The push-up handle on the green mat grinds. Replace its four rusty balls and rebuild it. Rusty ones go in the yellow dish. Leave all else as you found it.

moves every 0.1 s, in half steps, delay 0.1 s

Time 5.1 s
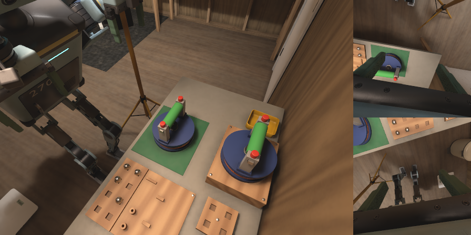C553 R420578316501600500449500414110e364545268 L461576396500600500550500586110e471547467

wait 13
R501500504502500500500
R500502508506502499500
R502504516510506499500
R503506522514508498500
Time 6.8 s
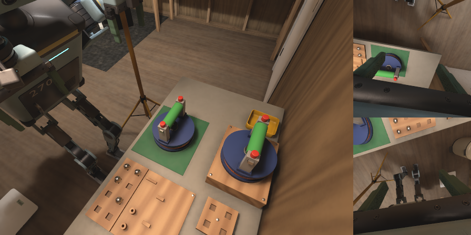C553 R420578317501600503448503414110e364546268 L461576396500600500550500586110e471547467

R504506530518510499500
R504506538523512500500
R503504545527516501500e499510494
R503500551532518502500e494508493
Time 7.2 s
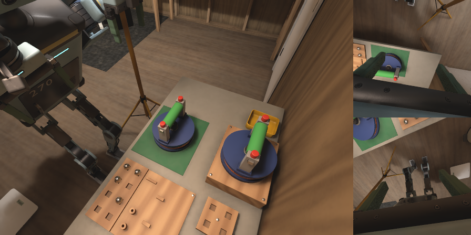C553 R421580325502598518441516421110e364548267 L461576396500600500550500586110e471547467

R502496557536522503500
R503492561539524507500
R504486563544528510500
R506478564547532513500
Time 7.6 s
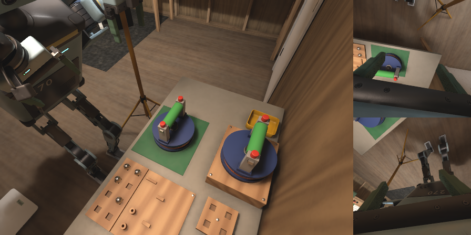C553 R422578337504590544428533439110e364551265 L461576396500600500550500586110e471547467

R506470564550532518500
R508460564555534521500e495522489
R510452557556538527500
R513444550558538535500
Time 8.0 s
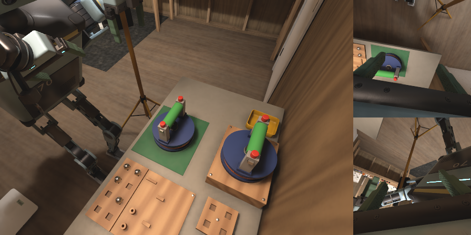C553 R423571351508567574411538475110e364556263 L461576396500600500550500586110e471547467

R517436543561538538500
R524430531565540543500
R531430517566540549500
R538430503568538555500
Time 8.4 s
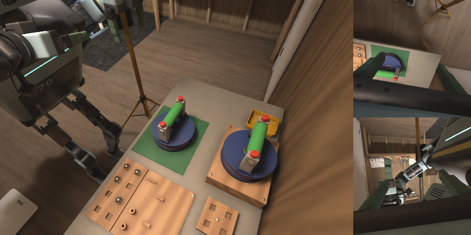C553 R428556360518530594402509516110e363562260 L461576396500600500550500586110e471547467

R543432489568536557500
R549440475571536560500
R556450459572536564500
R558464446572532564500
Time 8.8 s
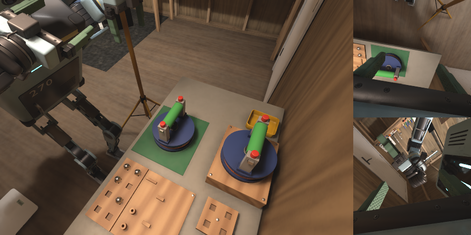C553 R438542356540493592418452532110e361568258 L461576396500600500550500586110e471547467

R560478437572532564500
R560496429573530566500
R560510421575530566500
R555530416573530566500e488530493
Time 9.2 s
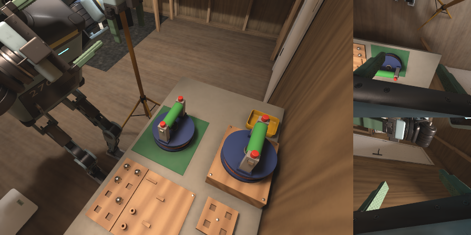C553 R451539342568474569460409506110e358574256 L461576396500600500550500586110e471547467

R548546413572530564500e484524494
R540560415569532561500e486524495
R531572420566532557500e489524497
R521584427564532556500
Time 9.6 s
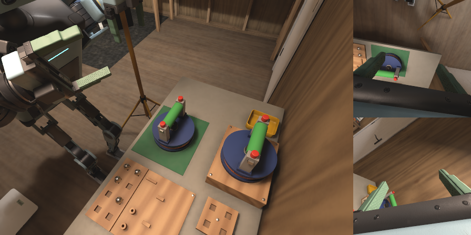C553 R461550323591484538501409458110e355580255 L461576396500600500550500586110e471547467

R509590432561532555500
R498592436557532552500
R488596443552534549500
R479594452547534546500
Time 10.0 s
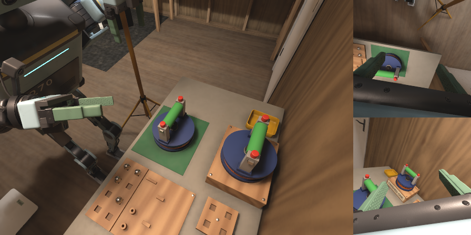C553 R462570308598511514518443420110e352585254 L461576396500600500550500586110e471547467

R473590457542532543500
R468584465537530538500
R463578470532530535500
R461570475527528534500
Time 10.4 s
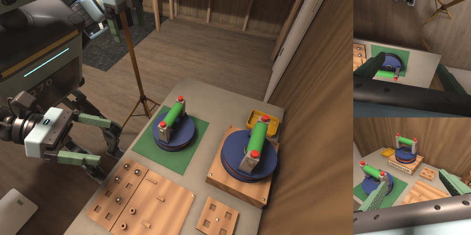C553 R456590299592539498509475403110e349588253 L461576396500600500550500586110e471547467

R462564479524526531500e494514500
R463556483521524528500e496512501
R464548487517520525500e494510500
R468536489513518519500
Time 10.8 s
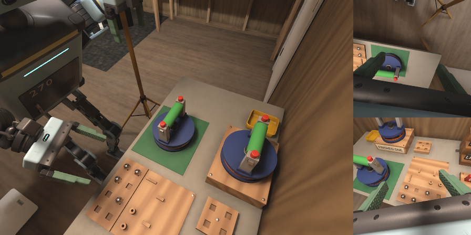C553 R448603295580560491493494400110e347591253 L461576396500600500550500586110e471547467

R473530492510514516500
R480522495507510511500
R486516495504508507500
R493508498501504506500
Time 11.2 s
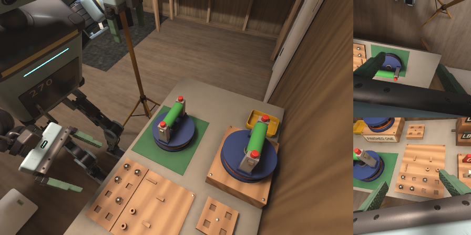C553 R442609294572568488484500401110e345592253 L461576396500600500550500586110e471547467

hold
hold
B501500499
B510503494
B525508485
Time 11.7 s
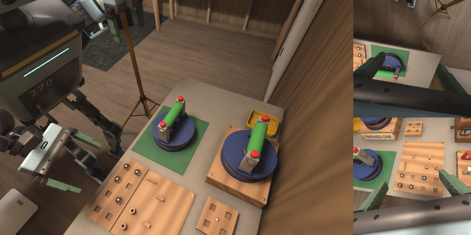C553 R442610293570570488483500401110e346592253 L461576395500600500550500586110e471547467

B539512476
B545513471
B544513472
B536511478
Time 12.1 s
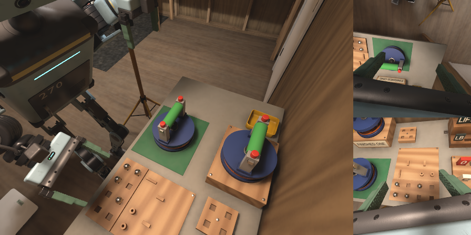C553 R450610284569570483477500403110e351592250 L476576385500600500556500583110e490547455

B521506487
hold
hold
hold
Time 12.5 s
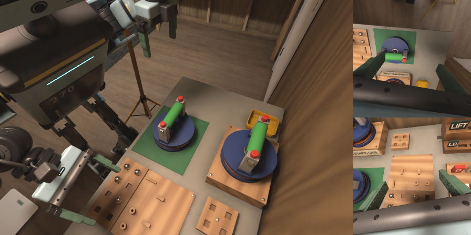C553 R456610277568570480472500404110e355592248 L486576376500600500560500580110e503547446

R500500500
hold
hold
hold
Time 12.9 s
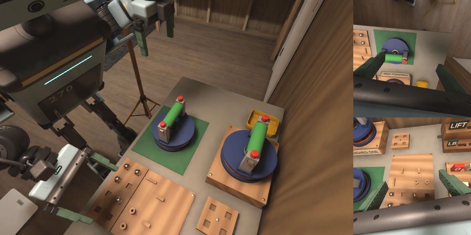C553 R455610277569570480472500404110e354592248 L485576377500600500560500580110e502547447

R503506526500500500493 L502510491500486500496
R510514555500502498481 L505522480500470500491
R516520580 L507528478500464500500
R518522596500502498487 L507526478500464500495
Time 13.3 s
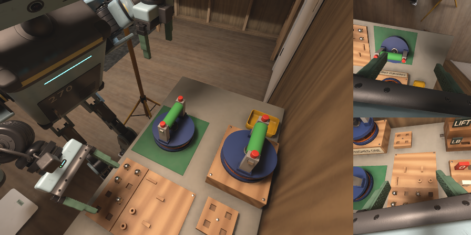C553 R455611283569569480472500404092e359593248 L485578375500600500550500586101e503547445

R518524605499502496500e612516525 L506526476500464500500
R517524607499504496488e616514534 L507526478500462500496e499496488
R517524607e621518547 L506526476500462500500e499494488
R519524607500502498488e618520559 L507526478498464500495e500498485
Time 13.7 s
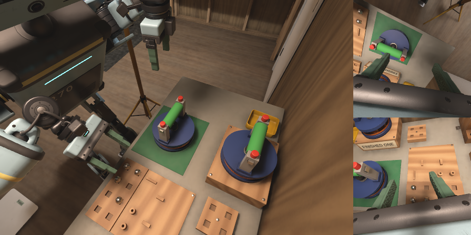C553 R459617305570568478470500405067e383597253 L487584369500600501524499597092e503547442

R519526607499502496500e615516570 L505528478498464500500e502502485
R521526606499502496493e608488574 L504526476500464500496e505508480
R527530596499502494500e595466575 L506526476500464500500
R534532586498502490500e581478576 L506526476500464500495
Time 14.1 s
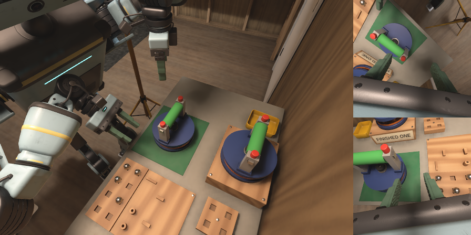C553 R464623329571566476468500405048e408598268 L488590364500600501496499600083e504547438

R542534576497500488500e564504572 L507526478500464500500
R547532564497500486500e548518566 L507526478500464500495
R546530550497500486500e534518553 L507526478500464500500
R538526538497498486497 L504528476498462500496
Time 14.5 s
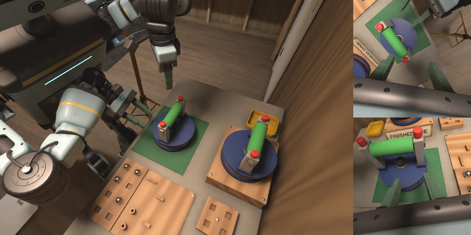C553 R473630346576559473466500406048e423597284 L490596359500600501468499595073e504548434

R521514519498498492497 L504526476498462500500
L506524476500464500495
R500500500 L506526476500464500500
L506528476500464500496
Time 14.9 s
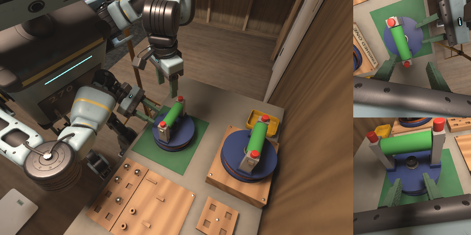C553 R478633351580554472467500406045e427599290 L491601354500600500443500582064e505549429

L505528478500464500500
L507528478500464500495
L506532476500464500500e499502480
L505536478500466500500e498502478
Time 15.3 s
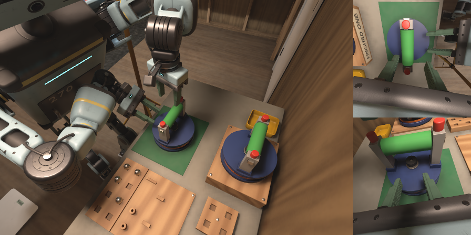C553 R478633351580554473467500406045e427600290 L493608349500600500422500563055e505550424

L504544484500476500500e502510483
L502546491500486500500
L500528498
L500508500
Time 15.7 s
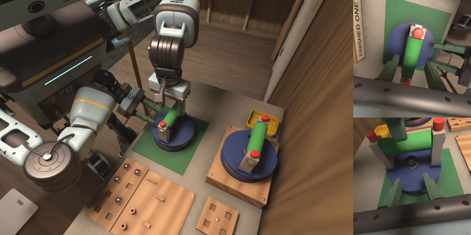C553 R478633351579554473467500406045e427600290 L493617345500600500412500547055e505552420

hold
hold
R515506492495500489500 L503522503500500500496
R531512486492500475500 L505544505500500500493
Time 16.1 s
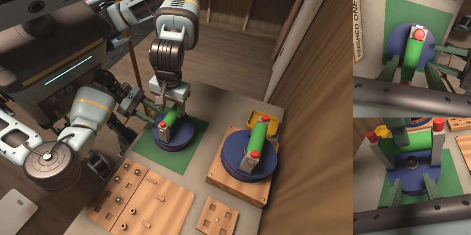C553 R479633351580553472467500406045e427600290 L494618345500600500412500547055e505552420

R543516481491500471500 L505550503
R549514481492500475500e500500502 L502542501498500500469
R551510481494500483500e502492501 L502526501
R549506483496500493500
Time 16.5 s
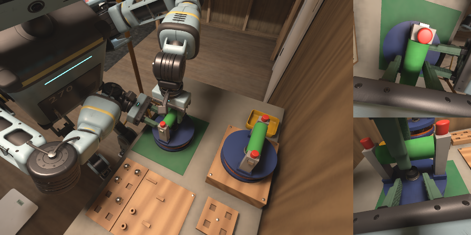C553 R489636346588535469467500406045e426601290 L494628346500600500411500546040e507557420

R546506484499500496500 L500500500
R540504486
R523504492500500498500
hold
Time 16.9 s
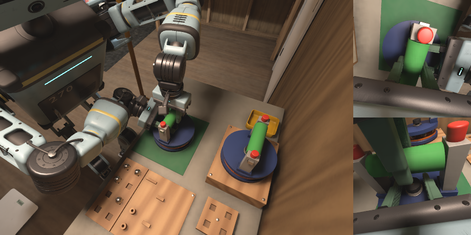C553 R498637343589532468467500406045e426600290 L495628346500600500411500546034e507557420

R500500500
R500500500500500500474
hold
hold
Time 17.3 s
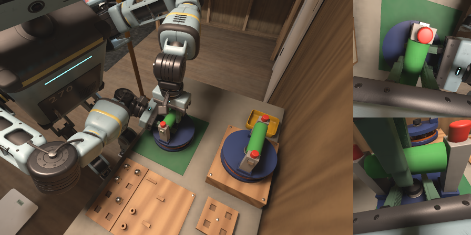C553 R498638343590531468467500406033e426601290 L495628346500600500411500546034e507557420

hold
R500500500500496500500 L500500500500498500500
R500500502500488500500 L500500500502486500500
R499500504500478500500e487480474 L500500500502472500500
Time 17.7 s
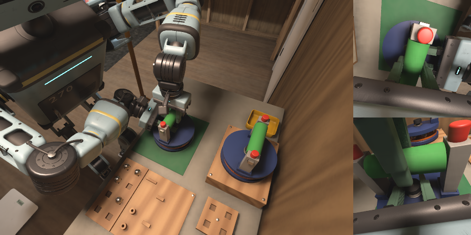C553 R498638343590531470469500405030e426600290 L495628346500600500411500545034e507557420

R499500504500474500500 L500502500500468500500
R499500504500474502500 L502502500500466500500
R499500504500474502500 L502502501500464500500e495490497
R499500504500474500500 L500502500500464500500
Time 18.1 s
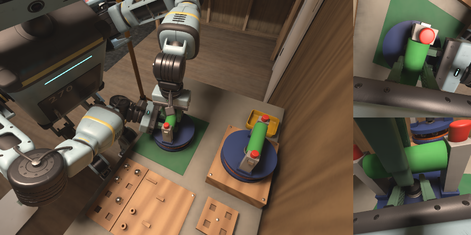C553 R498638344594532488487500401030e423597283 L494628346500600500402500522034e507556420

R499500504500474500500 L500504500502464500500
R499502504500474500500e478482471 L500504500502464500500
R497502505500474500500 L502504501502464500500
R497502505500476500500 L502504501502466501500
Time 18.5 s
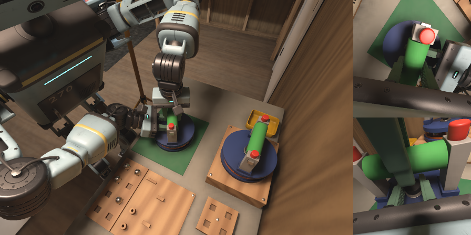C553 R498637345595531507507500400030e418594276 L494628346500600500400500496034e506554419

R497502503500484502500 L502504501500480500500
L502504501502492500500
R498502500
hold
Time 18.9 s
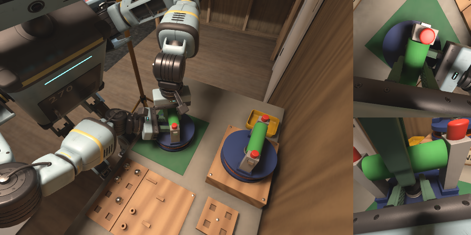C553 R498637345594531516517500401030e415592273 L494628346500600500401500484034e506554419

R500502500500500500510
R506498499500500500507
R507496496
R489496488
R467498486e481494480
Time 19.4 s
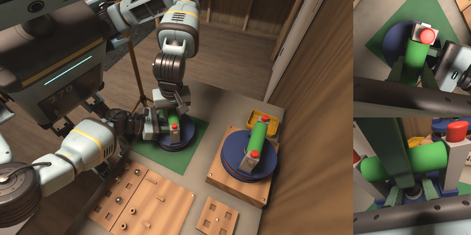C553 R499637345594531516517500401037e415592273 L494628346500600500401500484034e506554419

R471500501e495496495
R490500519
R523502525
R547500515
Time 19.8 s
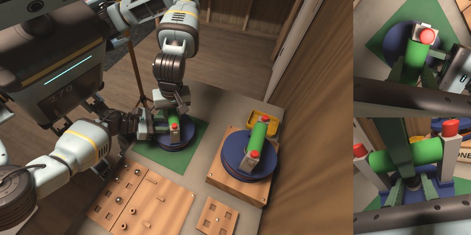C553 R494637345594531516517500401038e414592272 L494628346500600500401500484034e506554419

R537500501e511494512
R513500484
R481500476
R455500485
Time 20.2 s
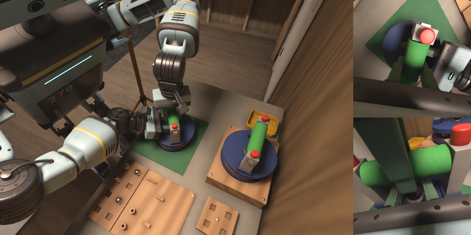C553 R501637345594531516517500401037e416591274 L494628346500600499401500484034e506554419

R463500501
R487500520e511500510
R523502525e524496523
R547502515e525496527
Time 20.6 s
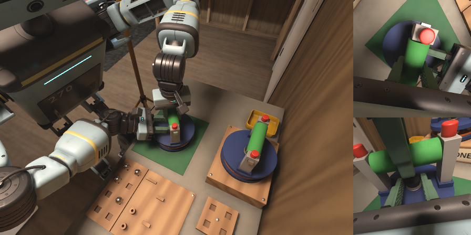C553 R494637345594531516516500401038e414592272 L494628346500600500401500484034e506554419

R537502501
R513500484 L500504500500500500500
R480500476
R455500485
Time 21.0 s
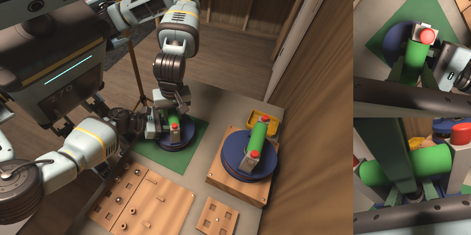C553 R501637345594531516517500401037e415591274 L494628346500600499401500484034e506554419

R463500501e492500492
R487500520
R522500523
R545500515
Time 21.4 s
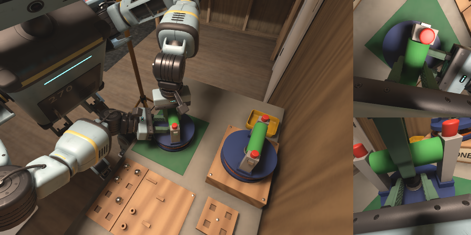C553 R494637345594531515516500401038e414592272 L494628346500600499401500483034e506554419

R537500499
R514502484e494492493
R480500476e481494480
R455500487e478498477
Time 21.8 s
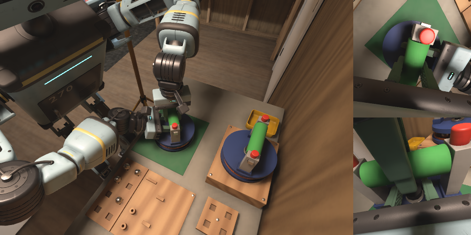C553 R501637345594531516517500401037e415592274 L495628346500600499401500483034e506554419

R463500499 L500502502
R487500520
R521500526
R545500515
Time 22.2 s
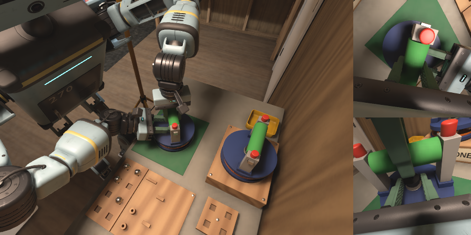C553 R494637345594531515516500401038e414592272 L494628346500600499401500483034e506554420

R537500499e512494514
R514500482
R480500476
R455502487
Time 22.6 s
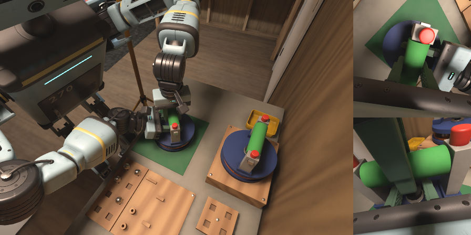C553 R501637345594531516516500401037e415591274 L495628346500600499401500484034e506554419

R463502501
R486502518e511500512
R520500524e525496525
R545500515e525494525
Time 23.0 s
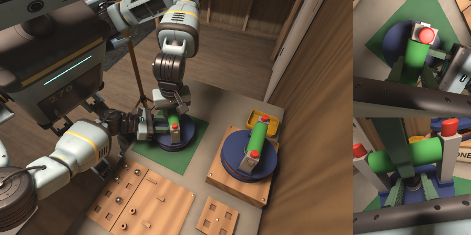C553 R494637345594531516516500401038e414592272 L494628346500600499401500484034e506554419

R537500501
R516500481
R481500476
R455500487
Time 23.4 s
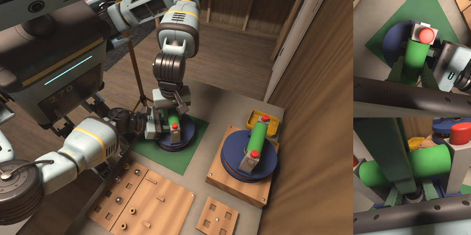C553 R501637345594531516517500401038e415591273 L494628346500600499401500484034e506554419

R461500502
R486500518e511498512
R522500523
R547500515
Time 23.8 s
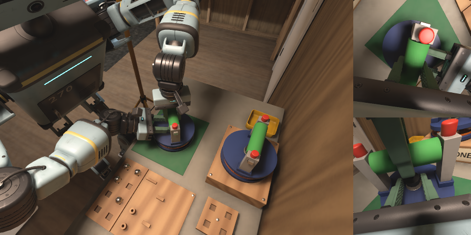C553 R494637345594531516516500401038e414592272 L494628346500600500401500484034e506554419

R537500501
R512500482
R480500476e481494480
R455500487
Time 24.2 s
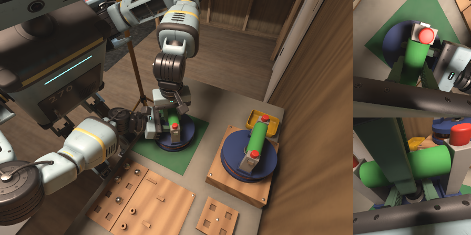C553 R501637345594531516517500401038e415592273 L494628346500600499401500484034e506554419

R464500503
R486502518
R520502524
R547500515e525496525
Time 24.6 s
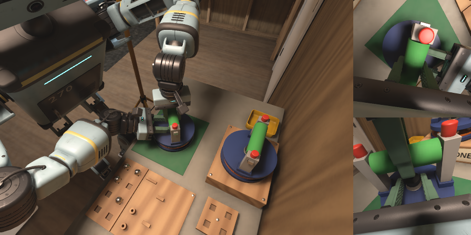C553 R494637346594531516517500401038e413593272 L494628346500600500401500484034e506554419

R537500501e514490513
R514500482
R480500476
R455500485
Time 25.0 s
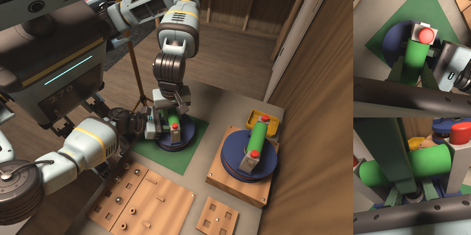C553 R501637345594531516517500401038e415592273 L494628346500600499401500484034e506554419

R464500503
R486500518e511500512
R520500524e525496525
R547500515e525496527
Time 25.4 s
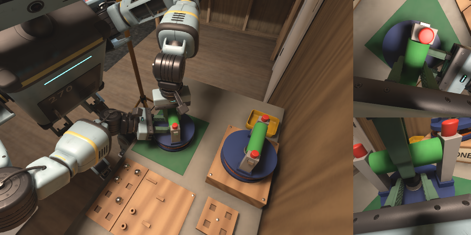C553 R494637346594531516517500401038e414592272 L494628346500600500401500484034e506554419

R539500500
R514500482
R478500477
R455500485500500502500
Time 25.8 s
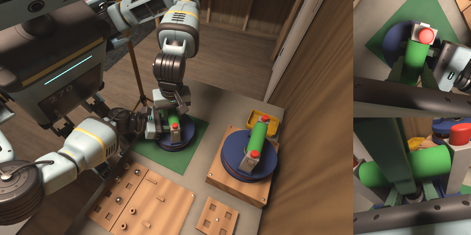C553 R501637345594531516517500401038e415592273 L495628346500600499401500484034e506554419

R466498494498502509500e494474491
R486496503496502516500e510458506
R498496507497500511500e511470510
hold
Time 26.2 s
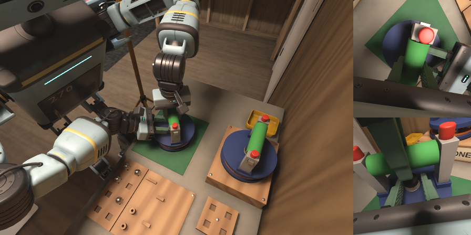C553 R494636344592537515516500401037e414588271 L494628346500600499401500484034e506554419

R500502500500500502500
R500500500
hold
R500500502500500498500
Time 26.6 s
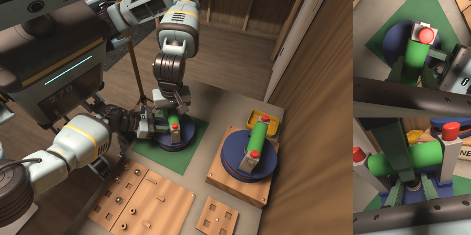C553 R494636345591539515516500401037e414586272 L494628346500600499401500484034e506554419

R500502508502500491500
R502504514504500484500
R524504514
R545502513501498496500
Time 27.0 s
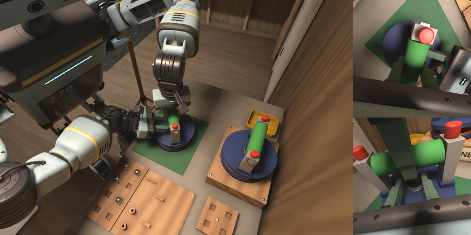C553 R494636346593533515516500401038e414591272 L494628346500600499401500484034e506554419

R537502501e508498508
R514502484500498500500
R480500476
R453500485
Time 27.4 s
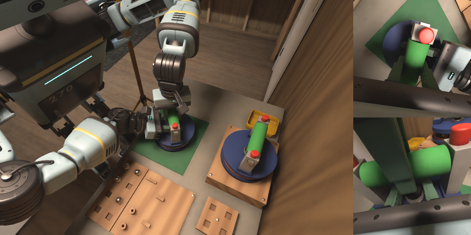C553 R501637345594531516516500401037e415592274 L495628346500600499401500484034e506554419

R463500501e492500492
R487500520
R521500526
R545500515
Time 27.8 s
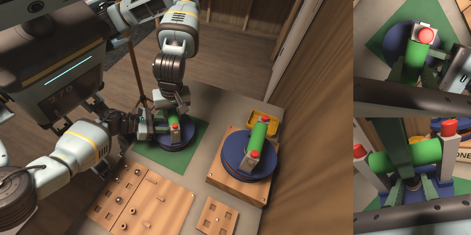C553 R494637345594531516516500401038e414592272 L494628346500600500401500484034e506554419

R537500501e511494512
R514500484
R480500476
R455500485
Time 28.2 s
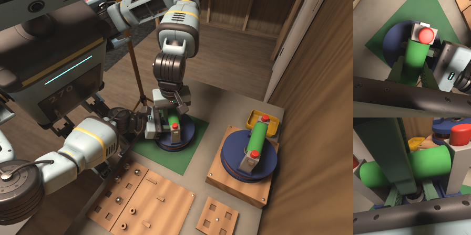C553 R501637345594531516516500401037e415592274 L495628346500600499401500484034e506554419

R463500501e492500492
R487500520
R523500525
R547502515
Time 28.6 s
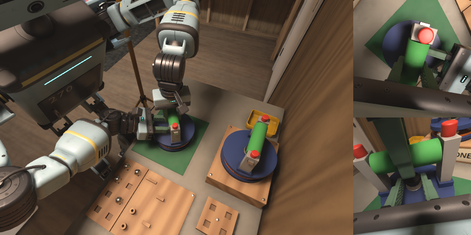C553 R494637345594531516516500401038e414592272 L494628346500600500401500484034e506554419

R535502499
R512500482e494488493
R482498480499500504500e485482483
R461496491500500506500e483486482
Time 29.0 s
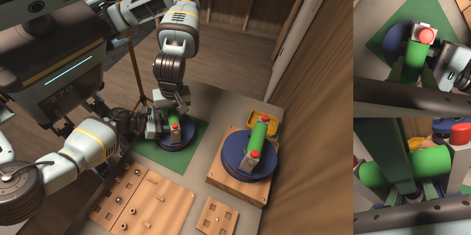C553 R501637345594531516516500401037e415592274 L495628346500600499401500484034e506554419

R475494498e495488495
R496496507e505492505
R506498507e505498505
hold
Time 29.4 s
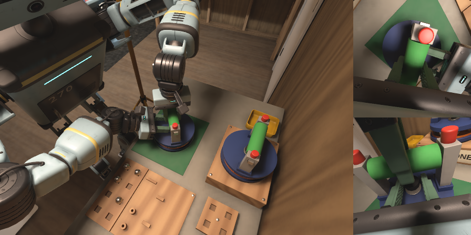C553 R496636345593534516516500401037e414589272 L494628346500600499401500484034e506554419

hold
R500502500500500500486
hold
R500500502
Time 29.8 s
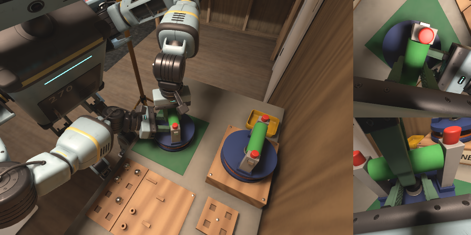C553 R496636345593534515516500401033e414589272 L494628346500600499401500484034e506554419

hold
R500500500
hold
R500500500500500500490
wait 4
R500486500
R500476500
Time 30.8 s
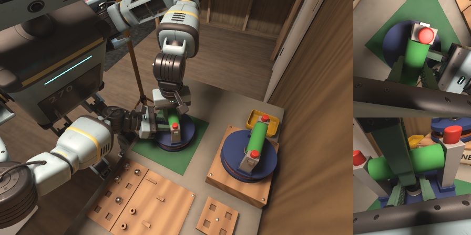C553 R496636345593534515516500401030e414589272 L494628346500600499401500484034e506554419

R500482500
R498494499
R490498492
R482500486
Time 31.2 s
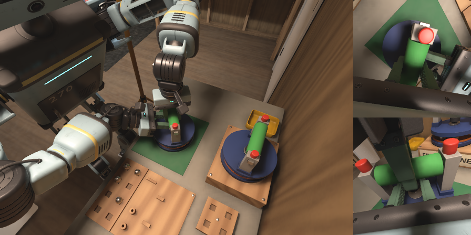C553 R496632345593534515516500401030e414587272 L494628346500600499401500484034e506554419

R472506478e479498481
R466512473
R471520474
R477526483
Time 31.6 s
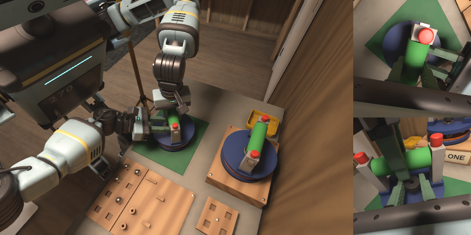C553 R491633341593534515516500401030e409587267 L494628346500600499401500484034e506554419

R490524492
R498516499
R500508500
R500502500500500502515
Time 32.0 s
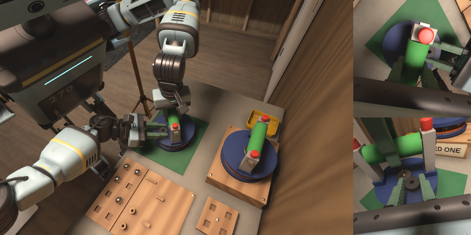C553 R488638338593534515516500401030e406592265 L494628346500600499401500484034e506554419

R500502500
R500502500500500500500
hold
hold
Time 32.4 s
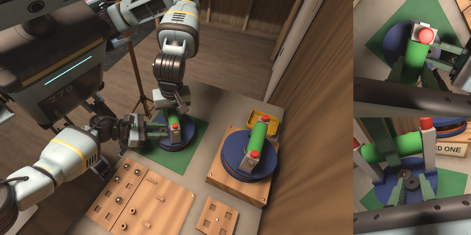C553 R487638338593534516516500401030e406592265 L494628346500600499401500484034e506554419

hold
R498498499
R478494495499500502500e492484494
R456486490498500507500e481468484
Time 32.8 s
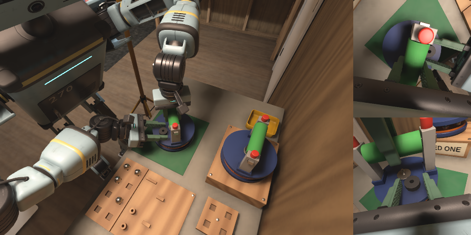C553 R487638338593534516517500401045e406592265 L494628346500600499401500484034e506554419

R441476480498500515500e467448475
R439470470496500524497e458424474 L500498500
R453468460493500531500e459400484 L500480500e499500496
R468470455493502537500e458382496 L500458500e491476504
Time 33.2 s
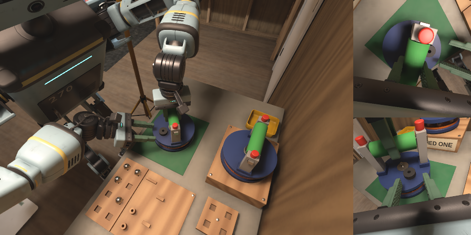C553 R476634334589544515517500401043e400581261 L494628346500600500401500484034e506554419

R477474450495504538500e458384506 L502444500
R476480446495506538500e458394515 L503438503
R475492442497510538500e461430510 L513444526
R476500438499516537496e464466497 L528456553e511512561
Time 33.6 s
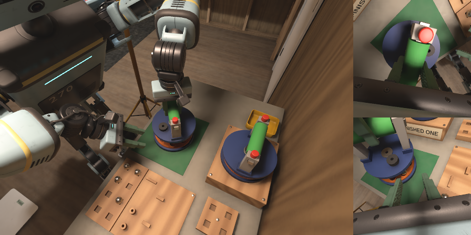C553 R469628324573567511514500401042e390557261 L495618346500600500401500484034e504549421

R476508438503518536500e468496488 L541478578
R475510442503518534500e471514483 L548498593e515532599
R473510441505516534500e474528480 L552502598e509540601
R473510441507516535497e477522483 L552504598e504552598
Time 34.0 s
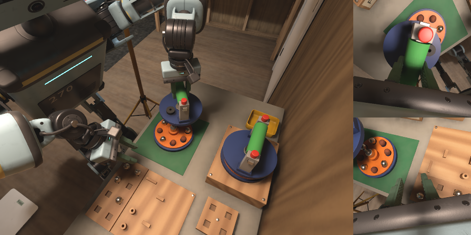C553 R464629310554584504501504400038e383554259 L503613362500600499401500484034e507553439

R473510441509518535500 L552504598
R472508445508518533500 L550508599
R472506445510518532500 L545522588501500498500
R474508445510520532497 L537542571
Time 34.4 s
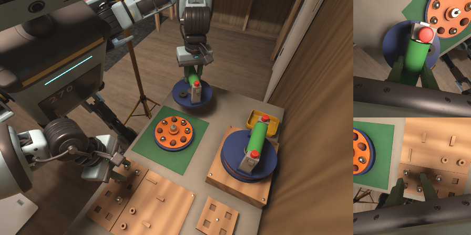C553 R458630297532595504487509401035e378558256 L514616384499600499401499484034e506564460

R474514445512520530500 L523560544
R476520448511518528500 L512566522e496522517
R483534465509512520500 L504564507
R492544485504506509500 L500550502
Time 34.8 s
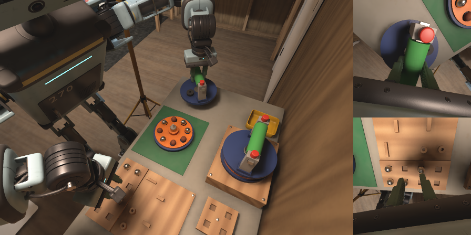C553 R453633285510599511470513405032e377561254 L520629395500600500401500484034e503571470

R497532495 L498532500
L498516500
R498500500 L500508498
Re500494502 L500506498
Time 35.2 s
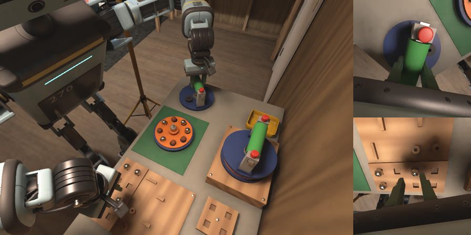C553 R452640283506599513467514407032e378565254 L520637395500600500401500484034e504574470

L498504500
hold
hold
L500500500
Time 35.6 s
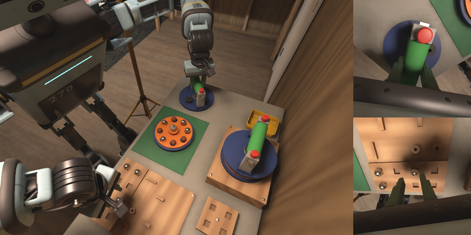C553 R452640283507599512467514406032e378564254 L520638395500600500401500484034e504575470

L500496500
hold
hold
hold
L500496500
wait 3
L500496500500500500518
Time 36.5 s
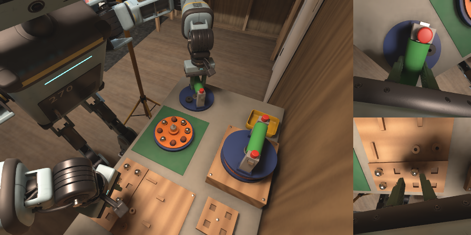C553 R452640283507599512467514406032e378564254 L520638395500600500401500484034e504574470

L500500500
hold
hold
hold
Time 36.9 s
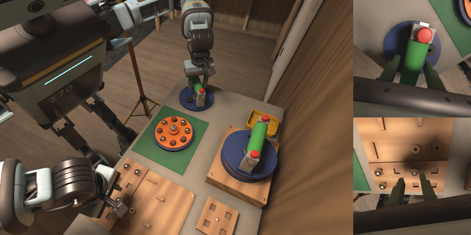C553 R452640283507599512467514406032e378564254 L520638395500600500401500484052e504575470

L498486500
L498464500500500500497
L499440494500496500500
L494424485500490500492
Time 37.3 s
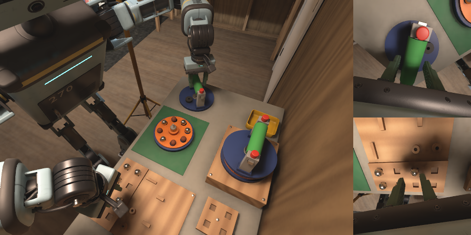C553 R452640283507599512467514406032e378564254 L519633395500600500401500483049e504574470

L485436467500480502500
L478468446500470502493e514468451
L473490435500464500500e516466440
L471498433500462500495
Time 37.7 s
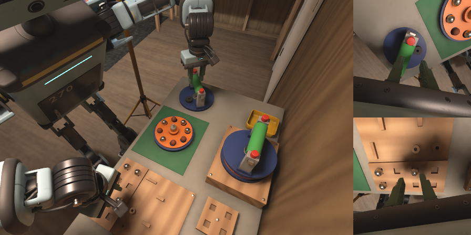C553 R452640283507599512467514406032e378564254 L516622386500600500406500466034e505568464

L470502431500462500500
L470506429500462502500
L469512425500462502500
L468516424500462500500
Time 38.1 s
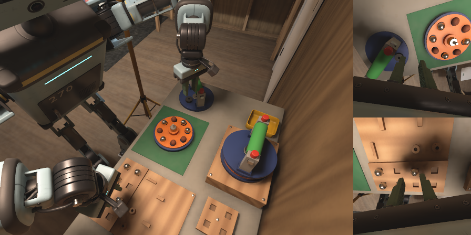C553 R452640283507599512467514406032e378564254 L509622371500600500420500440029e509563449

L466518422500462500500e504490418
L465520420500462500500e499490416
L465522418498462500500e495492415
L465522420498462500503
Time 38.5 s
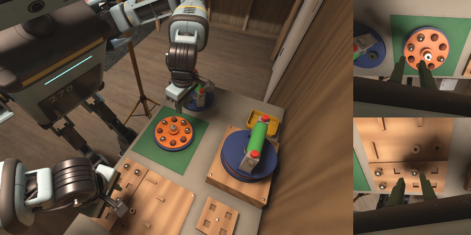C553 R452640283507599512467514406032e378564254 L502627353500600500440500420029e510561430

L465522420500462500500
L465524420500462500500
L474532439500472500500
L485542465500484500500
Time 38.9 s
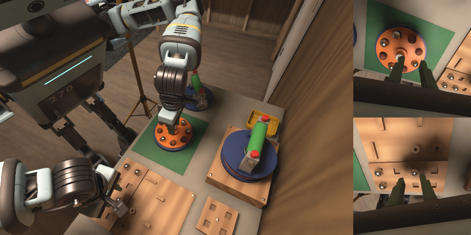C553 R452640283507599512467514406032e378564254 L495632335500600500465500406032e507561411

L495534489
L500514498498498500500
L500502500
hold
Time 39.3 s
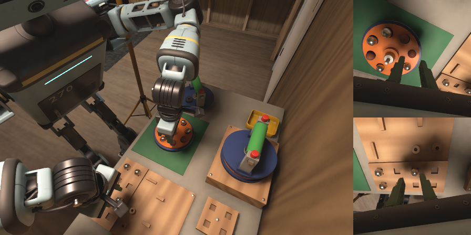C553 R452640283507599512467514406032e378564254 L494637333500600500470500405032e506564406

hold
R501516498 L502514501
R503540497 L506534500
R503550497 L506544500
R501544498 L504540499
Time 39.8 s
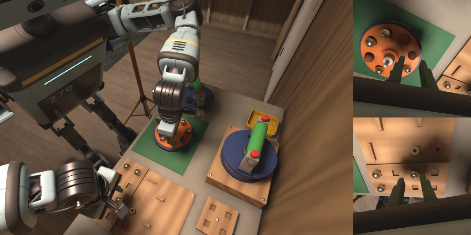C553 R452644283507599512467514406032e379566254 L494641333500600500470500405032e507566406

R500532500 L502528500
R500518500 L500516500
R500510500
hold
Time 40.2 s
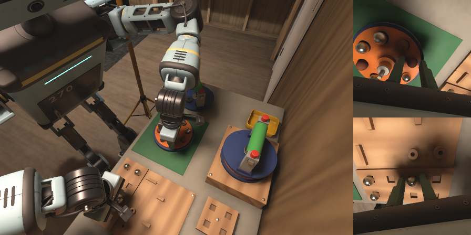C553 R452650283507599512467514406032e380570253 L495647333500600500470500405032e507570405

R500510500502500500485 L502500500500500500485
hold
hold
hold
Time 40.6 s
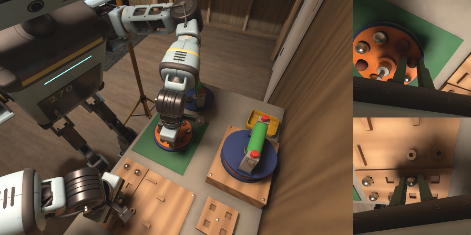C553 R452650282507599512467513407021e380570253 L495648333500600500470500405021e507570405

R501508506502500500495
R501494504502500500495 L502486500500500500495e496482499
R501472504e497482503 L502462500e495472503
R511450512500498500500e506472509 L502438501
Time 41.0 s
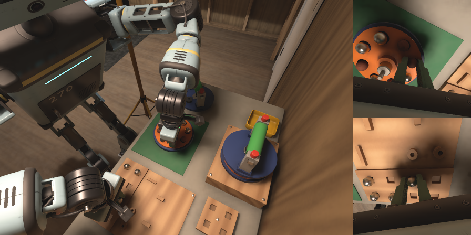C553 R452650283506599512467514407021e380570253 L495647333500600500470500405021e507569405

R524440529498494500500e525464518 L509422502500500498500
R536456544497492503500e548474525 L531432507497502495500
R547480554494492501500e559486528 L557454514494502491500
R550498557496490501500e569494534 L577478518493502489500
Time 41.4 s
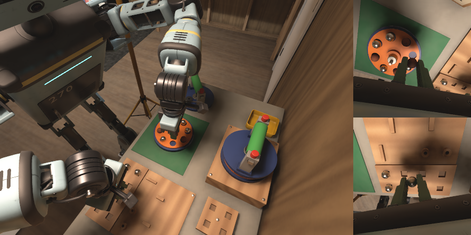C553 R457639288505599511471512405021e385563257 L498632333502600499469499405021e506561409

R552500559496490501500 L581492519493504489500
R552500559496490501500 L581500519493504487500
R551502561494490501500 L582502520493504487500
R550500559494490501500 L584500520491504488500
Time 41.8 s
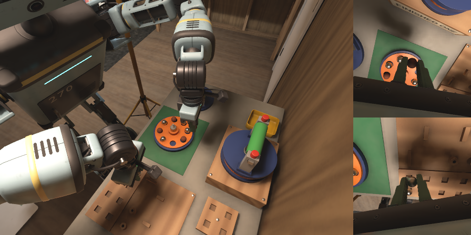C553 R468639301503600508478509403021e400563265 L515629338510599493467497406021e508561417

R550500559496490499500e561500553 L583500518491502488500
R550502559496490499500e555500554 L583500516491502488500
R550500559496490499500e556506558 L582500514493504487500
R550500559496492501500e553508561 L582500514493504487500
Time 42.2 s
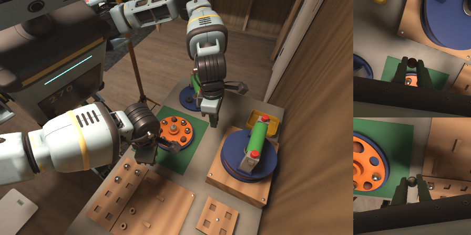C553 R479639315502600504485505401021e414563276 L533629342518597486464494407021e510564424

R552500559496490501500 L584500514490504486500
R547500554496490499500 L583500512491504488500
R541500547496492499500 L583498510491504488500
R526500530 L582498508491504488500
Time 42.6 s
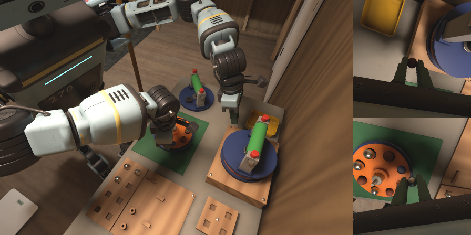C553 R490639328501600501492502400021e425566290 L552629345526594480460492409021e511567427

L582500508491504488500
R502500501 L584500507491504488500
L582498508491504488500
L580502506491504488500
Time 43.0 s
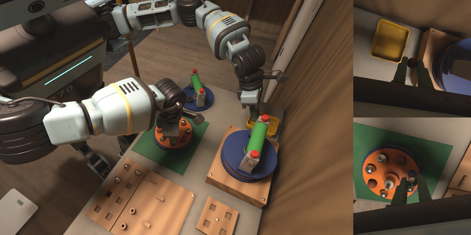C553 R494639332501600500494500400021e428568295 L570629347533590473456489411021e512572427

L580508506491504488500
L567526504493504489500
L548548502496504491500
L527558501497502495500
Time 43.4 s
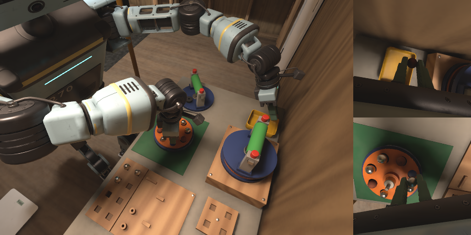C553 R494639332501600500494500400021e428568295 L587631349539585466452488413021e513579423

L508556500
L500540500
hold
hold
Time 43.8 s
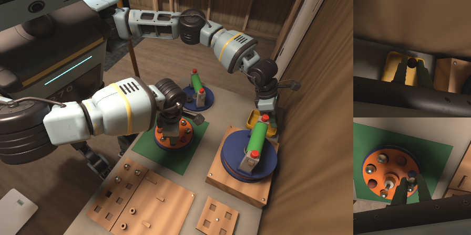C553 R494639332501600500494500400021e428568295 L590643349541584465451487414021e513586421

R500502500 L500502500e499492496
R498516500 L501518504e501502496
R498532500 L504532507
R499534502 L503536505
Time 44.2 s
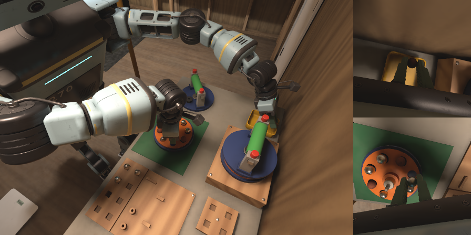C553 R494641332501600500494500400021e428568295 L591644349541584465451488414021e513586420

R499528502 L500528502
R498516500 L498516500
R500510500500498500511 L498510500500500500510
Re501494506 L500504502500500500509
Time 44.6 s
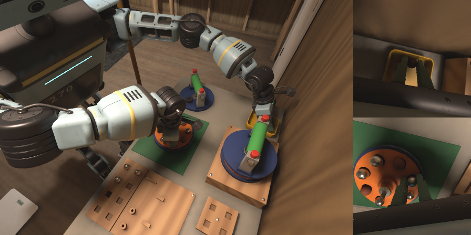C553 R494647332501600500494500400021e429572294 L591651350541584464451487414021e513589420

hold
R500498500
R500496500 L500498500
R500476498500502500500 L500478500
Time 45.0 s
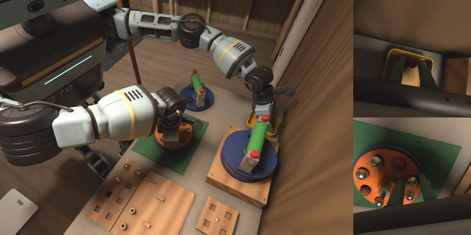C553 R494647332501600500495500400032e429571295 L591651350541584464451487414029e512589420

R495454495500504500500 L500450500
R470450479502514501500 L498426500
R445460460505526503500 L491418498502502501500
R431478449505534503500e441464430 L462426495505508505500
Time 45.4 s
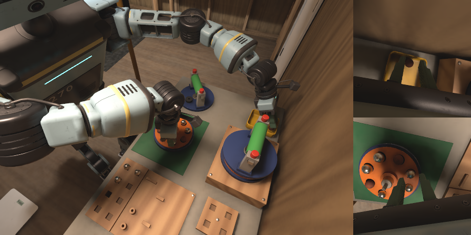C553 R491639330501600501490501401032e426566292 L591642350541584464451487414030e513584422

R425494447506536500500e437468431 L428446494506516509500
R423502447506538500500e433480430 L404472498509522510500
R425502447507538502500e430484435 L392492497511524512500
R426502445507538502500e425484441 L385502494513526511500
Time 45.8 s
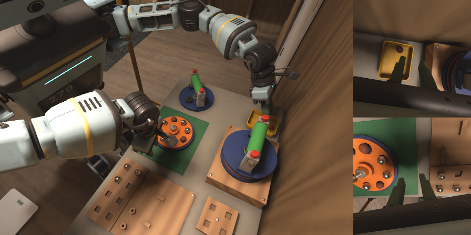C553 R475637319501600505463506407032e412560276 L577630349533587465443489419030e513575430

R426502445506536500500e422490444 L383504495513528511500
R424508445506536499500e416492447 L384504497515528511500
R427512448506536499500 L384502497515526511500
R439516456506532499500 L384504497515526511500
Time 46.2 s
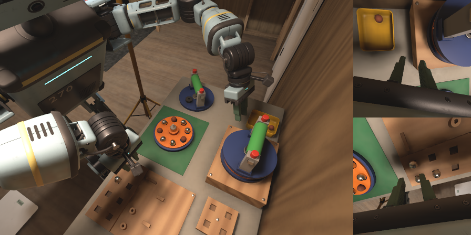C553 R459638307504599510439510422032e395557264 L552630348520593469429492430030e512571436

R454516466504524499500 L386504498517528508500e496480493
R475510482502512500500e466514482 L386504498517528508500e496478484
L386504498517528508500e497482478
R500500500500500502500 L388502498516528506500
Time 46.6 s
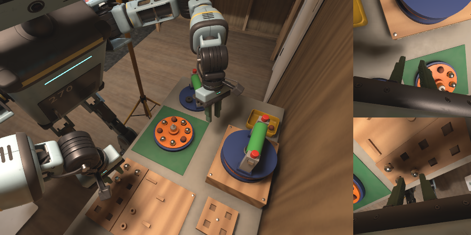C553 R448641299507599512426514434032e382559257 L527631347509597477416495445030e511567435

L388502498516528504503
L388502498517528504500
L390502499517526504500
L392504499517526502500e488480445
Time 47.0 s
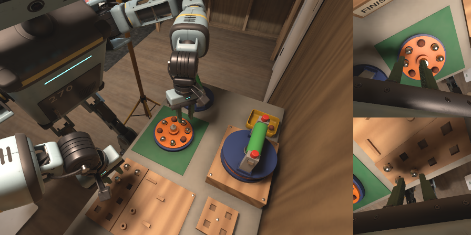C553 R448641299506599513426513434032e382559257 L502631347502599489407498464033e510564428

L401508499515526500500e485480440
L434524500511516501500
L469536500504508501500
L492528500
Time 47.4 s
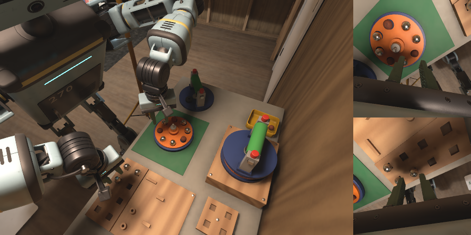C553 R448641299506599513426513434032e382559257 L482633346501600499402500480033e508561417

L500510500500500502500
hold
L500500500
R500504500 L500504500
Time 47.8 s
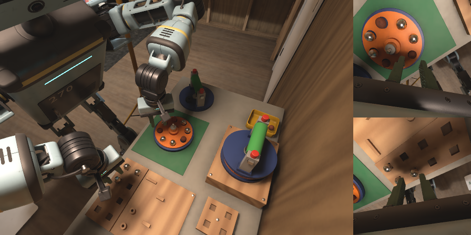C553 R448641299506599513426513434032e382559257 L481637346500600500402500481033e508563415

R500522500 L500524500
R498542499 L502542500
R498546499 L501544498
R498538500 L500538498
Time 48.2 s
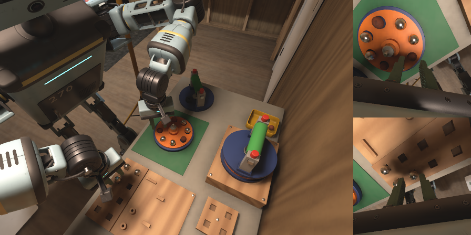C553 R448645299506599513426513434032e383562256 L482642346500600500402500481033e509565414

R498522500 L500524500
R500510500 L500512500
R500510500
hold
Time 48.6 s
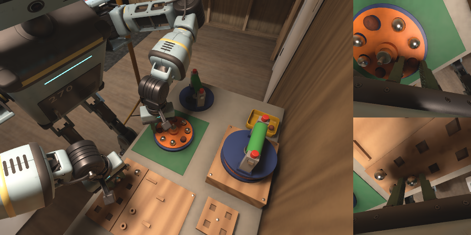C553 R448650299506599512426513434032e385564256 L482648346500600500402500481033e509569413

R500510500502500500486 L502500500500500500485
hold
hold
R501508504502500500494 L502500500500500500494
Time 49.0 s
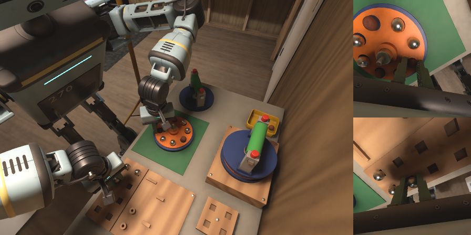C553 R448650299506599512426513434021e385564256 L481648346500600500402500481021e509569413

R501504504 L500496500
R500484502 L500474500
R503460505e491474504 L504450499
R515442519498508500500 L513432501498498500500e495462522
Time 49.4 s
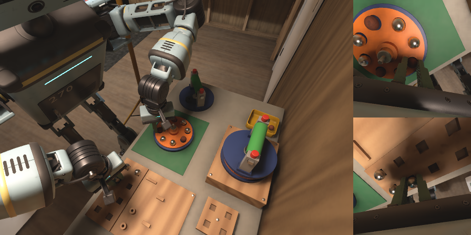C553 R448649299506599512426513435020e384564256 L482646346500600500402500481020e509568414

R526442537496518501500 L528428505496494499500
R538462552494526501500 L556450508494488500500
R544488561495530503500 L575480510492482500500
R549500564495532503500 L583494510489482499500
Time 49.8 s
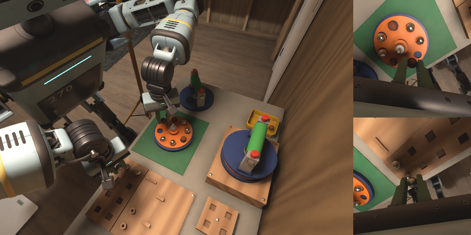C553 R453638306507599509418511444020e390556262 L488632347500600497403499476020e509561421

R547500564497532503500e573486558 L583500512489482497500
R546500567497532503500e570486563 L583500512491482496500
R548500566497532503500e566492564 L585500511491480496500
R548502566497532503500 L585500511489480497500
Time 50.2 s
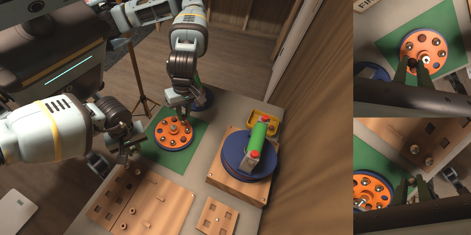C553 R463638321505600505407507465020e406553274 L506631350502599489407498463020e511564431

R548502566497532503500 L587502509489482497500
R545500565497532505500 L584500507491482496500
R545500565497532505500e549506572 L586500507491482496500e502506514
R540500558497528503500e542506568 L586500507490482494500
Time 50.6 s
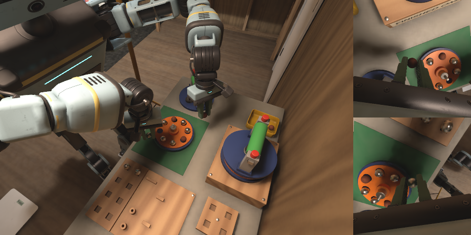C553 R474638335502600502401502489020e419554289 L525631352506598482414497450020e511568437

R533500547499522502500e530508552 L586500505490480494500
R517500527500512500500 L586500505490480494500
R506500507500504500500 L585500503490482494500
L585500503490482494500
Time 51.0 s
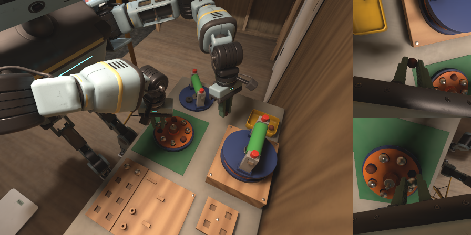C553 R481639346500600500400500506020e426555300 L544632354513596477421495438020e512570438

L587500501490482492500
L587500501492482492500
L587500501492482492500
L587500501492482492500
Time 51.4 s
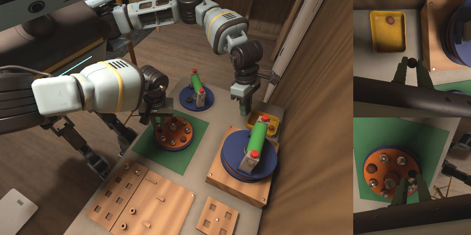C553 R481639346500600500400500506020e426555300 L563631354521594472430494429020e512573435

L584502499492482492500
L577518501494484493500
L562538501494486493500
L535548499
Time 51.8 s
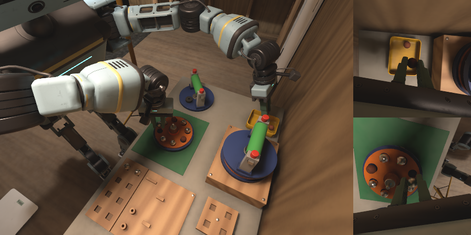C553 R481639346500600500400500506020e426555300 L582633355529591470440493420020e513578426

L512548499
L502530500
hold
L498500500
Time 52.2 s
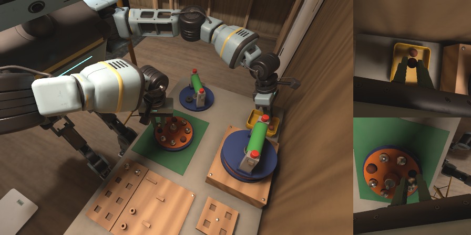C553 R481639346500600500400500506020e426555300 L587642355532590470442493419020e513584423

hold
R500504500 L500504500
R498518500 L500520500500498502500
R498534500 L500538500501500504500
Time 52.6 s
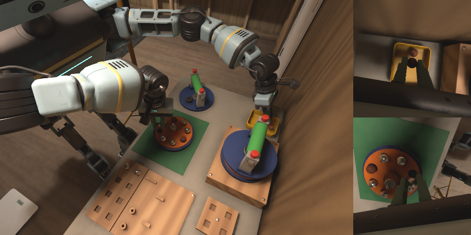C553 R481639345500600500400500506020e426555300 L587642355532590470442493419020e513584423

R498538500 L500540500
R500530500 L502532500
R500518500 L500520502
R500510500500500500511 L500510500500500500510
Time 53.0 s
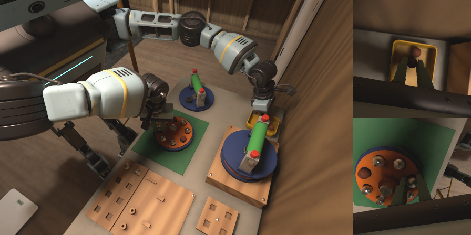C553 R480646346500600500400500506020e428559300 L587650355530591470442493419020e513588421

L500504500500500500509
L500504500
hold
R500496500 L500496502
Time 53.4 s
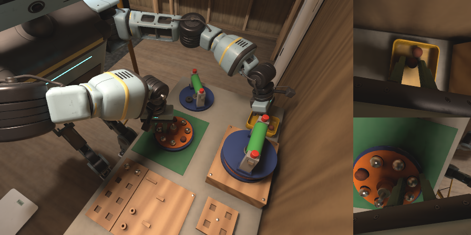C553 R480647346500600500400500506031e428560300 L587652355531590470442493419029e513589421

R500478498 L500476502e502478500
R497458497500496498500 L500450500e501466504
R488450485500486498500 L497426497500498500500
R478458471501474498500 L489418499502496501500
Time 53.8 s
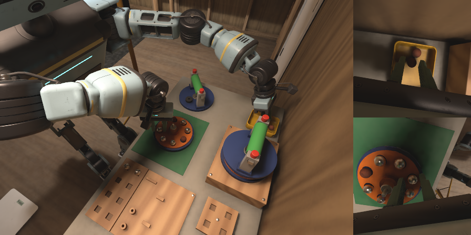C553 R480643345500600500400500505031e427557300 L587646355531590470442493419030e513585421

R473476459501468496500 L465430492505488505500
R469494458501466496500e465488451 L437452487506476509500
R469500458501464498500e465492453 L419474483507468511500
R469500458503464497500e465498453 L413494483507466513500
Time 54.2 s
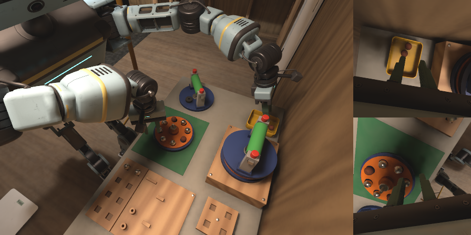C553 R474637337504600501402504482031e420553290 L579631353530592476451493413030e512575424

R469502458503464497500 L408502480508466515500
R469502458503464497500 L406504481508464515500
R469502460503466497500 L406500481506464515500
R469502460503466495500 L406502481506466515500
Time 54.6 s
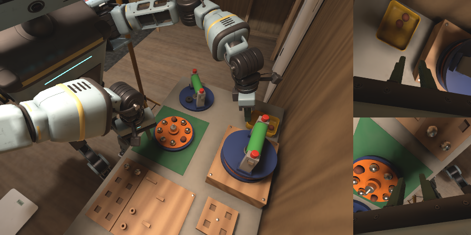C553 R468637328506600504410507456031e412553279 L559631349526596488477495403030e511568424

R469502458503464497500 L406502481504466516500
R469504458503464497500 L406502479504464516503e491482473
R467508461503464497500 L406500479502464516500e491482473
R467512461504466499500 L406502479502466514500e492486475
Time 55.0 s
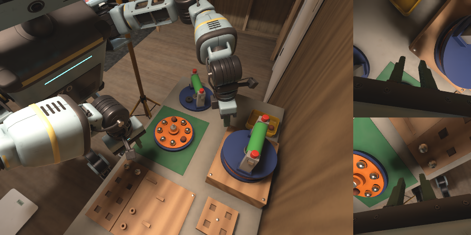C553 R461638319508599508426511434031e402556269 L539631345518598497503497400032e509564419

R470514464504468499500 L406502481500466515500e492488477
R476514469502472500500 L406500479500466516500
R485510481502484500500 L405502477498464517500
L414508479497468513500
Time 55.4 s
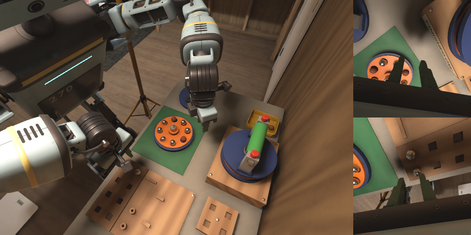C553 R454640311507599512444514418031e393560261 L518631340507600501530499405033e508561414

L441526486498478509500
L469538493500490506500
L491528498
hold
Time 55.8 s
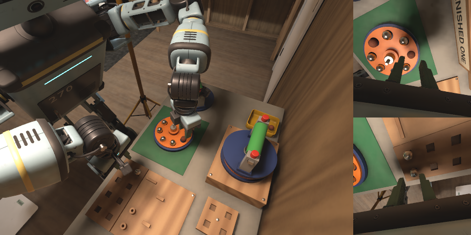C553 R454641310507599513446514417031e392561260 L505636336500600500546500411033e507563410

hold
hold
R502522500 L500520500500498500500
R502544500e513516501 L500542502
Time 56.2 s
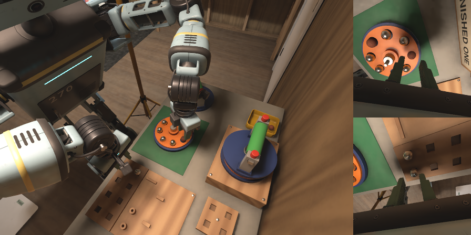C553 R454641310507599513446514417031e392561260 L504638336500600500546500411033e507564410

R502546500e513516501 L500546502500500500500
R501534498 L499536502
R498522499 L498522500
R498514500 L498512500
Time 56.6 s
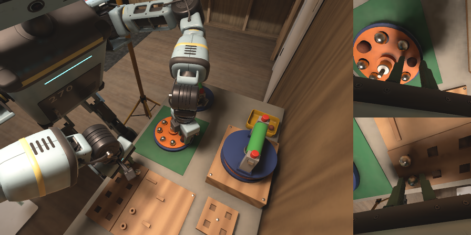C553 R454650310506599513446514417031e395565261 L504647337500600500546500411033e508568409

hold
L502502500
R498510500500500500486 L502502500500500500485
hold
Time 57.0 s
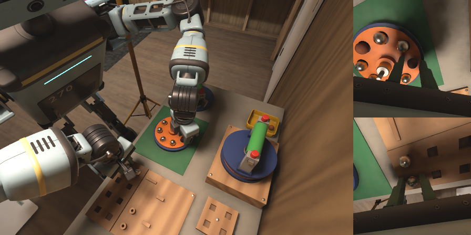C553 R454650310507599511446513417030e395565261 L504648337500600500546500411033e508568409

hold
R498508500502500501494 L502500500500500500494
R500504500 L502496500
R500484500 L502474500
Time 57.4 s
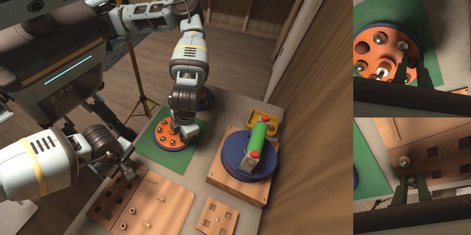C553 R454650310507599512446514417020e395565261 L504648337500600500546500411021e508569409

R503460503500498500500 L502450500
R517442510498488500500 L504430501500502500500
R534444518496478501500e525472525 L516424504500506498500
R550464525494470500500e544482534 L542440512501514496500e496472517
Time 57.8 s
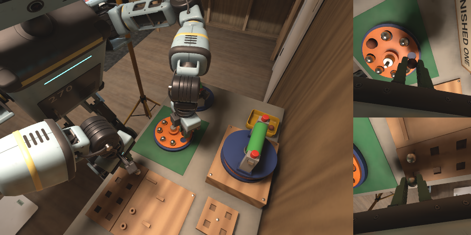C553 R457641312506599512451513414020e395562261 L505636337500600500545500411020e508564411

R557488529494466500500e555500538 L567466518500522492500e501486520
R559498530494464500500 L580486521499526490500e506500523
R560502532493464498500 L582498522499528490500e508508523
R559502530493464496500 L580502521499528490500
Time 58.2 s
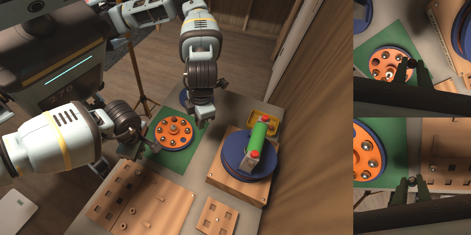C553 R469638318503600508475508404020e406561270 L520629341506600499529498404020e508561416

R559502530493464496500 L582502520498528490500
R559500530493464496500 L582500520497530488500
R562500532495462495500 L582500520497530488500
R559502530495464495500 L579500519496528491500
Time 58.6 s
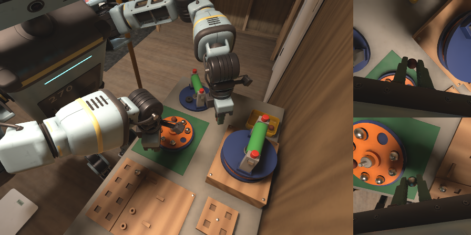C553 R482638325505600503503503400020e417564279 L537629346513599496507495400020e510564420

R559502530495464495500e540514552 L582500520496528491500
R560500532495464495500e537510555 L582500520495528489500
R559500530494464493500 L580502521495528489500
R555500529496468493500 L581500519494530491500
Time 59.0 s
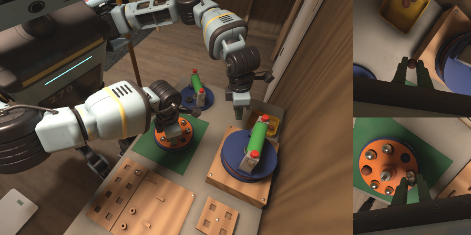C553 R495638332508600501531499405020e426568291 L555629351518598490485492401020e511568424

R545502524497474495500 L579502519494530491500
R528500513497484497500 L579502519494528491500
L575508518494528491500
L561528513494524493500
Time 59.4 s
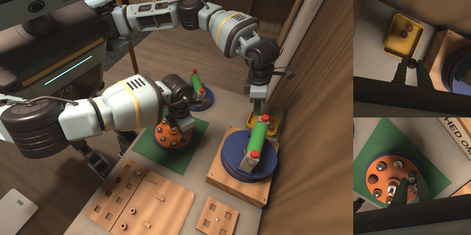C553 R503639336510599500546495411020e431572299 L573630355520596481463489408020e512573424

L544546510497516495500
L524554504499508496500
L509550502500504498500
L500530500
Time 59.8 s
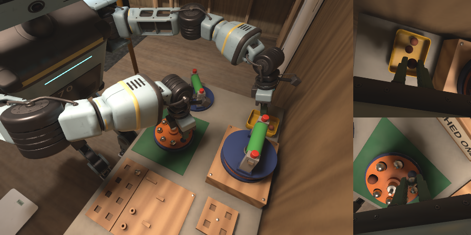C553 R503639336511599500545495411020e431572299 L581640357521595477453489412020e513581421

L498510500
hold
hold
R502516500 L500518500
R504534499 L500536500
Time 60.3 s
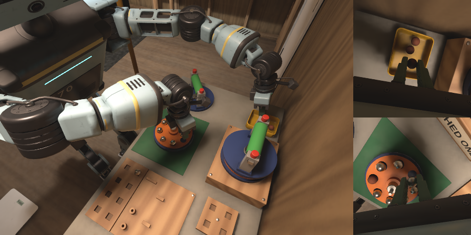C553 R503639336511599500545495411020e431572299 L581642357521595476453489413020e513583421

R504536501 L500540500
R502528501 L500530500
R500518500 L498518500
R498510500502500500511 L498510500500500500510
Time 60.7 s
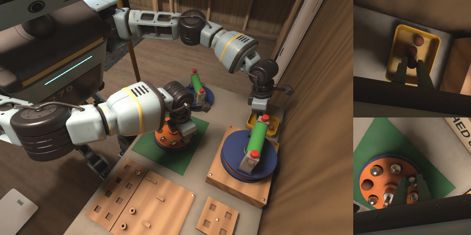C553 R504646336511599500545495411020e432576300 L581650357521595476453489413020e513586420

L500504500500500500509
hold
R500500500
R500496500 L500496500
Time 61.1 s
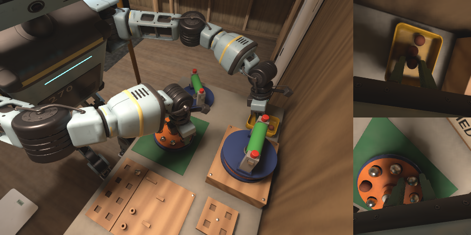C553 R504647336511599501545496411031e432577299 L581651357521595476453489413029e513587420

R500476498e498480500 L500474500
R494456493500502500500 L498448500
R471452476502510501500 L484428502500498502500e501452518
R444460459505520505500 L466424505503494503500
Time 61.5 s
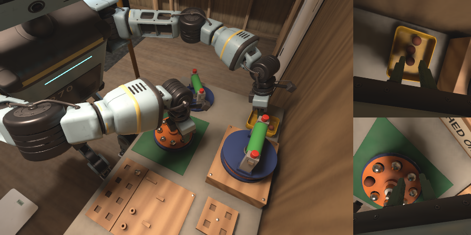C553 R503641335511599501544496410031e431573299 L580644357521595476453488412029e513584421

R427476442508528506500 L434446507505490505500
R421494440508530506500e443476422 L406478512508486506500
R418502438510530506500e432478420 L395496516508484508500
R415504435510532506500 L389500516509484510500
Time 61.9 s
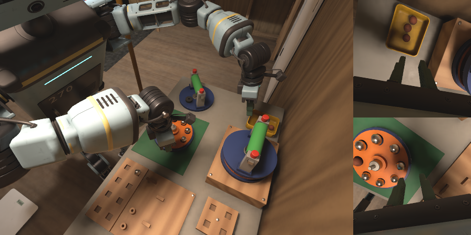C553 R487637322508600505525503403031e421567283 L564634359519596482461491408029e513573431

R415510435510532506500 L384502513509484512500
R420512438509530504500 L383504511509484512500
R433516449509526502500e431500449 L386502504507484513500e495478512
R449518463507520502500 L384502499507484513503
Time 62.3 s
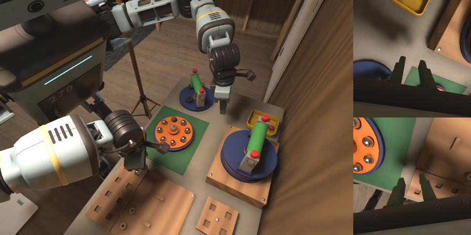C553 R469639309507599511501510401031e404566266 L539635361514599490473494404029e511568439

R472512480 L383504495507486513500
R492506494500502502500 L386504492507486513500
L387506494507484513500
L388508498507484511500e497486474
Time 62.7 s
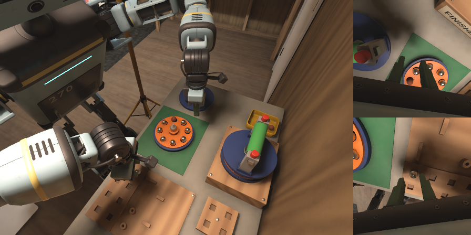C553 R464641305507599512495513401031e396566261 L514635360506600496485497401032e511565438

L405508499504488509500e496486476
L428508500504492509500
L459506502
L488502501500498502500
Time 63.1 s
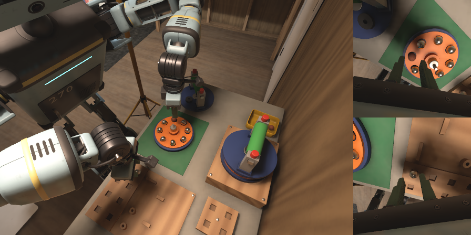C553 R464641305506599512495513401031e397566261 L495637360500600500493500400032e510562433

R500500500 L500500500
hold
hold
hold
R500522500 L500524500
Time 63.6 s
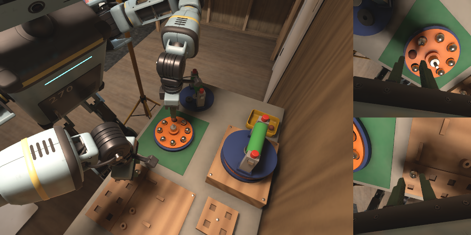C553 R464641305506599512495513401031e396566261 L495637360500600500494500400032e510562432

R500542502 L500548498
R502546500 L500550498
R502536500 L500538498
R500524500 L498524500
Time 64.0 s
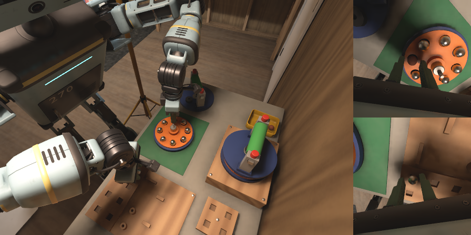C553 R464649305506599512495513401031e398570261 L495646360500600500494500400032e511566431

R498512500e502500501 L499514502
R500510500
L501502498
R500510500502500500486 L501502498500500500485
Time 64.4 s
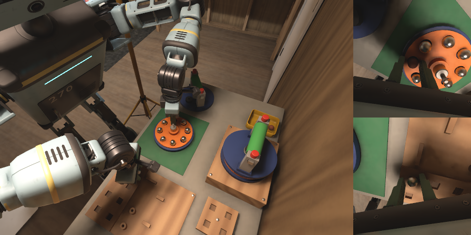C553 R464650305506599512495512401031e399570262 L495648360500600500494500400033e511568430

hold
hold
L502502500500500500494
hold
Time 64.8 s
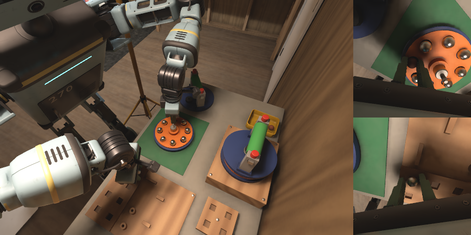C553 R464650304507599511495511401024e399570262 L495648360500600500494500400021e511568430

R499508504502500501494
hold
R499508504502500500500e496526491
Re490550486
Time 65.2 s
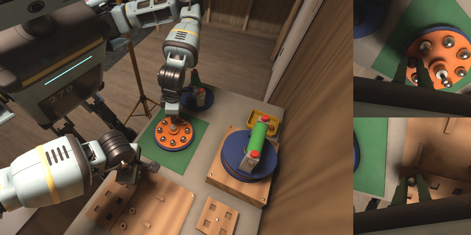C553 R464650305506599511495512401020e399571262 L495648360500600500494500400021e511568430

Re488558485
R500508502e491562488
Re492562492
Re490560494
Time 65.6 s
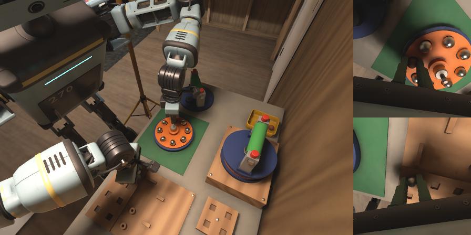C553 R464650305506599511495512401020e397581259 L495648360500600500494500400021e511568430

Re491558496
R500506502e491556498 L500500500
R500486502e494540500 L500480500
R500462502e496510499 L504458499
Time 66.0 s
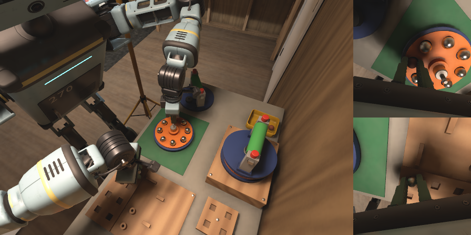C553 R464650305506599512495512401020e396593258 L495648360500600500494500400021e511568430

R502436501 L525450500498504499500
R506422509 L549456500497508497500
R518434529498500500500 L569474503497510495500
R529456548496500501500 L577492503497510495500
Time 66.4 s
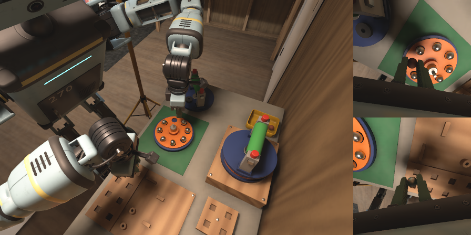C553 R465636307507599512495513401020e396591259 L502638360502600499490499400021e511564433

R536478561496500501500 L581502502496510493500
R538494567496500501500e559486545 L581502500496510493500e500506508
R538500569496500499500e558488549 L581500500494512493500e499504511
R538500569496500499500e557492552 L581500502494512493500
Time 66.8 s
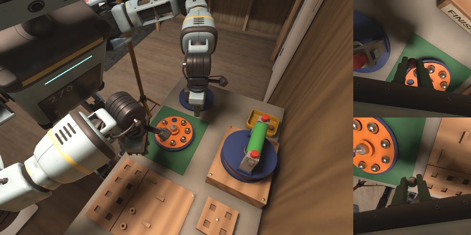C553 R473632320506599509495509401020e408586267 L520638360506600496482497402021e511566437

R538502569496500501500e553494555 L579502503496510493500
R540500568496500501500e553492561 L579500501496510493500
R540500566496500499500 L579500501494512493500
R538500569496500499500 L581502500494512493500
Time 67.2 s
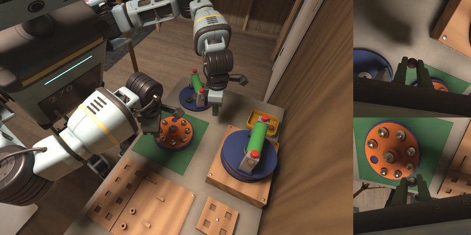C553 R482632335505600506495506400020e421585279 L537638361510599491473494404021e511568438

R538502569496500499500 L581502502494512493500
R538502569496500499500 L581502500494512493500
R538504567 L579504501494510493500
R537508563496500501500e529494575 L579506501495510495500
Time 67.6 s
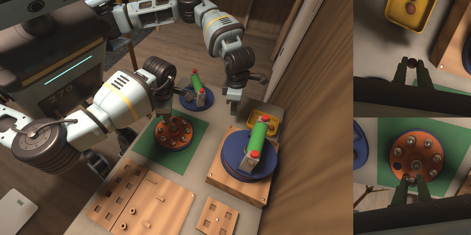C553 R490633351505600503495503400020e430584295 L555639361513598486464492407021e512572436

R525522543 L577512501495512495500
R512534522 L577514501494512493500
R503528505 L568516501494510493500
R500510502 L555512498497508495500
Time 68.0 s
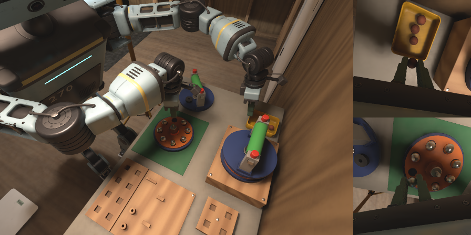C553 R495638359504600501494501400020e435585307 L572641362515597481456489411021e513578430

L531508500
hold
hold
L500500500498500500500
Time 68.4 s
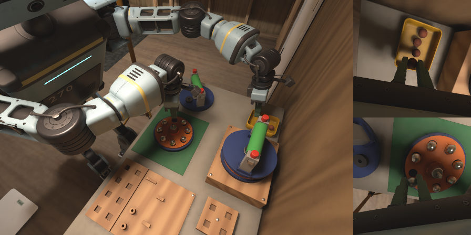C553 R495639359504600501494502400020e435586307 L578642362516597480454489412021e513581425

hold
R500510498 L500508500
R501526498500500498500 L499526502
R501538498 L499540502
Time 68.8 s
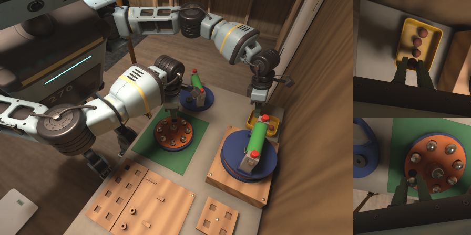C553 R495640359504600501494501400020e435587307 L578644362516596479454488412021e513581425

R502536500 L500540502
R500526500 L500528500
R500516500 L500516500
R500508500500500500511 L500506500500500500510
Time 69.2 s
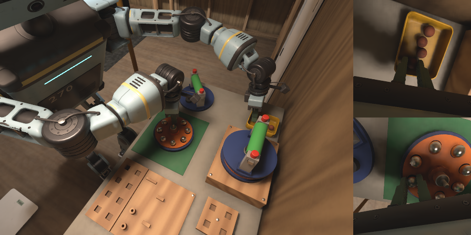C553 R495647358505600501494501400020e435591307 L578651362516596479454488412021e513585425

R500502500 L498504500500500500509
hold
hold
R500492500 L500490500
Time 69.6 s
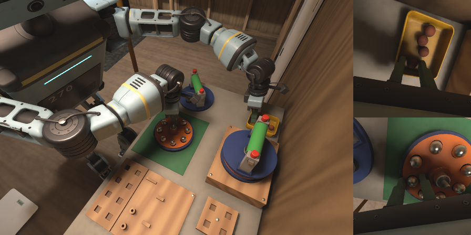C553 R495648358505600501494501400031e435591307 L578652362516596479454488412030e513586425

R500472500 L500466500
R495450497501500496500e499468488 L502438500
R487438489499498488500e489458464 L500416500
R481442480498494478504 L489410505502506501503e495450514
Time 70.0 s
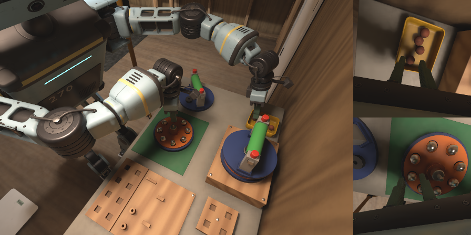C553 R494640358508600501495501400031e435588306 L578642362516596479454488412030e513582426

R473462476499492471500 L469414516505516503500
R471478474500492469505 L450428529505524503506
R469490477500492469500 L432460540507530504500
R469492477500490467500 L425480544509534504504
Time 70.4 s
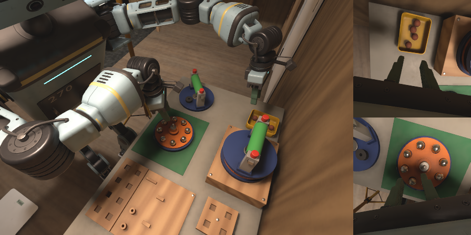C553 R488632353529596501501501400038e429582292 L569626367512597480442490419036e512572433

R467494477500490467500 L421490545510536506500
R467494475502492468504 L420492543510536506503
R467494475502492468500 L421494545511536503500
R467492477502490468503 L421494545511538503504e486492551
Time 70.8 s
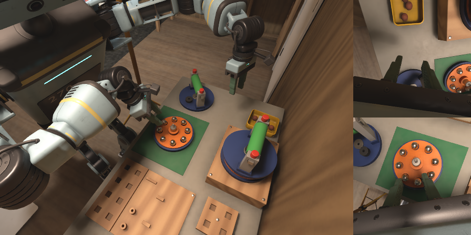C553 R481631347552585504507500400042e419582278 L552623376504599485423494436043e510570448

R467492477504490468500 L423492544511536501500e484490550
R467492477504492468500 L425494544511536501504
R470492481505492470500 L425494544511536501500
R478494485503494479500 L425496546511536501503
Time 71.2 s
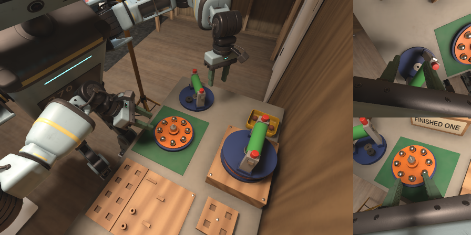C553 R474629342571570511515500401045e408587266 L535622386500600493408497460051e507568460

R488496493501498489500 L427500545510536499500
L439514536508530500500
L466532521504516501500
L485538508502506501500e498506507
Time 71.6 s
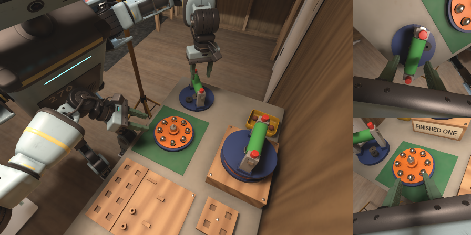C553 R471628341576564513516500401045e402591262 L521623394500600499402500482054e503570469

L496522501
hold
hold
hold
L500526500500500500496
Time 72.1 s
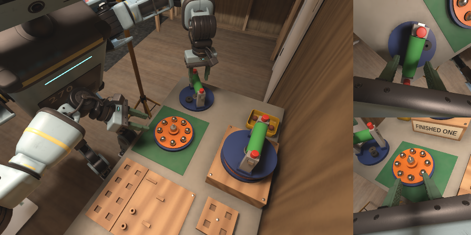C553 R471628341576564513516500401045e402591262 L520627395500600500401500483054e503571470

L500548500500502500495
L500550500
L500540498
L500526500
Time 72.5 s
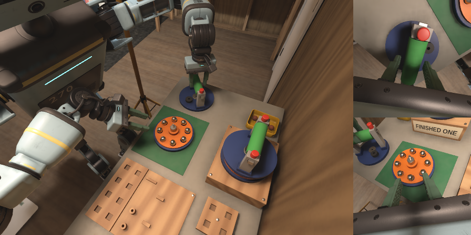C553 R472628341576564512516500401045e402591262 L520635395500600500401500484049e504574470

L500512500
hold
L500502500
L500500500500500500476
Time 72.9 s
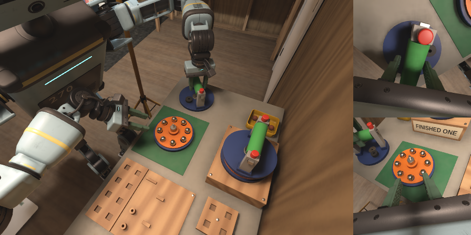C553 R471628341576564513516500401045e402591262 L520639395500600500401500484049e504575469

L500500500
hold
hold
L500496500
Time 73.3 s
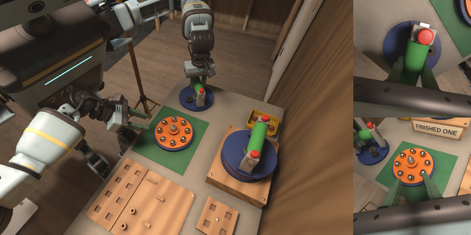C553 R471628341576564513516500401045e402591262 L520639395500600500401500484034e504575469

L500476500
L500454500
L501432498
L496414493e497468495
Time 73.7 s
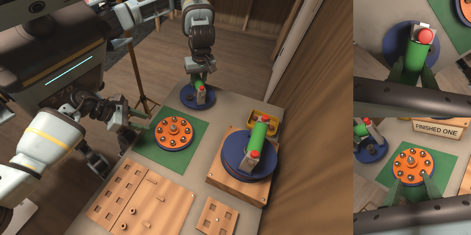C553 R472628341576564513516500401045e402591262 L520633395500600500401500484034e504574470

L485416473e504460474
L473432449e511462456
L461462427e517464436
L453482411e519464419
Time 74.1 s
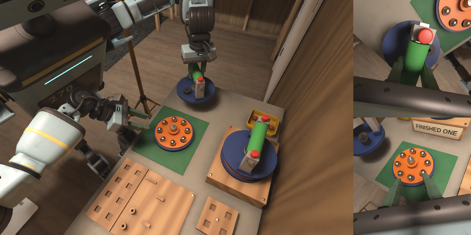C553 R472628341576564512516500401045e402590262 L516617387500600500401500484034e505567465

L449494406e518472409
L447496404e514476408
L447498406e508480403
L450498408e502482402
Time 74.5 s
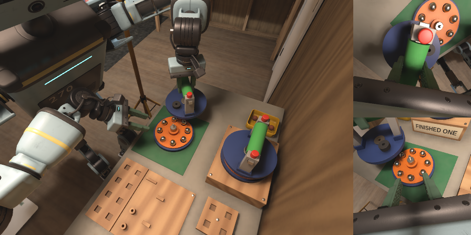C553 R472628341576564512516500401045e402590262 L505616366500600500401500484034e508560445

L450500410e496484404
L455502419e492490413
L470518448e496502443
L488530478e500508475
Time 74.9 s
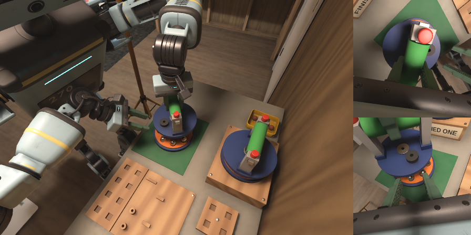C553 R472628341576564512516500401045e402590262 L495618348500600500401500484034e508557425

L499520496
L500504500500498502500
hold
L500496502500500500500
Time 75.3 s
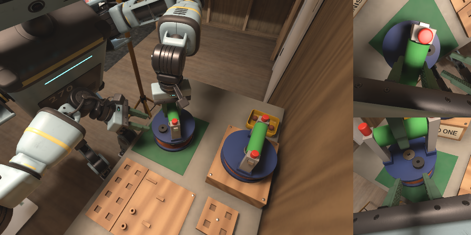C553 R472628341576564513516500401045e402590262 L494622346500600500401500483034e508559421

R500500500 L500496502
hold
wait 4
L500496500
L500500500
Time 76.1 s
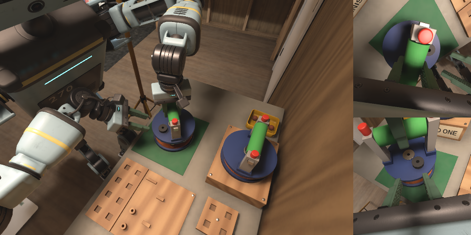C553 R472628341576564513516500401045e402590262 L494622346500600500401500484034e508559421

L500502500
L498504500
L498504499
L498504499
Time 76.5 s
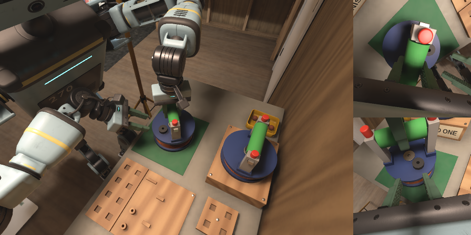C553 R472628341576564513516500401045e402590262 L494624346500600500401500484034e508560421

L500504500
L500506500
L500506500
L498506500
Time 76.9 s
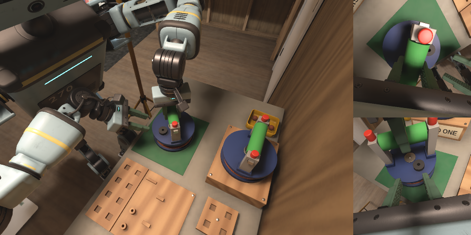C553 R472628341576564513516500401045e402590262 L494626346500600500401500484034e509560421

L498506500
L500506500
L500506502
L500506502
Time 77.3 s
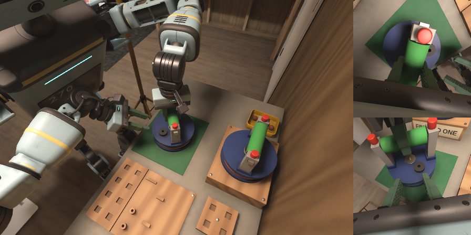C553 R472628341576564513516500401045e402590262 L494628346500600500401500484034e509562420

hold
hold
hold
R513512495503500487500
R526524489505500472500e477554491
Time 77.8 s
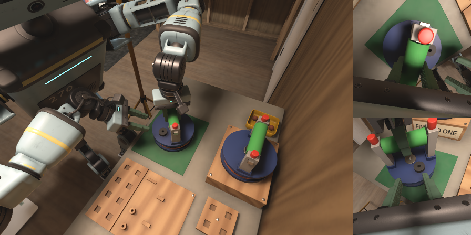C553 R472628341576564513516500401045e402590262 L494628346500600500401500484034e509562420

R533532485507500463500e469572491
R534530487507500463500e466578496
R535528491505500470500
R538522494503500479500
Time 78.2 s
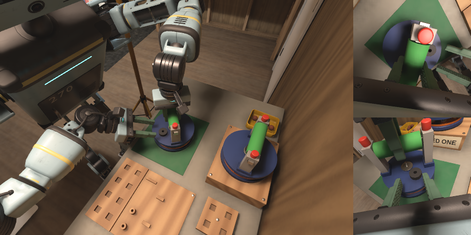C553 R478635338589544515516501401045e396605261 L494628346500600500401500484034e509562421

R537516501501500489500
R532508504
R519504503
hold
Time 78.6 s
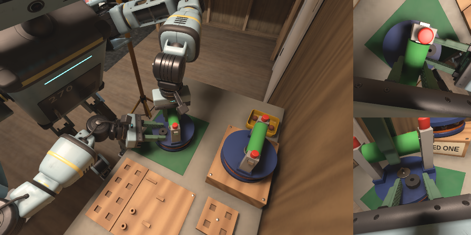C553 R486638338593535515516500401045e397612263 L494628346500600500401500484034e509562420

hold
R498498500500500500479
hold
hold
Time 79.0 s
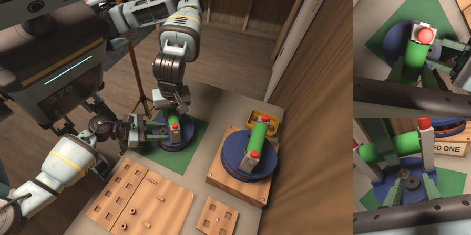C553 R487638338593535515516500401036e397612264 L494628346500600500401500484034e509562420

hold
hold
R500492500
R500482502500500500490
R504476509
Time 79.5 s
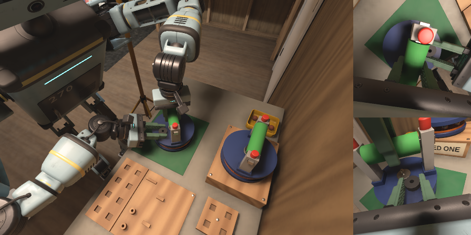C553 R487638338593535515516500401031e397612264 L494628346500600500401500484034e509562420

R508476516e522482507
R520484522e531486515
R531492523e535494524
R534496520e531498523
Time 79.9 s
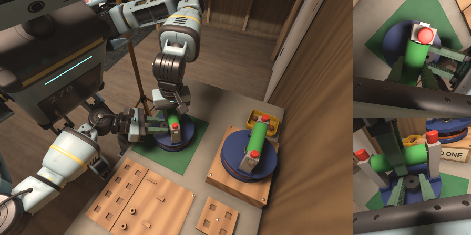C553 R489633341592535515516500401030e402609265 L494628346500600500401500484034e509562420

R531500517e526500520
R521502511e516500513
R512500505
hold
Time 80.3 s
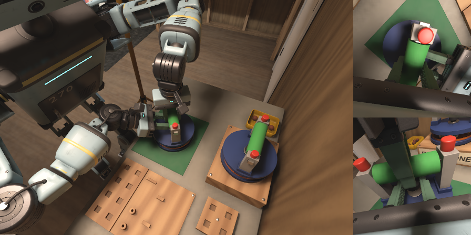C553 R496633345592535515516500401030e407608270 L494628346500600500401500484034e509562420

R500500502
hold
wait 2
R498502500
hold
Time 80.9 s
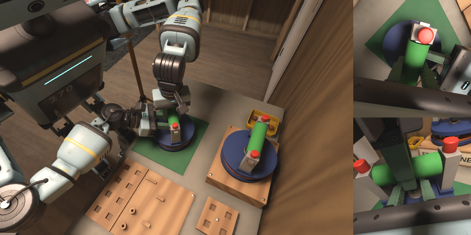C553 R496633345593535515516500401030e408608270 L494628346500600500401500484034e509562420

R498506499
R500508498
R502506500
R502502501
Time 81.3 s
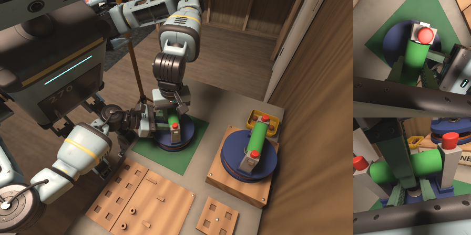C553 R496634345593535515516500401030e407609270 L494628346500600500401500484034e509562420

R500504502
R500508500
R500510500
R500510500
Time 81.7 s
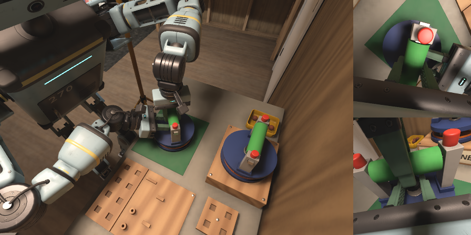C553 R496635345592535515516500401030e407610270 L494628346500600500401500484034e509562420

hold
hold
R500500500500500500500
L500500500
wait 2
R500500500500500500510
R500500500500500500507
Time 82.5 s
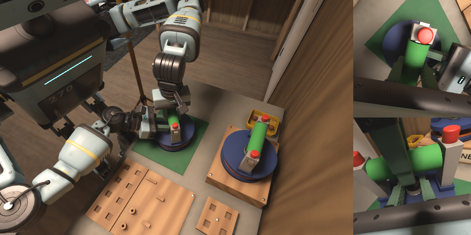C553 R496636345593535515516501401030e407611270 L494628346500600500401500483034e509562420

hold
hold
R500500498500500498500
R496504491501500496500 L500502500
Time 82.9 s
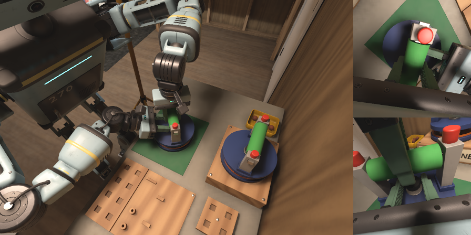C553 R496636345593534515516500401037e407611270 L494628346500600500401500484034e509562420

R501506489500500494500 L500504500
R526506496 L500506500
R540506502
R527504516 L500506500
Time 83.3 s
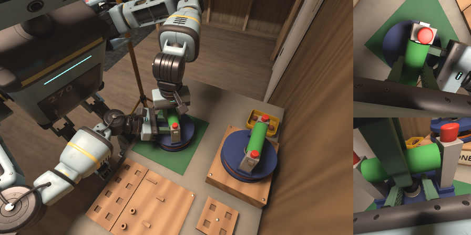C553 R499637344594531516517500401038e406613270 L494628346500600500401500483034e509562420

R499502519e514502513
R464498511e492502494
R453498495e476502479
R469500485
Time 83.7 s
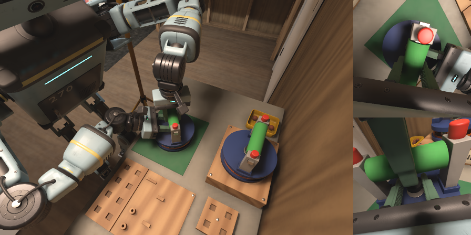C553 R497637346594531515516500401038e407614272 L494628346500600500401500483034e509562420

R503500479
R538500488
R549500504
R529500517e526496522
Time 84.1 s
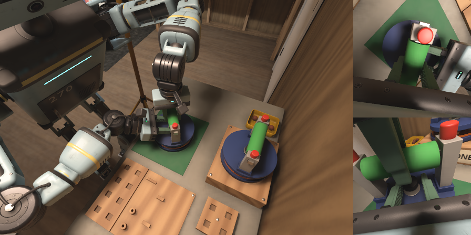C553 R498637344593531516517500401038e405614270 L494628346500600500401500483034e509562420

R499500519e514500513
R464498511e490506494
R453500495e474506480
R469500485e473500476
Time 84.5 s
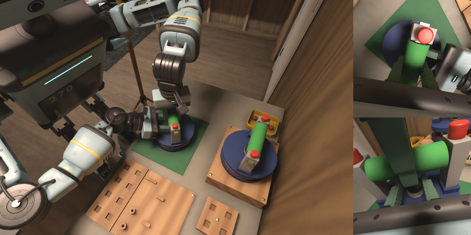C553 R497637346594531515516500401038e407614272 L494628346500600500401500484034e509562420

R503500479e488494486
R536500489e512490505
R549500504
R529500517
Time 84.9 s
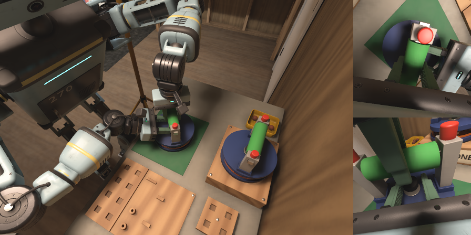C553 R498637344594531516517500401038e405613270 L494628346500600500401500483034e509562420

R499502521
R464500511
R453500495e476502479
R471500485
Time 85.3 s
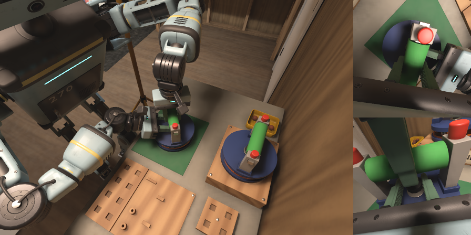C553 R496637346594531515516500401038e407614272 L494629346500600500401500484034e509562420

R503500479
R536500489
R547500505
R531500517
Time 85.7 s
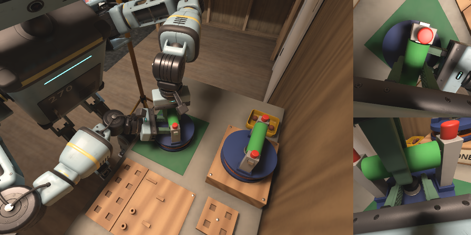C553 R498637344594531516517500401038e405613270 L494628346500600500401500483034e509562420

R499500521e516498513
R465500509
R453498495
R469500483
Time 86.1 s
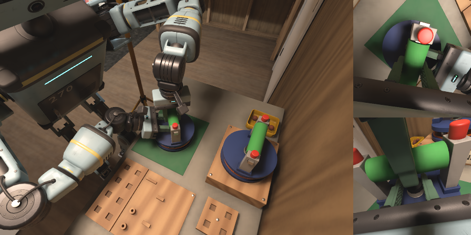C553 R497637346594531515516500401038e407613272 L494628346500600500401500484034e509562420

R503500479
R537502491
R547502507
R531500515e526498522
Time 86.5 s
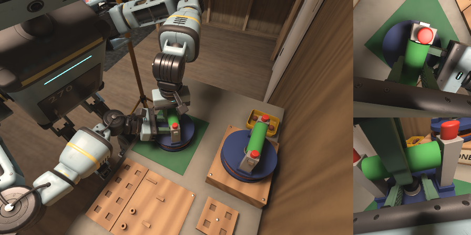C553 R498637344594531516517500401038e405614270 L494628346500600500401500483034e509562420

R497500521e516498513
R464500511
R453500495
R471500483
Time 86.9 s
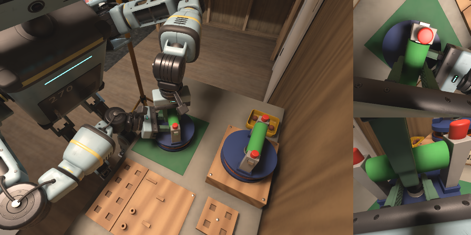C553 R497637346594531515516500401038e407613272 L494628346500600500401500484034e509562420

R501500481
R536502489
R549502504e528490520
R531500515
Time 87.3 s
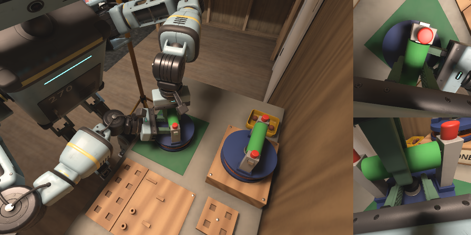C553 R498637344594531516517500401038e405614270 L494628346500600500401500483034e509562420

R497500521
R464502511
R453500495
R471500483
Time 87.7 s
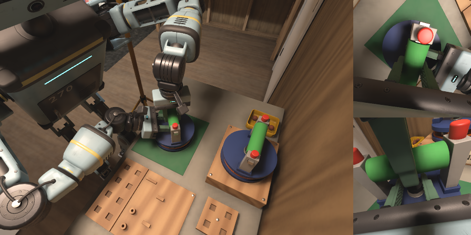C553 R497637346594531515516500401038e407614272 L494628346500600500401500484034e509562420

R501500481e490488486
R536502489
R549500504
R531500515
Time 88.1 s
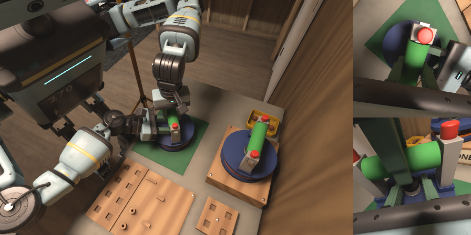C553 R499637344594531516517500401038e405613270 L494628346500600500401500483034e509562420

R497500521
R464500511e493504496
R453500495
R471500483
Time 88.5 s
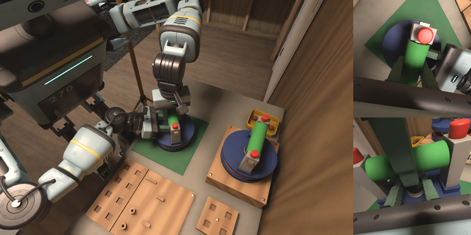C553 R497637346594531515516500401038e407614272 L494628346500600500401500484034e509562420

R501500479
R536500489
R549500506
R531500517e528494522
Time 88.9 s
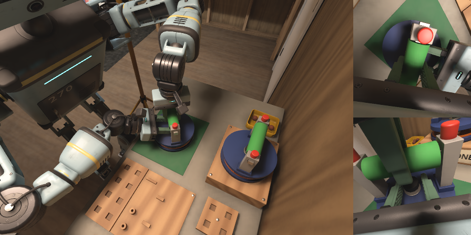C553 R498637344594531516517500401038e405613270 L494628346500600500401500483034e509562420

R497500521
R463500509
R452500498501498504500
R469498493499498513500
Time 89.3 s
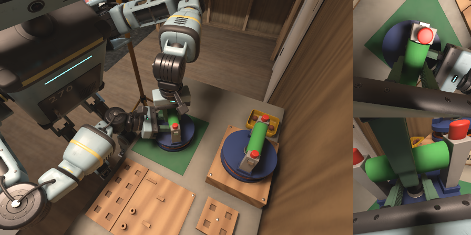C553 R497637346594532515516500401038e407613272 L494628346500600500401500484034e509562420

R490496492498500515500
R500496494498500509500
hold
hold
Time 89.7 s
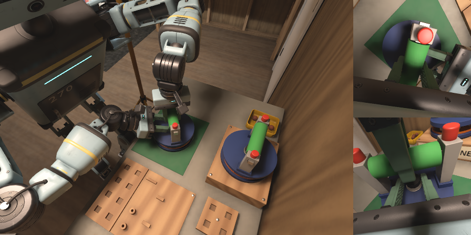C553 R494636345591539515516500401037e407609270 L494628346500600500401500483034e509562420

hold
hold
R500504492502500491500
R505506486502500485500
R527504493501500489500e501514506
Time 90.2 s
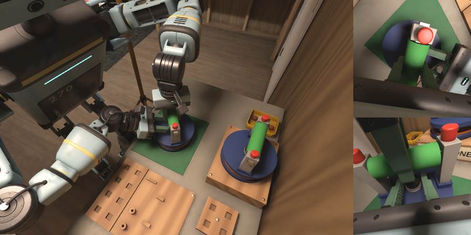C553 R494636344592536515516500401037e405611269 L494628346500600500401500483034e509562420

R550502502e523498519
R539500515e529498524
R510500522e519504518
R473500515e499508502
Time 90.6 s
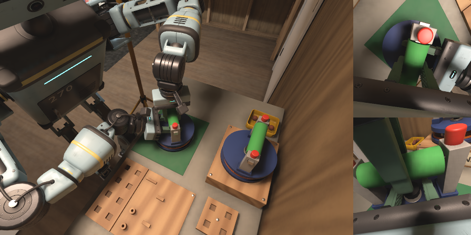C553 R501637345593532516517500401037e408612272 L494629346500600500401500483034e509562420

R452500498e477508483
R462500487e472502478
R491500480e481494482
R527500485e504492499
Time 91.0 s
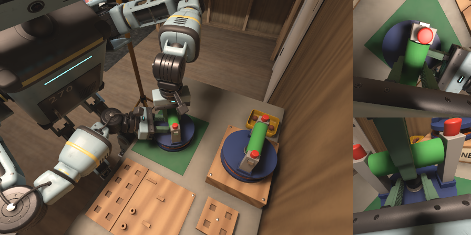C553 R494637345594532516516500401037e405614270 L494628346500600500401500484034e509562420

R549502500e525494516
R538502513e526500522
R509500520e517504518
R473500515e496508501
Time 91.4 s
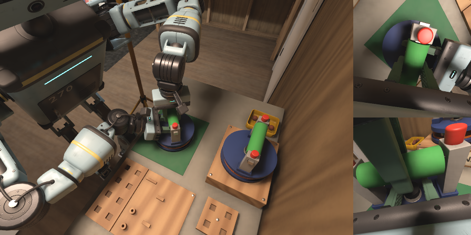C553 R501637345593532516517500401037e408613272 L494628346500600500401500483034e509562420

R452500498e477506483
R462500487e474502478
R493500479e481496482
R529500484e504492499
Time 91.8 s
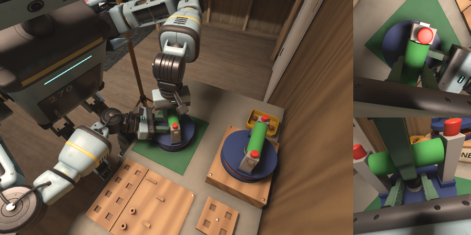C553 R494637345594532516516500401037e405614270 L494628346500600500401500484034e509562420

R548500500e525492516
R536500513e526498522
R510500522e519504520
R473500515e496508501
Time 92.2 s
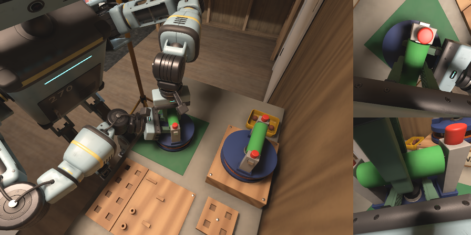C553 R501637345593532516517500401037e408612272 L494628346500600500401500483034e509562420

R452500498e477508483
R462500487e474502478
R491500480e481496482
R527500485e504492499
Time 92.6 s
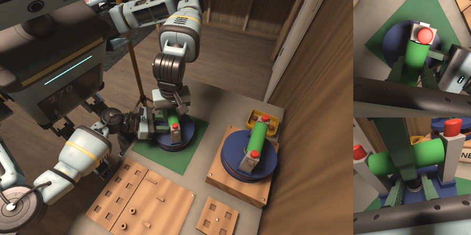C553 R494637345594532515516500401037e405613270 L494628346500600500401500484034e509562420

R550502502e525494516
R540502512e526500522
R510500522e520504522
R473500515e496508501
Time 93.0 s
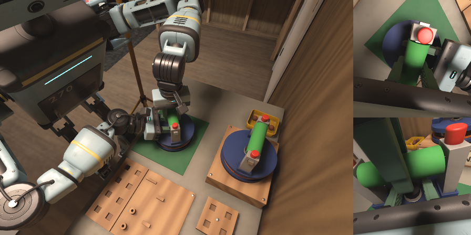C553 R501637345593532516517500401037e408612272 L494628346500600500401500483034e509562420

R452500498e477508483
R461500485e474502478
R490500478e481496482
R527500485e504492499
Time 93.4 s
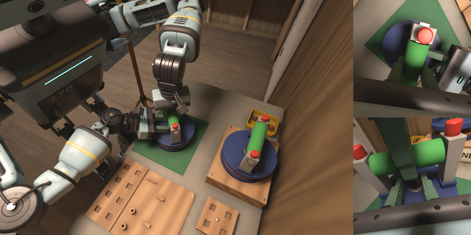C553 R494637345594532516517500401037e405613270 L494628346500600500401500484034e509562420

R548502502e523494517
R535502510e524498521
R510502514e514504515
R492502508e500506502
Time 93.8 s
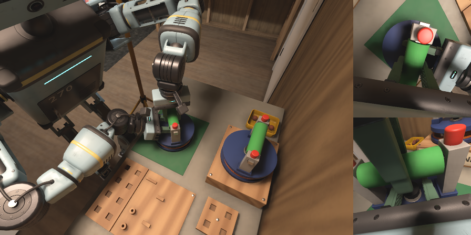C553 R501637345594532516516500401037e408612272 L494629346500600500401500483034e509562420

R487502497e492502494
R492502494
hold
hold
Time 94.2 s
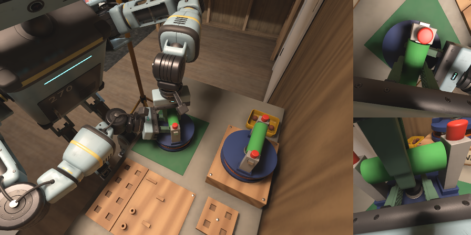C553 R499637345594532516516500401037e407613272 L494628346500600500401500484034e509562420

R500500500500500500482
hold
hold
hold
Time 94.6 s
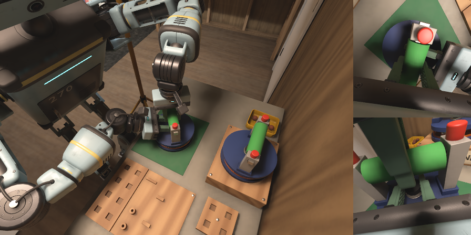C553 R499637345594532515516500401029e407613272 L494628346500600500401500484034e509562420

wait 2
R500500498500512500500 L500506502500516500500
R499500496500522500500 L500506502500532500500
R499500496500526500500 L500506502500538500500
R499500496500526500500e522516529 L500506500500536500500
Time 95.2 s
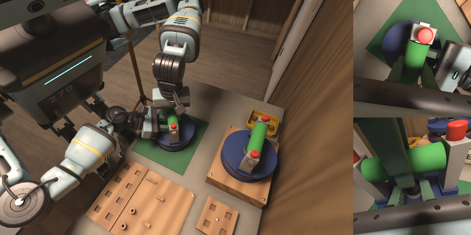C553 R499637345594532508509500400029e409615274 L494628346500600500400500495034e509563421

R499500496500522500500 L500506500500528500500
R500500498500516500500 L500506500500520500500
R500500498500512500500 L498506500500516500500
R500500498500512500500 L498506500500514500500
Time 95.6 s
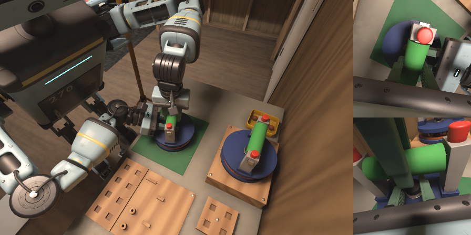C553 R499637344595532495495500400029e412618278 L494628346500600500401500516034e510564420

R500500500500498500500 L500496500500496500500
hold
hold
hold
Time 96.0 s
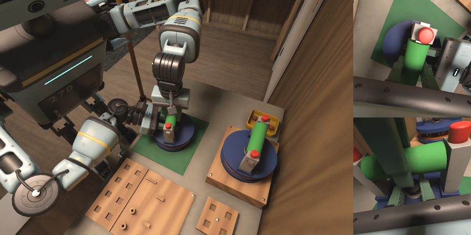C553 R499637344595532494494500400029e412618279 L494628346500600500401500516034e510564420

hold
R500500500500498500515
hold
hold
hold
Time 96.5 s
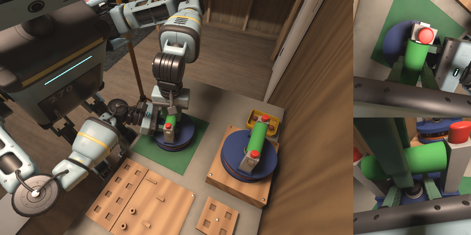C553 R499637344595532494494500400044e412618279 L494628346500600500401500516034e510564420

R494500501
R474496503500500502500
R453494502501500504500e488496486
R435490498500500508500e484490479 L500500500
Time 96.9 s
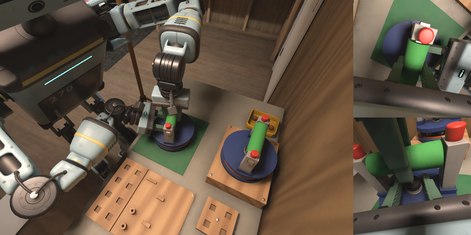C553 R495637344594533495495500400044e411618278 L494628346500600500401500516034e510564420

R430484491502500514500e483486475 L500500500500504500500
R436474477502500522500e481470466 L500500500500516500500
R445466462502500531500e480452462 L500500500500524500500
R451462455501500535500e479440460 L500500500500528500500
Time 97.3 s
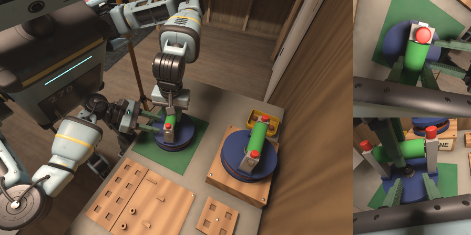C553 R480632341589545496495500400044e407615272 L494628346500600500403500524034e510564420

R457462453501500537500e478436462 L500500500500528500500
R461460452501500537500e477436465 L500500500500528500500
R463462454501500535500e476442469 L500504500500526500520
R467468461502500531500e478452477
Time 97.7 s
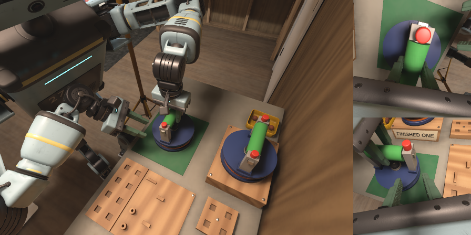C553 R471624331574567496495500400044e402601264 L494628346500600500410500544035e510565420

R476472469502500522500 L500494500
R487486483501502512500 L502472500
L502450500
L500434502
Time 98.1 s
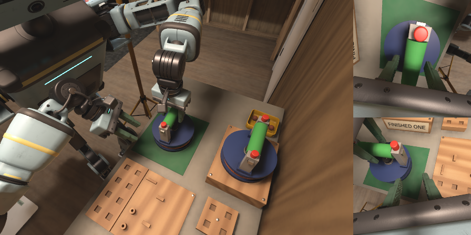C553 R466620326564577497495500400044e398594260 L494624346500600500412500547054e510564421

L500424508
L503422526e491462529
L505422544e491462546
L506426563
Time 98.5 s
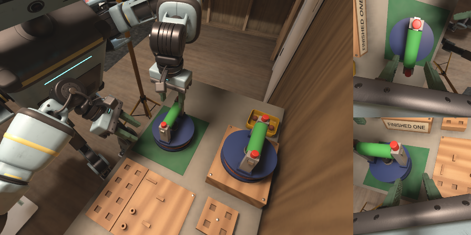C553 R466619326564577497494500400044e398594260 L495608350500600500412500547054e508557424

L508436570
L507450560
L505466542
L501482520
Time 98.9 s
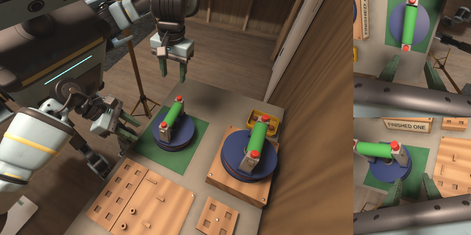C553 R466619326564577497494500400044e398594260 L496595364500600500412500547054e507553437

hold
hold
hold
hold
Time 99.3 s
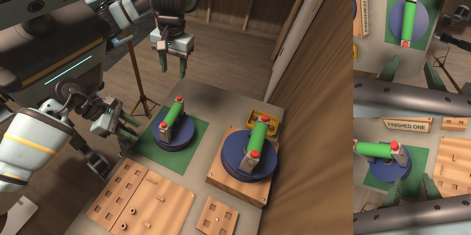C553 R466620326564577497494500400044e398594260 L496594365500600500412500547054e506553440

hold
hold
hold
hold
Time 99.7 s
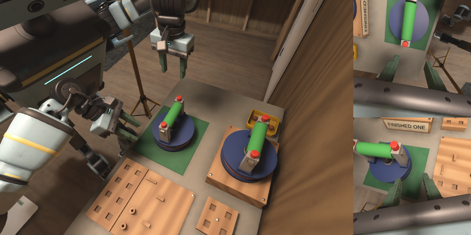C553 R466620326564577497494500400044e398594260 L496594365500600500412500547054e506553440

hold
hold
hold
hold
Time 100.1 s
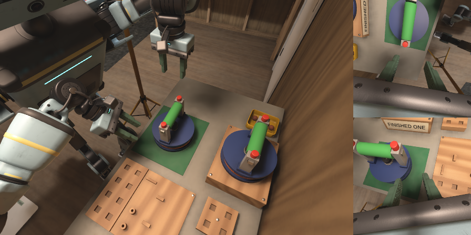C553 R466619326564577497494500400044e398594260 L496594365500600500412500547054e506553440

done
